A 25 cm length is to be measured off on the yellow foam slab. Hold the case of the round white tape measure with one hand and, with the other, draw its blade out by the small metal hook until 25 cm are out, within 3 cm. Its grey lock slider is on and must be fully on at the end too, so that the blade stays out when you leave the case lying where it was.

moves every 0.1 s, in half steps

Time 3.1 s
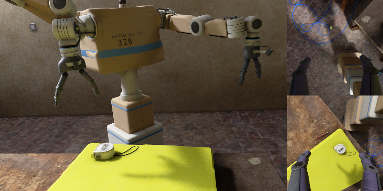C518 R436559447500600500579500561126t500426646i500574647e392464468 L613572505500600500421500439126t500575646i500426647e569511549

R499496504 L497498506
L499498506e503516505
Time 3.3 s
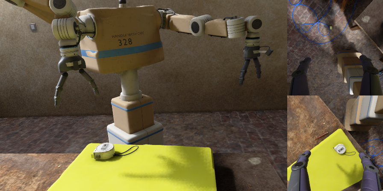C518 R436559447500600500579500561126t500426646i500574647e392464468 L613572505500600500421500439126t500575646i500426647e569511549

Le506540513
Le511552520
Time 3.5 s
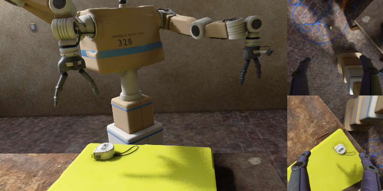C518 R436559447500600500579500561126t500426646i500574647e392464468 L613572505500600500421500439126t500575646i500426647e569515550

Le511550522
L497498506e509540520
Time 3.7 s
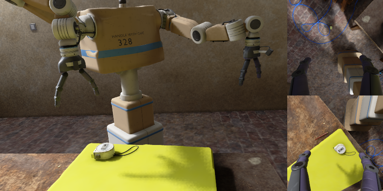C518 R436559447500600500579500561126t500426646i500574647e392464468 L613572505500600501421501439126t500575646i500426647e571521552

Le507534517
Le506526515
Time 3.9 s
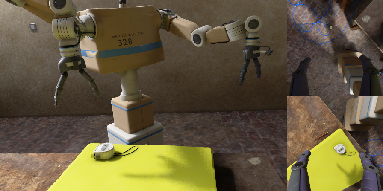C518 R436559447500600500579500561126t500426646i500574647e392464468 L612572505500600501421501439126t500575646i500426647e572525554

Rt500502500i500498500 L499498506t500498500i500503500
R500498502498498500500t500512500i500488500 L499496506498502500500t500488500i500512500e503514509
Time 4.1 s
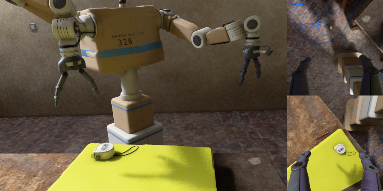C518 R436559447500600500579500562126t500427646i500572647e392464468 L612572505500600501421501439126t500573646i500428647e572527556

R497502504496496497500 L495496503499506496500t500488500i500512500e499514506
R495504505495492493500t500510499i500490499 L493496503499510492500t500490500i500511500
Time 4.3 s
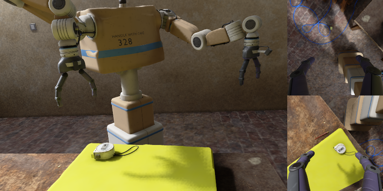C518 R436560447501600499578500563109t500437646i500562647e391465468 L612571505502600500419502441109t500563646i500438647e572529557

R489508504491486490500t500507499i500490499 L492496501500516486500t500493500i500511500
R486510502488482486500t500506500i500489500 L490496500499522480500t500494500i500511500
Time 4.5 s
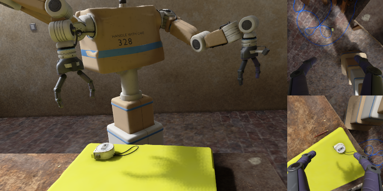C518 R435561447505600496574499567099t500441646i500557646e387467469 L611571504508600500416507446098t500559647i500444647e571532558

R483514503484478483500t500505500i500495500 L486494500500526476500t500495500i500511500
R483518505483474481500t500506500i500495500 L482496499500530474500t500494500i500511500
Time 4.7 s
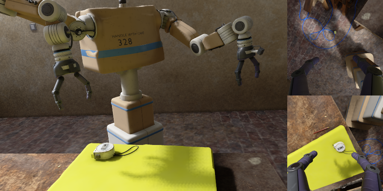C518 R434563447513599491568498573092t500444646i500553647e379472471 L610571504517598499412515455089t500556646i500450647e570536560

R481518505483474481500t500505500i500499500e422590528 L484496497500530474500t500493500i500511500
R483516503484476483500t500504501i500485500e434582532 L486496498500528476500t500492500i500511500
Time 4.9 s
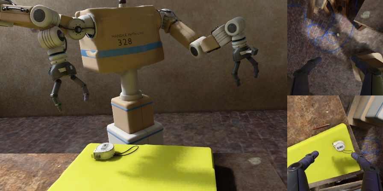C518 R432565447521597487561497580087t500448646i500551647e371482474 L609571503527596497410524464077t500551646i500457647e570540562

R491514505486476486500t500501500i500498500e454546533 L488496498499524480500t500492500i500512500
R493510505487478490500t500502500e472496532 L490496498499522484500t500492500i500512500
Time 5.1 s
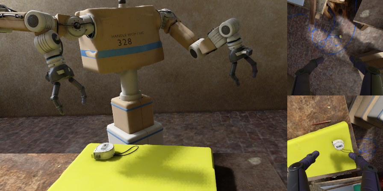C518 R432567447527595485553499585080t500449646i500546647e366487477 L607570503533594494409530472065t500546647i500464647e570542565

R489510504489476490500e480476533 L490496498499524482500t500492500i500512500
R491510503489472492500i500502500 L484496497500528478500t500493500i500513500
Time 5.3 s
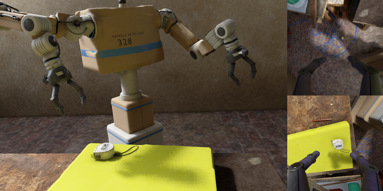C518 R431568447531594484546500589082t500450646i500549647e364484481 L607570502539592491409536480053t500541647i500471647e570544567

R494508499487468494500 L480496497502532476500t500489500i500513500
R500506498487464496500 L479494494502532476500t500488500i500506500
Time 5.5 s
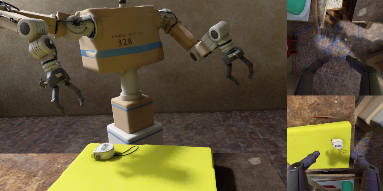C518 R430569446535592483535504594082t500450646i500549647e363482483 L605570501545588486411545491039t500534647i500478647e570547569

R504502499490464500500 L477494492502532478500t500487499i500505499
R510500500491464505500 L475496492502534478500t500487499
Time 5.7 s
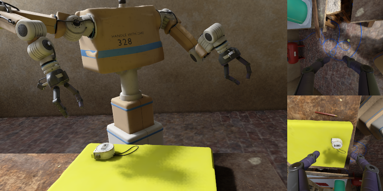C518 R431570446536592485522507597082t500450646i500549647e363483484 L602569500551584481414552501030t500526646i500480647e571548572

R512498498490466509500 L473496492502536478500t500496499i500509498
R515496496490464511500 L473496492504536478500i500501500
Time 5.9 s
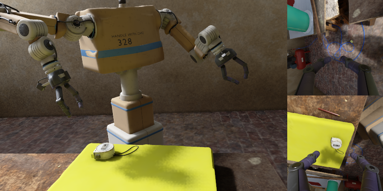C518 R433570445535593486510511599082t500450646i500549647e363485482 L599569499555580475420559513022t500523646i500484646e572550574

R516494499492466513500 L471494489503536480500t500496499i500506498
R519492497492466513500 L471494489503536482500t500485496i500516493
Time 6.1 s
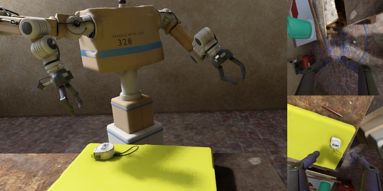C518 R435569445533594488496514599082t500450646i500549647e364489479 L596568497557576469427564524018t500521645i500486645e572551576

R514492498494474511500 L475496492502528486500t500497501i500497501
R508494501496482510500e523580471 L483496495502520490500e500502502
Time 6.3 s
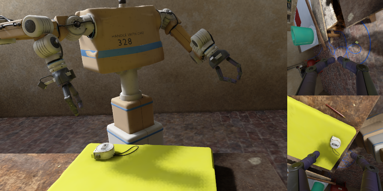C518 R436569444531595489487515598082t500450646i500549647e366498475 L594568496557574465433567531010t500516645i500490644e573551578

R508494503497486508500e524552476 L486496498501514492500t500505502e497504504
R512494502497486508500e524522476 L488494498501514492500e496504501
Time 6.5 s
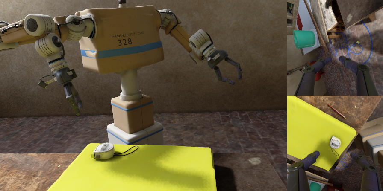C518 R437568444529595490482516597082t500450646i500549647e368503473 L593568495558572462436569534020t500519646i500483646e573552578

R510494502497488508500e524502478 L488496498501514494500e498504502
R510494500497488508500e521490481 L488498496503514494500e498502500
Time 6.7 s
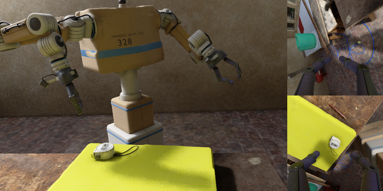C518 R438568444527596490477516596082t500450646i500549647e371504471 L591568495557571460439570538020t500519646i500482647e573552579

R510492500497486508500e521482481 L487496496503516492500e498500498
R510492500496486510500e524478480 L485494495501516492500e500500500
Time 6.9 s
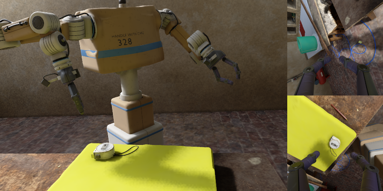C518 R439568444525596491471517594082t500450646i500549647e372502469 L590567494557570457444571543020t500519646i500482647e573552579

R510490500496486510500e523478482 L485496495501518492500
R512490500496484510500e526478480 L485496495503518492500
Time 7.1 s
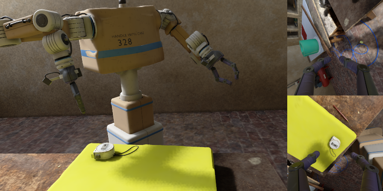C518 R440567443522597490466517593082t500450646i500549647e375500467 L588567493556569454449572546020t500519646i500482647e573553580

R516490499494478513500e539468474 L477494492504526488500e498500500
R521488497493472519500e552460468 L468494487505532485500e495506503
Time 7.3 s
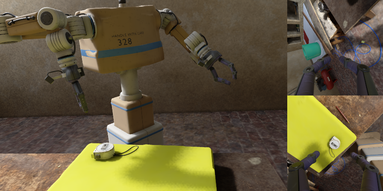C518 R441567443518598490457517589082t500450646i500549647e378497465 L585567491555567450457574552020t500519646i500482647e573553580

R525486496492470521500e562456468 L464494486507538483500e491512505
R525486498492470521500e561456472 L464492486507538485500
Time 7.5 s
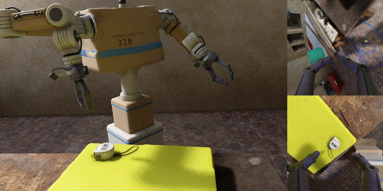C518 R444566442511599489447515583082t500450646i500549647e384492462 L582566489552566445469574559020t500519646i500482647e572554581

R525486498493468521500e567458474 L464494484507538485500
R525486498493468521500e566460478 L464492484507536483500
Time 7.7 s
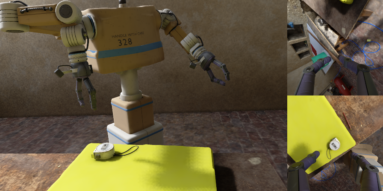C518 R446565442505599488437513576082t500450646i500549647e390488459 L578566487548564440481574564020t500519646i500482647e571555581

R524488500493468519500e565460484 L466492486507536483500
R524488500493468519500e566454491 L464494486507538485500
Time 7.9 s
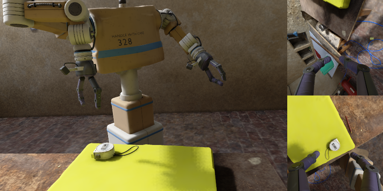C518 R448564441500599485427510568082t500450646i500549647e397484457 L574565485544563436495573568020t500519646i500482647e570556581

R525486498493470519500e564456494 L464494484507536485500
R523488498493472519500e565462497 L466494484505534485500
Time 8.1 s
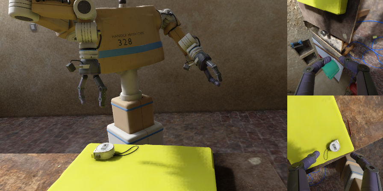C518 R451563440495598483420506560082t500450646i500549647e403479457 L570565483539562432507571570020t500519646i500482647e567558581

R520490499495476515500e557466501 L472492487504530487500
R516492501496480513500e548470504 L475494490504526488500
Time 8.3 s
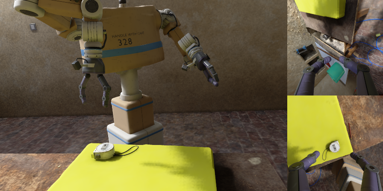C518 R453562440491598481415502553082t500450646i500549647e409475457 L567564482534562429518570569020t500519646i500482647e564559581

R510492502496486510500e536476506 L483494495503518492500
R506494503497492506500e522484504 L490496498503512496500
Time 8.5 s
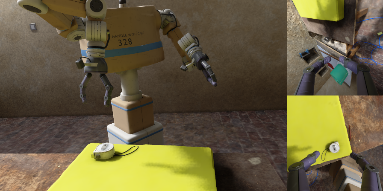C518 R453562440488597479413500549082t500450646i500549647e413473458 L566564481531562428524568569020t500519646i500482647e562560580

R504494503500496502500 L496496501500506498500
hold
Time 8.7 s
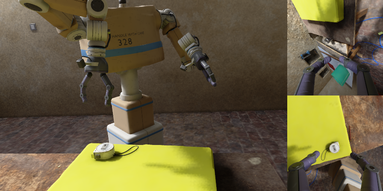C518 R454561440488597479412500548082t500450646i500549647e414472458 L565564481531562427526568569020t500519646i500482647e560561580

hold
L500498502
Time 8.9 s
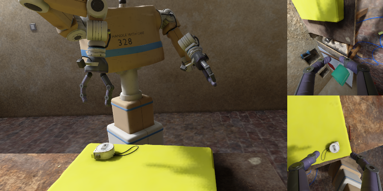C518 R454561440488597479412500548082t500450646i500549647e414472458 L565564481531562427526568569020t500519646i500482647e560561580

hold
hold
R499494506
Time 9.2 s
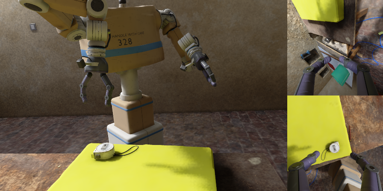C518 R454561440488597479412500548082t500450646i500549647e414472458 L565564481531562427526568569020t500519646i500482647e561561580

hold
hold
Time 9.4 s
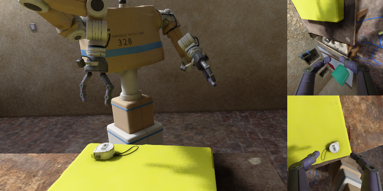C518 R454561440488597479412500548082t500450646i500549647e414471458 L565564481531562427526568569020t500519646i500482647e561561580

hold
R501500504 L501500504
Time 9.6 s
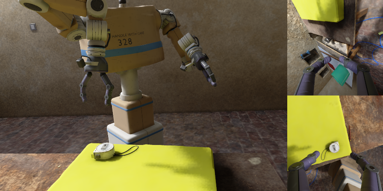C518 R454561440488597479412500548082t500450646i500549647e414471458 L565564481531562427525568569020t500519646i500482647e561561580

R501508504e501524494 L501508504e496512497
R499522504e498550489 L499522504e496528497
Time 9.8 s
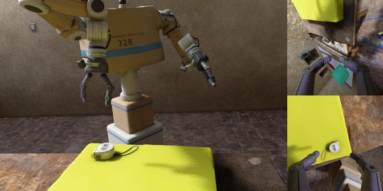C518 R454563440488597479412500548082t500450646i500549647e414473458 L565566481531562427525568569020t500519646i500482647e561561581

R499536504e496564489 L500536502e496542497
R500546502e499562492 L500548502e502546500
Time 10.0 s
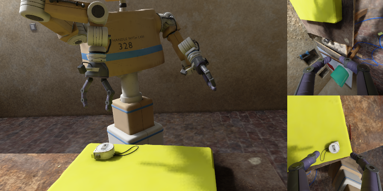C518 R454567440488597479412500548082t500450646i500549647e413480456 L565570481530562427525568569020t500519646i500482647e560566581

R502554502e503558492 L500556502e508546503
R499552504e505554495 L499554504e508544503
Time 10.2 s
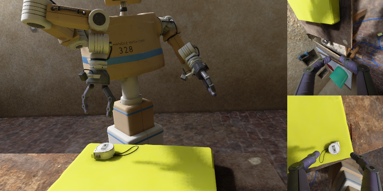C518 R454573440488597479412500548082t500450646i500549647e413485456 L565577481531562428525568569020t500519646i500482647e561571581

R499546504e503548496 L501548504500500500500e502544498
R500540502e502544498 L500540502e499544496
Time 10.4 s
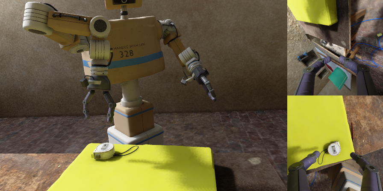C518 R454578440488597479412500548082t500450646i500549647e413491456 L565581481531562428525568569020t500519646i500482647e562575581

R500540502e504544499 L500540502e497546495
R501540504e504544499 L500538502e499546496
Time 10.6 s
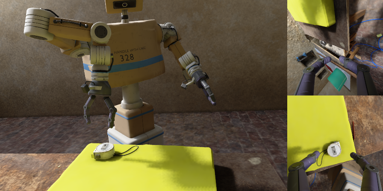C518 R453583440488597479412500548082t500450646i500549647e413495455 L565586481530562428525568569020t500519646i500482647e562580581

R501542504e505546497 L499542504e500546498
R499540504e503544496 L499540504e499546496
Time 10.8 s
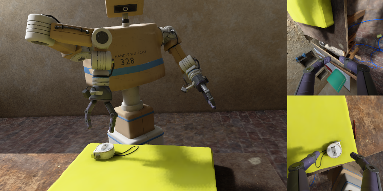C518 R454587440488597479412500548082t500450646i500549647e413500455 L565591481530562428525568569020t500519646i500482647e562585581

R500540502e503546496 L502542502e500546498
R500538502e503544496 L502538502e499544496
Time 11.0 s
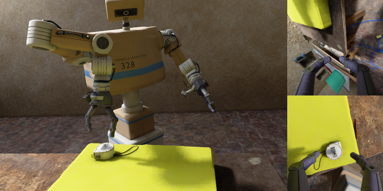C518 R454592440488597479412500548082t500450646i500549647e413504455 L565595481530562428525568569020t500519646i500482647e562590581

R500538502e505542497 L500540502e501544496
R499532504e502538498 L500534502e499544494
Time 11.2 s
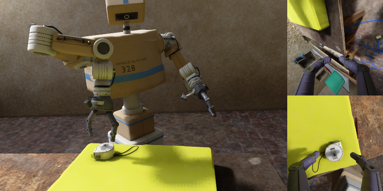C518 R454596440488597479412500548082t500450646i500549647e413509455 L565599481530562428525568569020t500519646i500482647e562594581

R501524504e502534500 L499524504e493542491
L499508504e493524493
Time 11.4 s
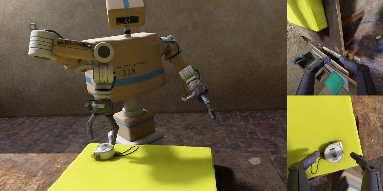C518 R454599440488597479412500548082t500450646i500549647e413512455 L565602481530562428525568569020t500519646i500482647e562599580

L500500502
hold
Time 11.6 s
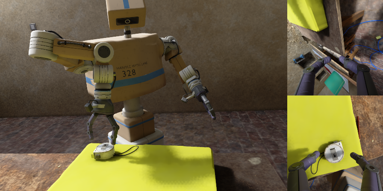C518 R454598440488597479412500548082t500450646i500549647e413513455 L565601481530562428525568569020t500519646i500482647e561600580

hold
hold
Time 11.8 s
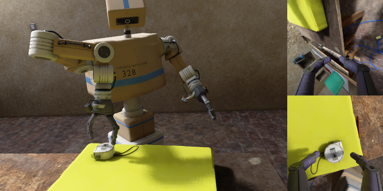C518 R454598440488597479412500548082t500450646i500549647e413513455 L565602481531562428525568569020t500519646i500482647e561600580

R500504502
R500512502500498500500e506502499
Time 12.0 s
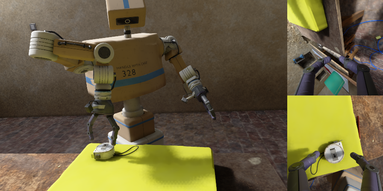C518 R454599440488597479412500548082t500450646i500549647e413513455 L565602481531562428525568569020t500519646i500482647e561600580

R502526502e510498500
R504534503498496500500e516498499
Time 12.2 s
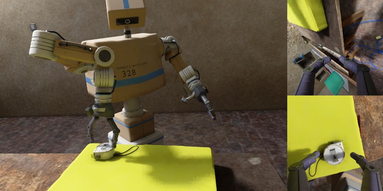C518 R454603440488597479412500547082t500450646i500549647e414513455 L565602481531562428525568569020t500519646i500482647e561600580

R504536503e517502497
R502534502e515510494
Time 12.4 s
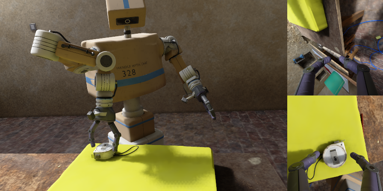C518 R454607440489597478411500546082t500450646i500549647e416513455 L565602481531562428525568569020t500519646i500482647e561600580

R500526502500498500500e509510495
R500516502e505512495
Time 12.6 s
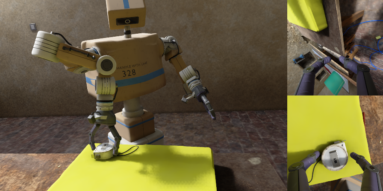C518 R454609440489597478411500545082t500450646i500549647e417514454 L565602481531562428525568569020t500519646i500482647e561600580

Re503508496
R501500504
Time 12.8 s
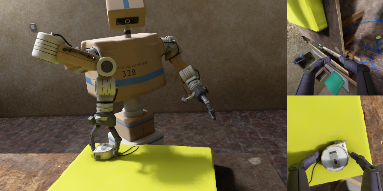C518 R454610440489597478411500545082t500450646i500549647e417515454 L565602481531562428525568569020t500519646i500482647e561599580

hold
Rt500505500i500495500
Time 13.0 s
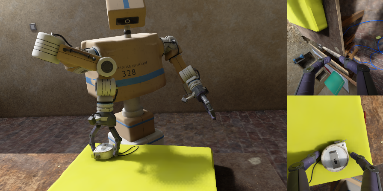C518 R454610440489597478411500545082t500450646i500549647e417515454 L565602481531562428525568569020t500519646i500482647e561599580

R500496502
Ri500495500
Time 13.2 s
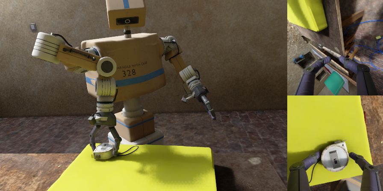C518 R454610440489597478411500545073t500455646i500545647e417515454 L565602481531562428525568569020t500519646i500482647e561600580

Rt500502500i500495500
Ri500495500
Rt500502500i500495500
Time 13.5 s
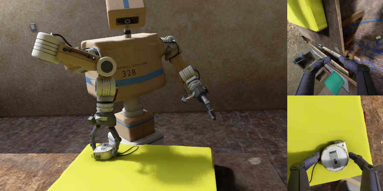C518 R454610440489597478411500545070t500455646i500542647e417515454 L565602481531562428525568569020t500519646i500482647e561600580

Rt500504500i500495500
Rt500505500i500495500
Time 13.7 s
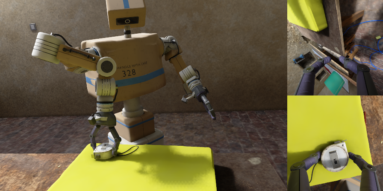C518 R454610440489597478411500545067t500456646i500540647e417515454 L565602481531562428525568569020t500519646i500482647e561600580

Rt500505500i500500499
Ri500495500
Rt500512498i500481497
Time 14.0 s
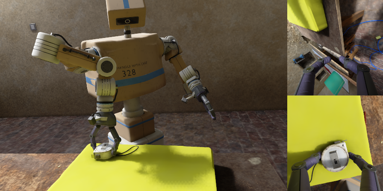C518 R454610440489597478411500545063t500460646i500539647e417515454 L565602481531562428525568569020t500519646i500482647e561600580

Rt500520496i500468492
Rt500523495i500465490
Rt500524495i500464490
hold
Ri500465490
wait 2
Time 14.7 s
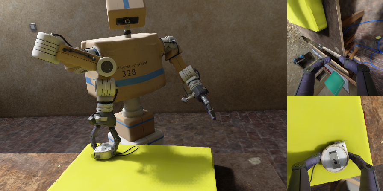C518 R454610440489597478411500545060t500461646i500537646e417515454 L565602481531562428525568569020t500519646i500482647e561600580

R502496502500504500500
R504494503500508500500 L497498504
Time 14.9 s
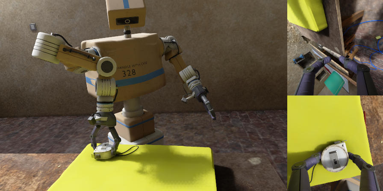C518 R454610440489597479412500547060t500461646i500537646e417515454 L565602481531562428525568569020t500519646i500482647e561600580

R508494503500512500500 L495498503498504498500
R510492502500518500500 L492496501499506496500
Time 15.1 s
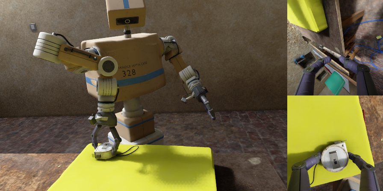C518 R455610440488597479414500551060t500461646i500537646e418515454 L565602481530561427527568568020t500519646i500482647e562600580

R512490502500524500500 L488498500501510494500
R516488503498530500500 L482498499501512492500
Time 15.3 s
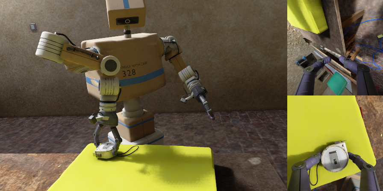C518 R456609440486597481419500559060t500461646i500537646e420515454 L563602480529561426531567567020t500519646i500482647e561600580

R518488501498534500500 L480498501499514492500
R518490501500534500500 L476498500500516490500
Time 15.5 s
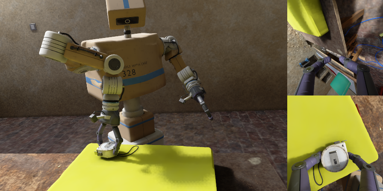C518 R458608440483597482427500569060t500461646i500537646e423514454 L561602480527560425537566566020t500519646i500482647e561600581

R518492501500534500500 L472498499500518488500
R518494503500534500500e534498504 L468498497498522486500
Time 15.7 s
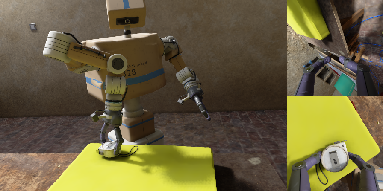C518 R460608440481597485436500577060t500461646i500537646e426515454 L557602480525559423544564563020t500519646i500482647e562600581

R518496503500534500500e539490508 L466498498498524486500
R518494501500534500500e537492508 L464498498500524486500
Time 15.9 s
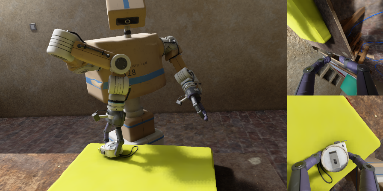C518 R462608440479597487446500584060t500461646i500537646e430514454 L554602479521557421553561558020t500519646i500482647e562600581

R518494501500534500500e534498505 L464498498500524486500
R518496503500534500500e530506503 L464498496500524486500
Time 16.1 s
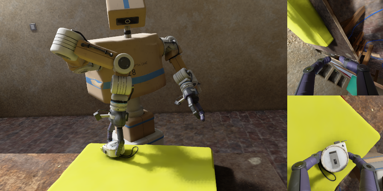C518 R464608440478597490457500590060t500461646i500537646e433513455 L550602479517556419561558554020t500519646i500482647e561601581

R518498503498534500500e530508503 L464498496501526484500
R518496501498534500500 L464498496501526484500
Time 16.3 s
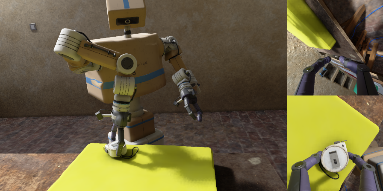C518 R466608440477597492468500595060t500461646i500537646e436514455 L546602478513556418569554548020t500519646i500482647e559601581

R518494501500534500500 L462498498498524486500
R518496503500536500500 L462500498498524486500
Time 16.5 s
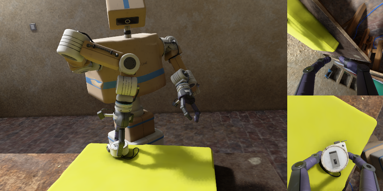C518 R467608440476597495480500598060t500461646i500537646e438515456 L542602477509555417575551542020t500519646i500482647e559601580

R518496503500536500500e529504507 L464498496501526484500
R518496501500534500500e531500509 L462498496501526484500
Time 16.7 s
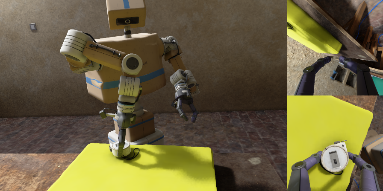C518 R469608440476597498493500600060t500461646i500537646e440515456 L539602477504555416582546535020t500519646i500482647e558601580

R518496501500534500500e531502509 L462498498500526486500
R518496501498534500500 L464498498500526486500
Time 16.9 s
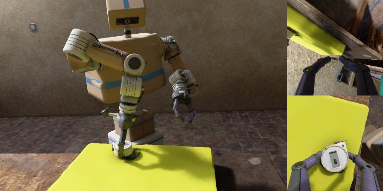C518 R471608440475597501505500600060t500461646i500537646e443515457 L534602476500555416587541527020t500519646i500482647e557601579

R520496503498534500500 L464498496500524486500
R518496503500534500500 L466498496499524484500
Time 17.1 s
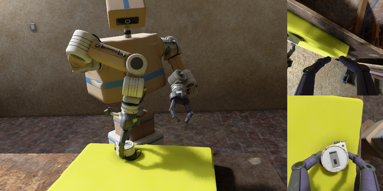C518 R473608439476597503515500599060t500461646i500537646e445516457 L532602476497555416590538521020t500519646i500482647e555601577

R518496503500534500500e523510506 L466498496499524484500
R518496503500536500500e525506508 L466498496500524486500
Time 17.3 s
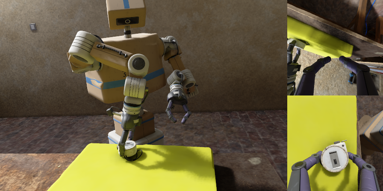C518 R475608440476597507530500595060t500461646i500537646e447517458 L527602475492555417594531511020t500519646i500482647e555600576

R518496503500534500500e523506508 L466498496500522486500
R516496501500534500500 L466498496500522486500
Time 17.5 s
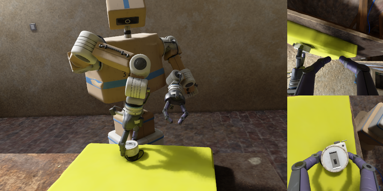C518 R477608440477597510541500591060t500461646i500537646e449517458 L524602474488556418596526504020t500519646i500482647e555599574

R518496501500534498500 L468498497500522486500
R518496503500534500500 L468498497500522488500
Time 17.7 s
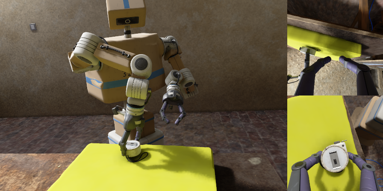C518 R479608439479597512549500587060t500461646i500537646e451519459 L521602474486556419597523498020t500519646i500482647e554598572

R518496503500536500500e521508507 L468498497500522488500
R518496503498534500500e523506510 L470498495500520488500
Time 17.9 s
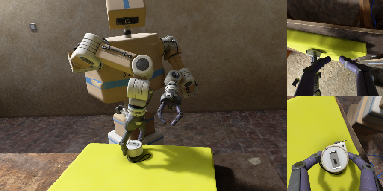C518 R481608439481597516563500578060t500461646i500537646e452520459 L517602473481557420598517489020t500519646i500482647e554597570

R518494503498534500500 L470498495500518488500
R516496503500534500500 L470498495500518488500
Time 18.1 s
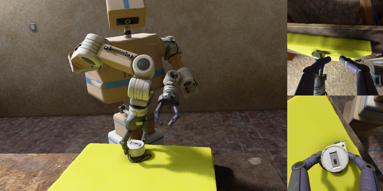C518 R483608439483597517572500570060t500461646i500537646e454520460 L514602472478558421598513483020t500519646i500482647e554596567

R516496503500534500500 L472498495500518490500
R518496503500534500500e515510505 L472500495500518490500
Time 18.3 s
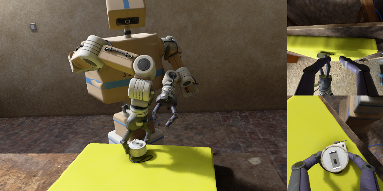C518 R485608439485597519580500560060t500461646i500537646e455522460 L511603472476559423597509476020t500519646i500482647e554594565

R518496503500534500500e515504507 L472500495500518490500
R518494503500534500500e515510505 L473500494500518490500
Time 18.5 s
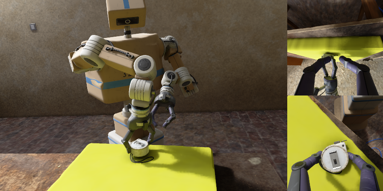C518 R487608439487597521587500550060t500461646i500537646e456522460 L508603471473560424595505470020t500519646i500482647e553593563

R518496503500534500500e514514502 L475502490502514490500
R516496503500536500500 L474504488501512492500
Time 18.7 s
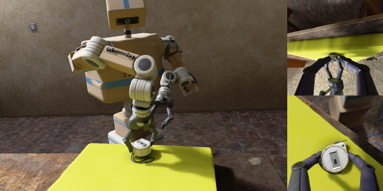C518 R489608439490597523592500539060t500461646i500537646e457523460 L505604469472561426594502466020t500519646i500482647e553591561

R516498503500536500500 L474508484499510494500
R517498505498534500500e504510499 L480512476
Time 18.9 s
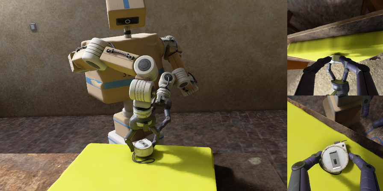C518 R491608439493597524597500526060t500461646i500537646e457524460 L502605467470562427593500462020t500519646i500482647e552590560

R517500505498534500500e504510503 L484516475
R516500503500534500500e507512497 L488514476
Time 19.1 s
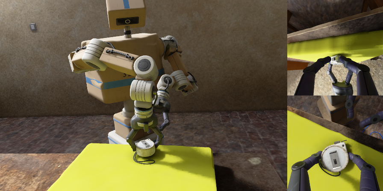C518 R493609439496597524599501514060t500461646i500537646e457525460 L501607464470562427593500462020t500519646i500482647e551589558

R516502503500532498500e502514498 L489512478500500500500
R513502504500528498500e498510498 L491508478
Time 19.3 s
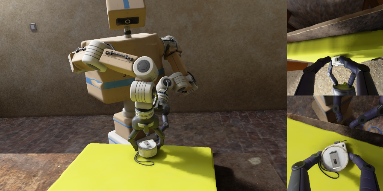C518 R495609439499597524600500503060t500461646i500537646e457526460 L500608461470562427593500462020t500519646i500482647e550588557

R509502506500522500500e502506500 L491508480
R508500503500516500500e506504501 L493508483
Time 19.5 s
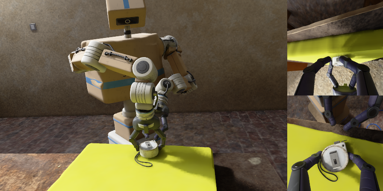C518 R496610439501597525600500496060t500461646i500537646e456526459 L499610459470562427593500462020t500519646i500482647e549587556

R503498505500510500500 L496504487
L497502491
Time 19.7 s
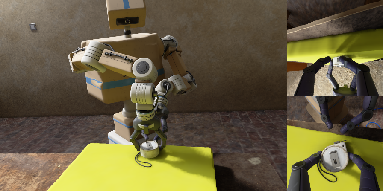C518 R496610439501597525600500493060t500461646i500537646e456526459 L498610458470562427593500462020t500519646i500482647e549586555

R499496504 L499500496
L498498500
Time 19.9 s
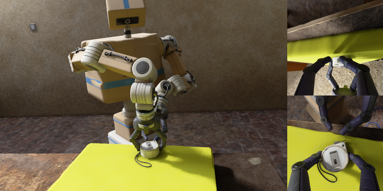C518 R496610439502597525600500493060t500461646i500537646e456526459 L498611457470562427593500462020t500519646i500482647e549586555

hold
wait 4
R497496506 L501494504
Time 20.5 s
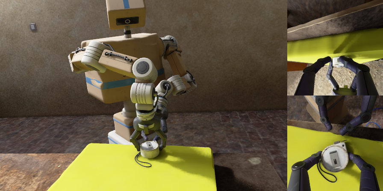C518 R496610439502597525600500493060t500461646i500537646e456526459 L498611457470562427593500462020t500519646i500482647e548586555

L501494506
hold
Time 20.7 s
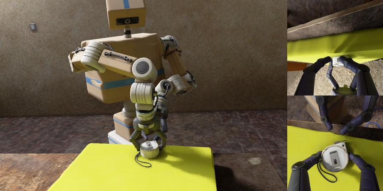C518 R496610439502597525600500493060t500461646i500537646e456526459 L498610457470562427593500462020t500519646i500482647e549586555

hold
hold
Le509490493
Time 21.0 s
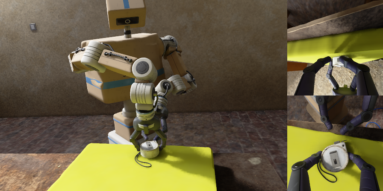C518 R496610439502597525600500493060t500461646i500537646e456526459 L498610457470562427593500462020t500519646i500482647e549586555

L500496502e527472486
Le540454478
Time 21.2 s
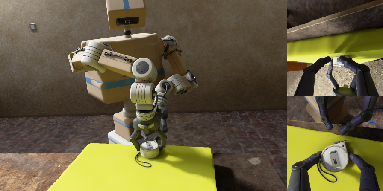C518 R496610439502597525600500493060t500461646i500537646e456526459 L498610457470562427593500462020t500519646i500482647e551584554

Le543442475
Le538440476
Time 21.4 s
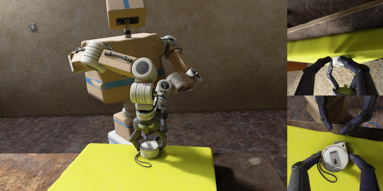C518 R496610439502597525600500493060t500461646i500537646e456526459 L498610457470562427593500462020t500519646i500482647e555578551

Le532436475
Le526434476
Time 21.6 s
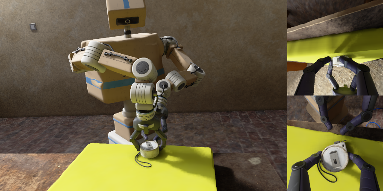C518 R496610439502597525600500493060t500461646i500537646e456526459 L498610457470561427593500462020t500519646i500482647e559572549

L500496498e513452482
L501498492e500476490
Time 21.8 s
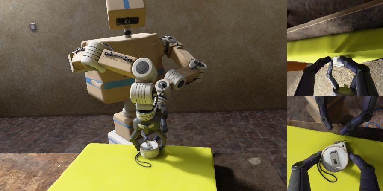C518 R496610439502597525600500493060t500461646i500537646e456526459 L498610457470561427593500462020t500519646i500482647e561566547

L500498488
L501498484
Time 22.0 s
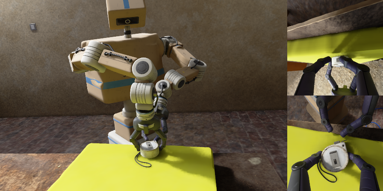C518 R496610439502597525600500493060t500461646i500537646e456526459 L498610455470562427593500462020t500519646i500482647e560565546

L499498484
L494498485
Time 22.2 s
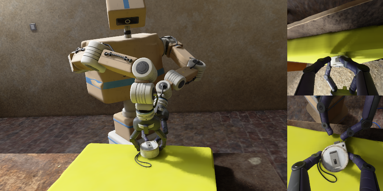C518 R496610439502597525600500493060t500461646i500537646e456526459 L498611453470562427593500462020t500518645i500482647e558565545

L487496490
R499496508 L485496493t500502501
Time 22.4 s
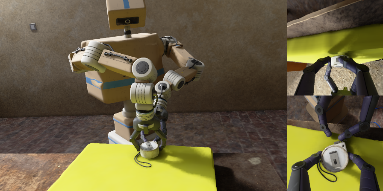C518 R496610438502597524600500493060t500461646i500537646e456526459 L497611452470562427593500462018t500516645i500482647e557565545

L484496497t500504502
L482496497
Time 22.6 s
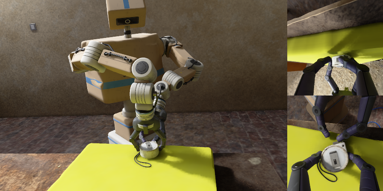C518 R496610438502597524600500493060t500460646i500537646e456526459 L495611452470562427593500462018t500517645i500482647e555564544

L484496497
L484496497t500504502
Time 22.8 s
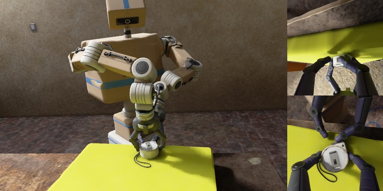C518 R496610438501597524600500493060t500460646i500537646e456526459 L494611451471562427593500463019t500518646i500482647e554564544

L489496504
L496496512498506502500
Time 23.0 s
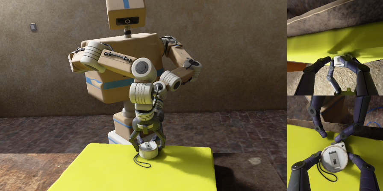C518 R495610438501597524600500493060t500460646i500536646e456526459 L493611452471562427593500463022t500520646i500482647e554565543

L507496519498510502500t500501501
L514498525500516500500
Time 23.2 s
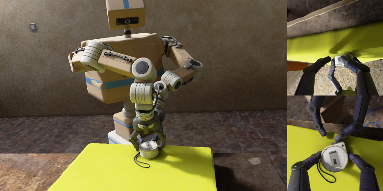C518 R496610438501597525600500493060t500460646i500536646e456526459 L494611453468561428592500460023t500521647i500482647e556565544

L526498525500522500500t500499500
L534498518500530500500t500498499
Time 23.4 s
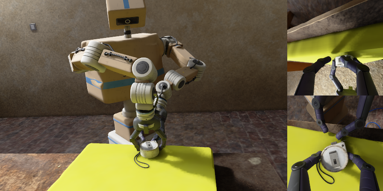C518 R496610439502597525600500493060t500460646i500537646e456526459 L496611456463561430589500453023t500521647i500482647e560565546

L539498508500534500500t500498499
L540498501500534500500
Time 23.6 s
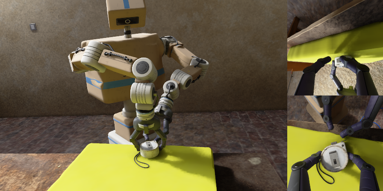C518 R496610439502597525600500493060t500460646i500537646e456526459 L500611456455562435582500443021t500520647i500482647e564563547

L534496489500532500500
L528496478500528500500
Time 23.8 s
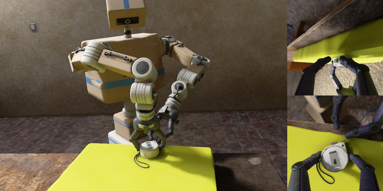C518 R496610439502597525600500493060t500460646i500537646e456526459 L503611455448561441575500434021t500519646i500482647e565561547

L516496476500522500500
L506496479500516500500
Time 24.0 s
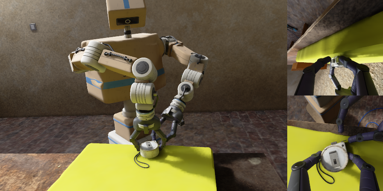C518 R496610439502597525600500493060t500460646i500537646e456526459 L505611452443561445570500428021t500519646i500482647e561557544

L496496487500510500500
L489494494
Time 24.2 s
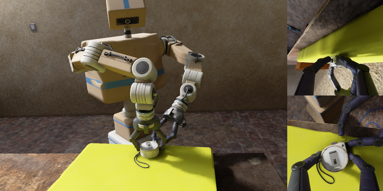C518 R496610439502597525600500493060t500460646i500537646e456526459 L505611450441561448566500425021t500519646i500482647e557555542

L486496500
L486496500
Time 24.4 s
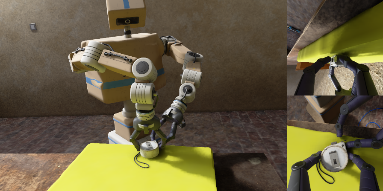C518 R496610439502597525600500493060t500460646i500537646e456526459 L504611450441561448566500425021t500519646i500482647e555555541

L492498501
hold
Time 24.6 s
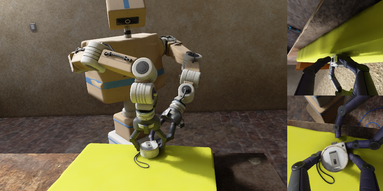C518 R496610439501597525600500493060t500460646i500536646e456526459 L503611449441562448566500425021t500519646i500482647e554555541

hold
L496496510
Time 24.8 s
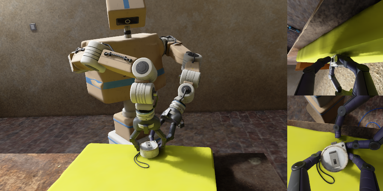C518 R496610439501597525600500493060t500460646i500536646e456526459 L503611449441562448566500425021t500519646i500482647e554555541

L495496515t500499499
L495496519
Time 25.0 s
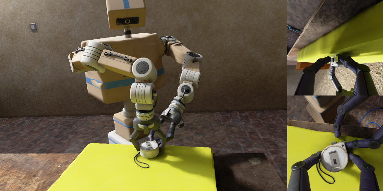C518 R496610439501597525600500493060t500460646i500536646e456526459 L502611450441562448566500425022t500520647i500482647e555555541

L495496519
L495496517
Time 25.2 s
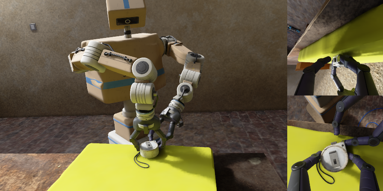C518 R496610439501597525600500493060t500460646i500536646e456526459 L502611452441562448567500425022t500521646i500482647e557556542

L495498517t500497499
L495498519t500496499
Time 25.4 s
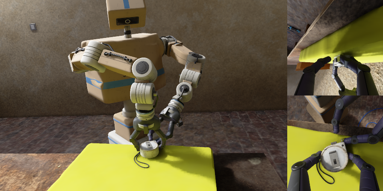C518 R496610439501597525600500493060t500460646i500536646e456526459 L501611453441562448567500425022t500521646i500482647e559557543

L493496521
L492496523
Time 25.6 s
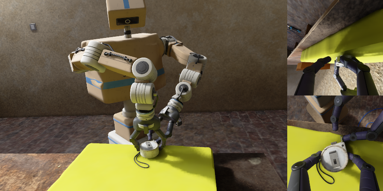C518 R496610439501597525600500493060t500460646i500536646e456526459 L501611455441562448566500425021t500519646i500482647e561558544

L494498523t500497500
L494498527
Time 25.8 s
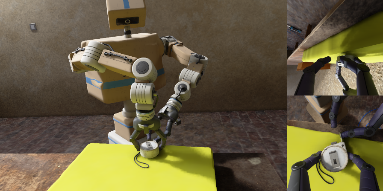C518 R496610439502597525600500493060t500460646i500536646e456526459 L500611457441562448566500425020t500518646i500482647e562559545

L493496529
L492496535
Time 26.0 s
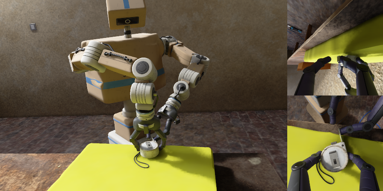C518 R496610439501597525600500493060t500460646i500536646e456526459 L499611459441562448567500425020t500518646i500482647e564560546

L491498541
L487498553
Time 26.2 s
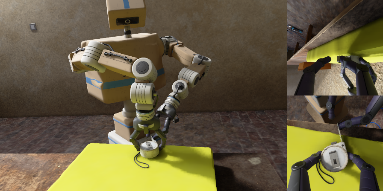C518 R496610439501597525600500493060t500460646i500536646e456526459 L498611463441562448567500425020t500518646i500482647e567561548

L485496564t500499499
L483496578
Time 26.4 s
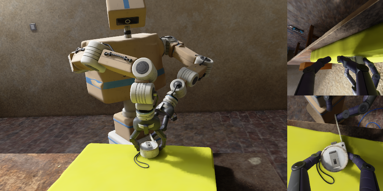C518 R496610439501597525600500493060t500460646i500536646e456526459 L497611469441562447567500425020t500518646i500482647e571563551

L482498588
L481498594500500500500
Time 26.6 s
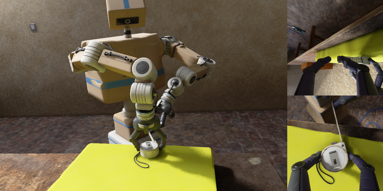C518 R496610439501597525600500493060t500460646i500537646e456526459 L495611478441562447567500425020t500518646i500482647e574566555

L479496594e531516535
L479496594e527512533
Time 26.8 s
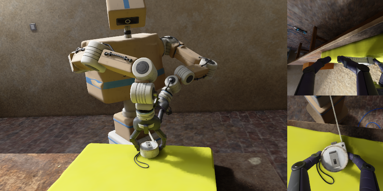C518 R496610439501597525600500493060t500460646i500537646e456526459 L493611488442562447567500426020t500518646i500482647e578568559

L479498592e521514530
L480498584e516516525
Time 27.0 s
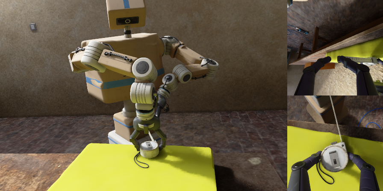C518 R496610439501597525600500493060t500460646i500537646e456526459 L491610497442561447567500426020t500519646i500482647e580569562

L484498574e513514522
L486498559t500499500e509510518
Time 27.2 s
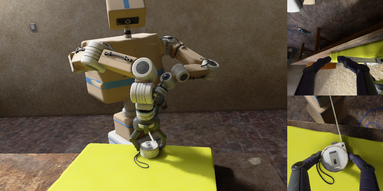C518 R496610439501597525600500493060t500460646i500537646e456526459 L489610505442561447567500426020t500519646i500482647e581571564

L488498547e506508513
L493498533500500500500e505504509
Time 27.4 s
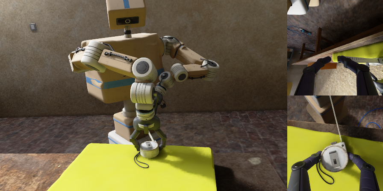C518 R496610439501597525600500493060t500460646i500537646e456526459 L488610509441561447567500426021t500519646i500482647e581572566

L496498522
hold
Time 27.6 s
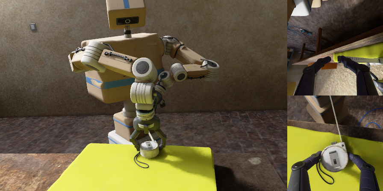C518 R496610439501597525600500493060t500460646i500537646e456526459 L488610512442561447567500426021t500519646i500482647e582572566

hold
Lt500498499
L499496504
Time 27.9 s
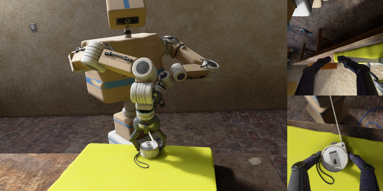C518 R496610439501597525600500493060t500460646i500537646e456526459 L488611512441561447567500426021t500519646i500482647e582572566

hold
hold
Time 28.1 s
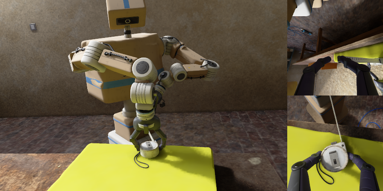C518 R496610439501597525600500493060t500460646i500537646e456526459 L488610512441561447567500426020t500519646i500482647e582572566

L500498502
Rt500523495i500469492
R497496508498508500500t500519496i500474494
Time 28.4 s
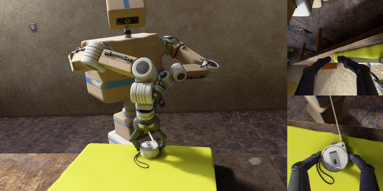C518 R496610439502597525600500492060t500460646i500537647e456526459 L488610512441561447567500426020t500519646i500482647e582572566

R498496510498516500500t500517497i500477495
R498496512500522500500t500515498i500479496 Lt500498500
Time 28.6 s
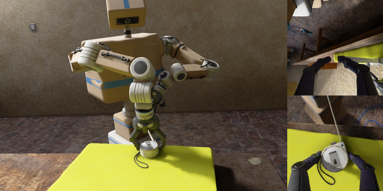C518 R496610440503597524599500487060t500460646i500537647e453526458 L488610512442562447567500426021t500519646i500482647e582572566

R500496510500526500500t500514498i500481497
R502496511500530500500t500513498i500483497e479500491
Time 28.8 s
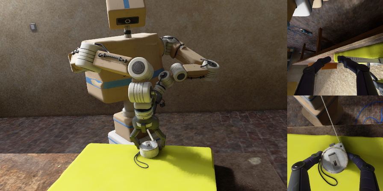C518 R496610440505597523597500477059t500460646i500536647e451526457 L488610512441561447567500426020t500519646i500482647e582572566

R504498511500530500500t500512498i500484497e481500491
R504496513500530500500i500485497
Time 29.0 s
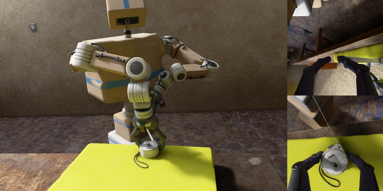C518 R497610441508597523594500467057t500461646i500535647e448526456 L488610512441561447567500426020t500519646i500482647e582572566

R504496511500528500500t500510499i500486498 Lt500498499
R505496509500524500500i500488498
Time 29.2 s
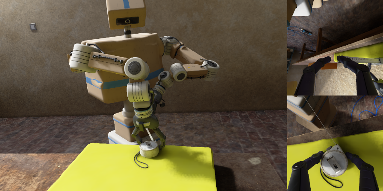C518 R498610442510597522591500458054t500463646i500534647e446526455 L488610512441561447567500426020t500518646i500482647e582572566

R505496507500520498500t500511498i500486497
R503496507500518498500t500511498i500486497
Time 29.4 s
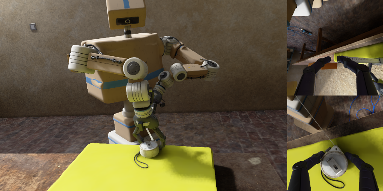C518 R498610442511597522589500453052t500464646i500533647e445527454 L488610512441561447567500426020t500518646i500482647e582572566

R503496507500518500500
R503496505500518500500
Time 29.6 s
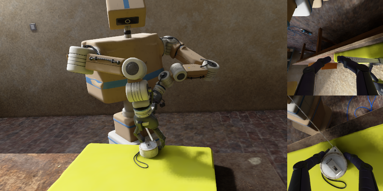C518 R499610443513597521584500446046t500466645i500529646e443527454 L488610512441561447567500426020t500518646i500482647e582572566

R505498505500518500500t500509499i500488498
R505498505500518500500
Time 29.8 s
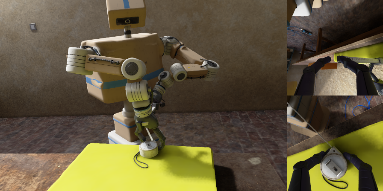C518 R499610443514597520581500441044t500467645i500528646e442528453 L488610512441561447567500426020t500518646i500482647e582572566

R503496505500516500500t500509499i500490498
R501496504500510500500
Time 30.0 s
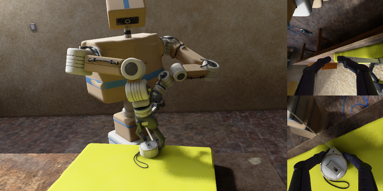C518 R499610443515597519578500437043t500468646i500527646e442528453 L488610512442562447567500426020t500518646i500482647e582572566

hold
Lt500499500
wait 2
Rt500514497i500482495 L498498500
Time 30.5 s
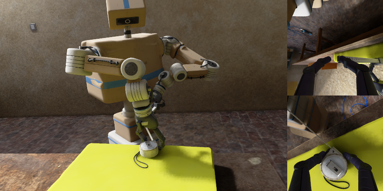C518 R499610443515597519578501437043t500468646i500528646e442529453 L488610512442562447567500426020t500518646i500482647e582572566

R502498502 L500498498t500499499
Rt500504499i500494499 L503496496
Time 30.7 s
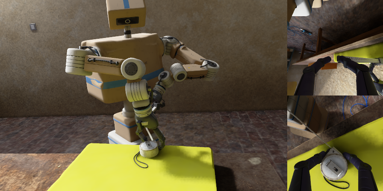C518 R500610443515597519578501437042t500468646i500527646e442529453 L488611512442562447567500426020t500518646i500482647e582572566

Rt500498500i500502500 L507496497
R497498506500496500500t500496500i500504500 L516494501t500501500
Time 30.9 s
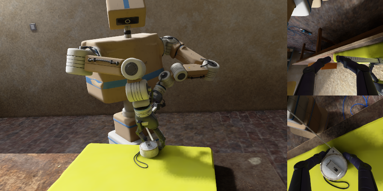C518 R500610443515597519578501437044t500467646i500528646e442529453 L488610511442562447567500426019t500517645i500482647e582572566

R495498507500490500500t500495500i500506500 L528488505
R491496505500482500500t500484500i500519500 L544472505t500501501
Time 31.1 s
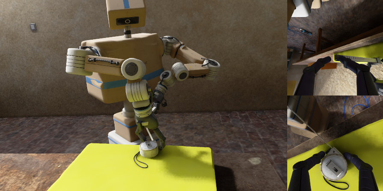C518 R499610443514597520580501440050t500464646i500531646e442528453 L491610511442561447567500426020t500518645i500482647e584571568

R490496500500474500500t500489500i500516500 L558456505
R490498498500468500500i500511500 L568442503
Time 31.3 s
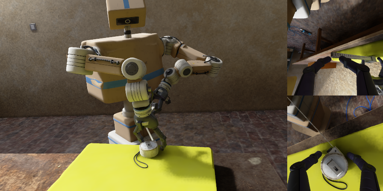C518 R498610443513597521585500447072t500454646i500542647e443528453 L497606512442561447567500426020t500519646i500482647e588566571

R488498496498464500500 L573432502
R489496494498462500500 L564436502
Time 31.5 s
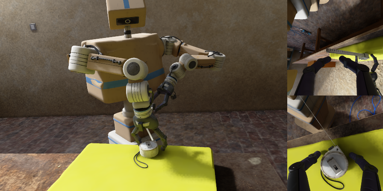C518 R497610443510597522591500459076t500453646i500546647e445527454 L505599511442561447567500426020t500519646i500482647e594559575

R489496492500462500500 L550446502
R491498490500464500500 L534462502
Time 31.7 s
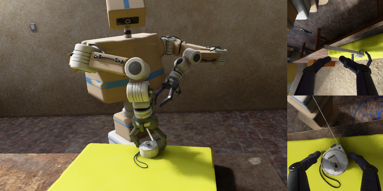C518 R496610441507597524596500472076t500453646i500546647e448526455 L510593512442561447567500426020t500519646i500482647e597554578

R493498491500468500500 L522476502
R495498493500478500500 L510488502
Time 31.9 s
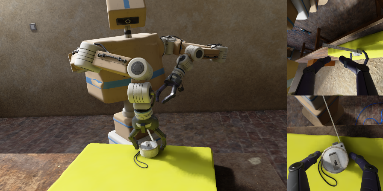C518 R496610440504597524599500483076t500453646i500546647e451526457 L513591512441561447567500426020t500519646i500482647e598552580

R495496495500486500500
R496498497498492500500
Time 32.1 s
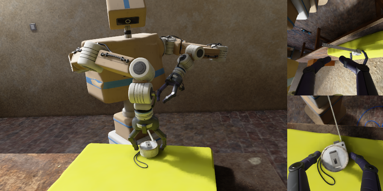C518 R495610439503597525599500489076t500453646i500546647e453526458 L513590512441561447567500426020t500519646i500482647e598552580

hold
R497498504
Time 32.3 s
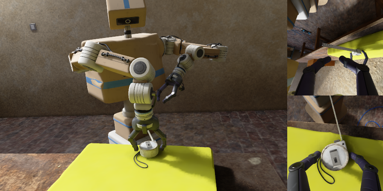C518 R495610439503597524600500490076t500453646i500546647e453526458 L513590512441561447567500426020t500519646i500482647e598552580

Rt500506500i500495500
hold
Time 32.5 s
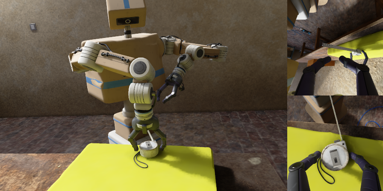C518 R495610439503597524600500490074t500454646i500545647e453526458 L513590512441561447567500426020t500519646i500482647e598552580

Rt500505500i500495500
Rt500505500i500495500
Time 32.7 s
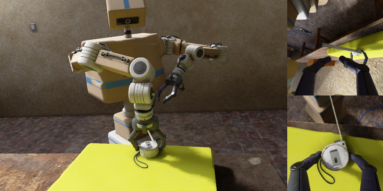C518 R495610439503597524600500490065t500459646i500541647e453526458 L513590512441561447567500426020t500519646i500482647e598552580

Ri500495500
Rt500501500i500498500
Rt500509499i500486498
Rt500518497i500474494
Rt500524495i500466491
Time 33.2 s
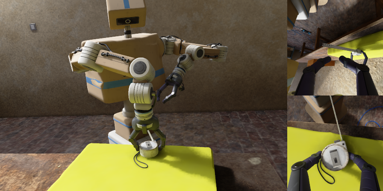C518 R495610439503597524600500490061t500461646i500539646e453526458 L513590512441561447567500426020t500519646i500482647e598552580

hold
Rt500525495i500465491
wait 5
L498498502
L496498501
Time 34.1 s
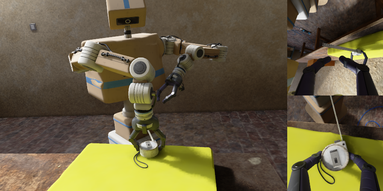C518 R495610439502597524600500490061t500461646i500539646e453526458 L513590512441561447567500426020t500519646i500482647e598552580

hold
hold
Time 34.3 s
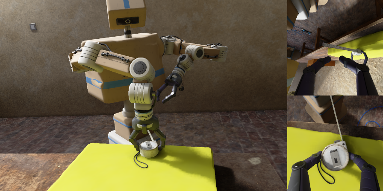C518 R495610439502597524600500490061t500461646i500539646e453526458 L513591512441561447567500426020t500519646i500482647e598552580

hold
R495492503500494500500
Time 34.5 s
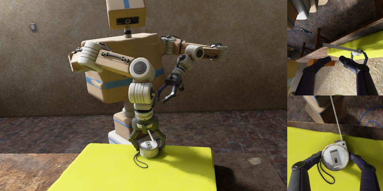C518 R495610439502597524600500491061t500462646i500539646e453526458 L513591512441561447567500426020t500519646i500482647e598552580

R491486503500488500500
R487484504500482500500
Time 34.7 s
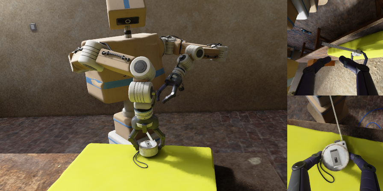C518 R495609439501597524600500496061t500462646i500539646e454525458 L513591512441561447567500426020t500519646i500482647e598552580

R485484504500478500500
R481484505500470500500
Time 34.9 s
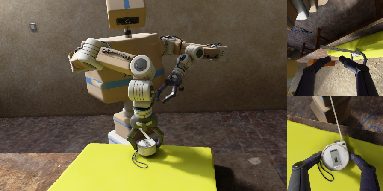C518 R493608439499597524600500504061t500462646i500539646e454524459 L513591512441561447567500426020t500519646i500482647e598552580

R479484505500466500500
R477488506500462502500e512480512
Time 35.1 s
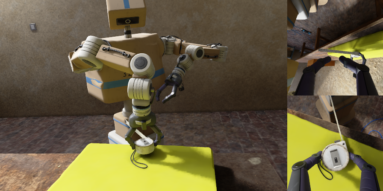C518 R491606439496597524598500517061t500462646i500539646e454522459 L513591512441561447567500426020t500519646i500482647e598552580

R479494507500460502500
R479496505500460500500
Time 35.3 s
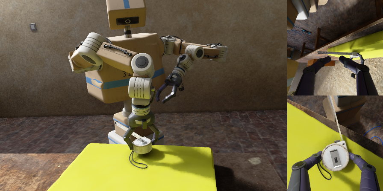C518 R489606439492597523595501531061t500462646i500539646e454520460 L513590512441561447567500426020t500519646i500482647e598552580

R479496505500464500500
R477496504500462500500
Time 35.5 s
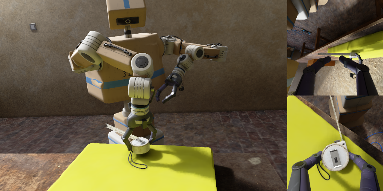C518 R487606439489597522590500544061t500462646i500539646e454518460 L513591512441561447567500426020t500519646i500482647e598552580

R477496504500462500500
R479496505500462500500e504498503
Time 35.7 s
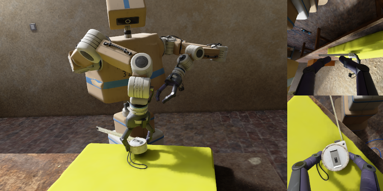C518 R485606439486597520583500556061t500462646i500539646e454517461 L513591512441561447567500426020t500519646i500482647e598552580

R479498505500462500500
R479498505500464500500
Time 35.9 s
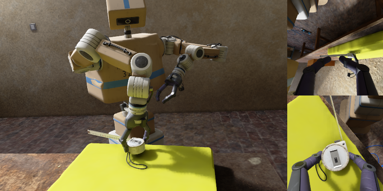C518 R483606439484597518575500567061t500462646i500539646e453516460 L513591512441561447567500426020t500519646i500482647e598552580

R477496504500462500500e500498500
R477494504500462502500e498500500
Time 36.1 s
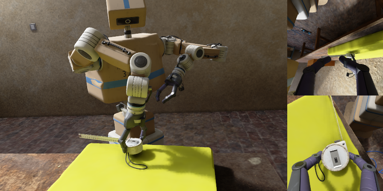C518 R480606439482597515565500576061t500462646i500539646e452515460 L513590512441561447567500426020t500519646i500482647e598552580

R479496505500462502500e498494502
R479496505500462500500e496494499
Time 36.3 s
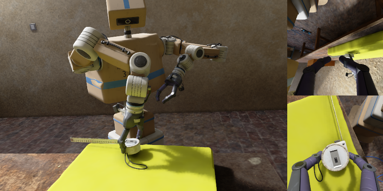C518 R478606439479597513554501584061t500462646i500539646e451515460 L513590512441561447567500426020t500519646i500482647e598552580

R479496505500462500500e490498496
R479496505500462500500e490494498
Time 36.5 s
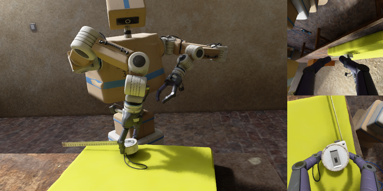C518 R476606440478597510542500591061t500462646i500539646e449514460 L513591512441561447567500426020t500519646i500482647e598552580

R479496503500462500500
R479496503500462500500
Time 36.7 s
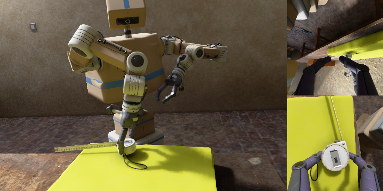C518 R474606440477597507528500596061t500462646i500539646e448512460 L513590512441561447567500426020t500519646i500482647e598552580

R479496505500464500500 L500498502
R479496505500464500500e485502493
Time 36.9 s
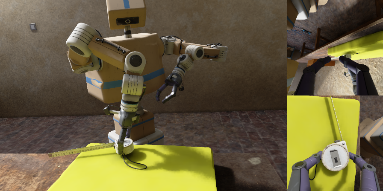C518 R472606440476597503515500599061t500462646i500539646e446511459 L513591512441561447567500426020t500519646i500482647e598552580

R479496505500462502500
R479496503500462502500
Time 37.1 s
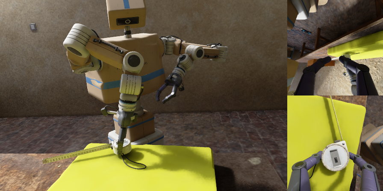C518 R470606440475597500502500600061t500462646i500539646e443511459 L513591511441561447567500426020t500519646i500482647e598552580

R481496503500462500500
R481496505500462500500
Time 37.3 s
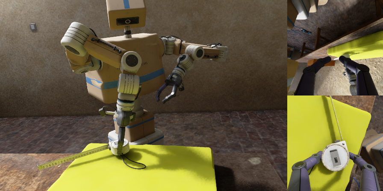C518 R469606440476597498491500600061t500462646i500539646e442510459 L513591511441561447567500426020t500519646i500482647e598552580

R479496505500462500500e475502492
R479496505500462500500
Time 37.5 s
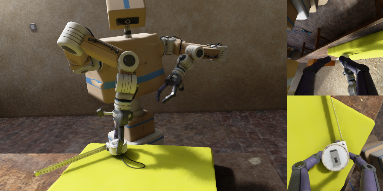C518 R466606440477597493475500597061t500462646i500539646e439509458 L513590512441561447567500426020t500519646i500482647e598552580

R477496502500462500500
R479496503500462500500
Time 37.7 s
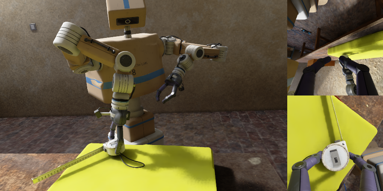C518 R464606440478597490461500592061t500462646i500539646e436509457 L513591511441561447567500426020t500519646i500482647e598552580

R481496505500462500500
R479496505500462500500
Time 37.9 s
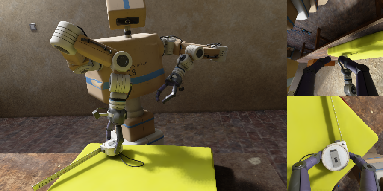C518 R462606440480597487449500586061t500462646i500539646e433508457 L513591511441561447567500426020t500519646i500482647e598552580

R479496503500464502500e471508491
R479500503500462502500e471512491
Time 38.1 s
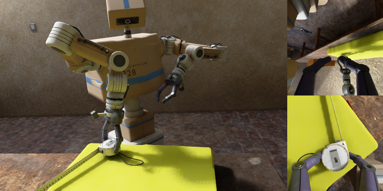C518 R460606440481597485438500578061t500462646i500539646e430508457 L513590512441561447567500426020t500519646i500482647e598552580

R479504505500462500500e473508494
R481504505500462500500e474502498
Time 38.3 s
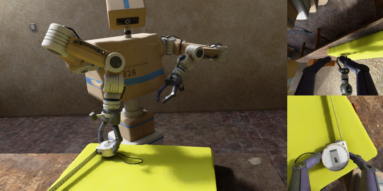C518 R458607440483597482428500569061t500462646i500539646e426509456 L513590511441561447567500426020t500519646i500482647e598552580

R481504505500464500500
R481506503500468500500
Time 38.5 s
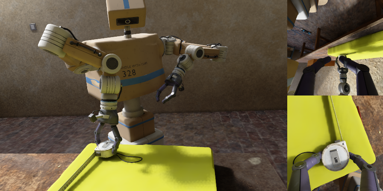C518 R456608440486597480419500559061t500462646i500539646e423509456 L513591511441561447567500426020t500519646i500482647e598552580

R486504502500472500500e473518492
R489504502500478500500e479518493
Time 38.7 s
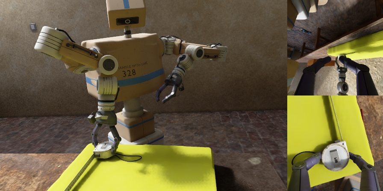C518 R455609440488597479414500551061t500462646i500539646e420511455 L513590511441561447567500426020t500519646i500482647e598552580

R491504503500486500500e488512496
R495502503e496508497
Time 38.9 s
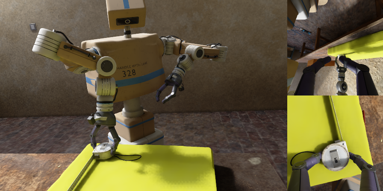C518 R454610440489597479412500547061t500462646i500539646e418512455 L513591511441562447567500426020t500519646i500482647e598552580

R499498504500498500500
hold
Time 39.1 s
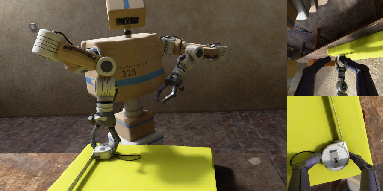C518 R454610440489597479412500547061t500462646i500539646e418513454 L513590511441561447567500426020t500519646i500482647e598552580

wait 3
R502496500
hold
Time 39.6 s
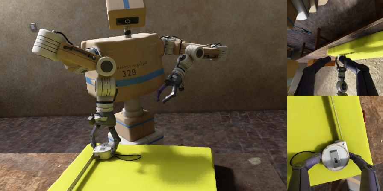C518 R454610440489597479412500547061t500462646i500539646e418513454 L513591511441561447567500426020t500519646i500482647e598552580

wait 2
R500498502t500512498i500481497
Rt500499500i500499500
Rt500498500i500502500
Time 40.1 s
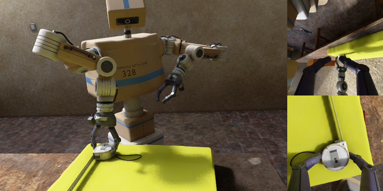C518 R454610440489597479412500547064t500460646i500541646e418513454 L513591511441561447567500426020t500519646i500482647e598552580

Rt500496500i500504500
Rt500490500i500510500
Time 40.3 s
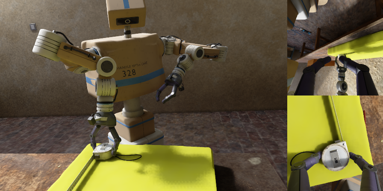C518 R454610440489597479412500547068t500458646i500543646e418513454 L513591511441561447567500426020t500519646i500482647e598552580

Rt500489500i500511500
Rt500493500i500506500
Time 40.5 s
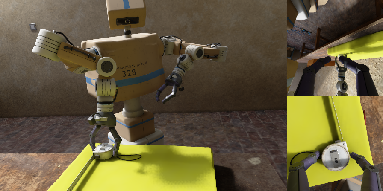C518 R454610440489597479412500547084t500450646i500550647e418513454 L513591511441561447567500426020t500519646i500482647e598552580

hold
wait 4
R499492504
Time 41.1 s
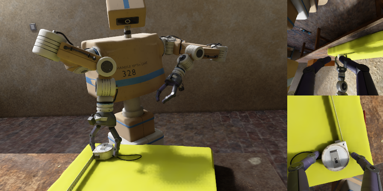C518 R454610440489597479412500547085t500449646i500551647e418513454 L513591511441561447567500426020t500519646i500482647e598552580

R499484504
R500468502
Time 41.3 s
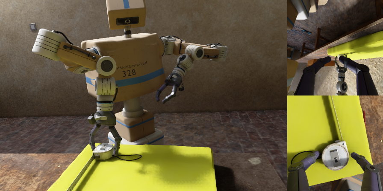C518 R454610440489597479412500547085t500449646i500551647e418512455 L513591511441561447567500426020t500519646i500482647e598552580

R499450504
R501430506
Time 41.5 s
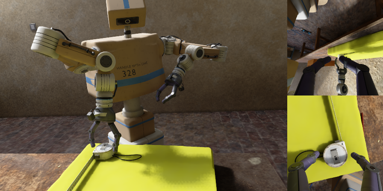C518 R454604440489597479412500547085t500449646i500551647e416510456 L513591511441561447567500426020t500519646i500482647e598552580

R503416509
R504412511e495450528
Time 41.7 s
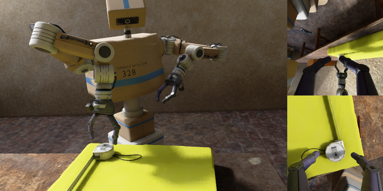C518 R455596441489597479412501547085t500449646i500551647e414505458 L513591511441561447567500426020t500519646i500482647e598552580

R504422511e503446533
R505440509e505454529
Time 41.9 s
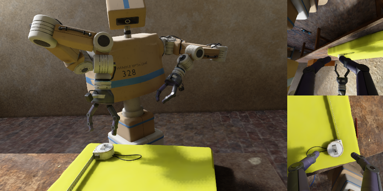C518 R455588442489597479412501547085t500449646i500551647e414500461 L513591511441561447567500426020t500519646i500482647e598552580

R503458507e505470519
R501476504
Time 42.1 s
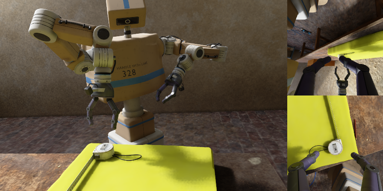C518 R456584442489597479412500547085t500449646i500551647e414496464 L513590512441561447567500426020t500519646i500482647e598552580

hold
hold
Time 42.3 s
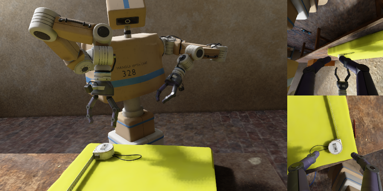C518 R456583442489597479412500547085t500449646i500551647e414496464 L513591511441561447567500426020t500519646i500482647e598552580

hold
hold
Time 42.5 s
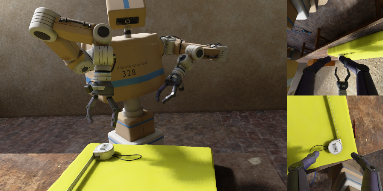C518 R456583442489597479412500547085t500449646i500551647e414496464 L513591511441561447567500426020t500519646i500482647e598552580

hold
hold
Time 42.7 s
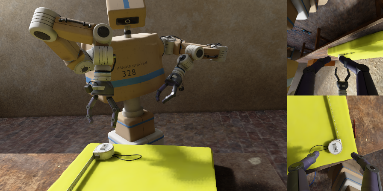C518 R456583442489597479412500547085t500449646i500551647e414496464 L513591511441561447567500426020t500519646i500482647e598552580

hold
hold
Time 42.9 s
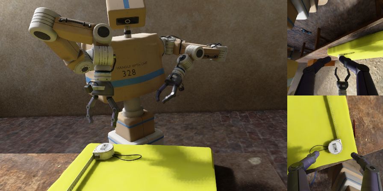C518 R456583442489597479412500547085t500449646i500551647e414496464 L513591511441561447567500426020t500519646i500482647e598552580

hold
hold
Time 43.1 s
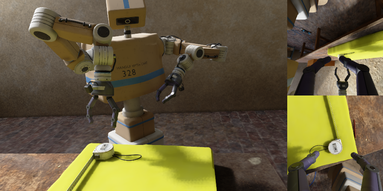C518 R456583442489597479412500547085t500449646i500551647e414496464 L513591511441561447567500426020t500519646i500482647e598552580

done
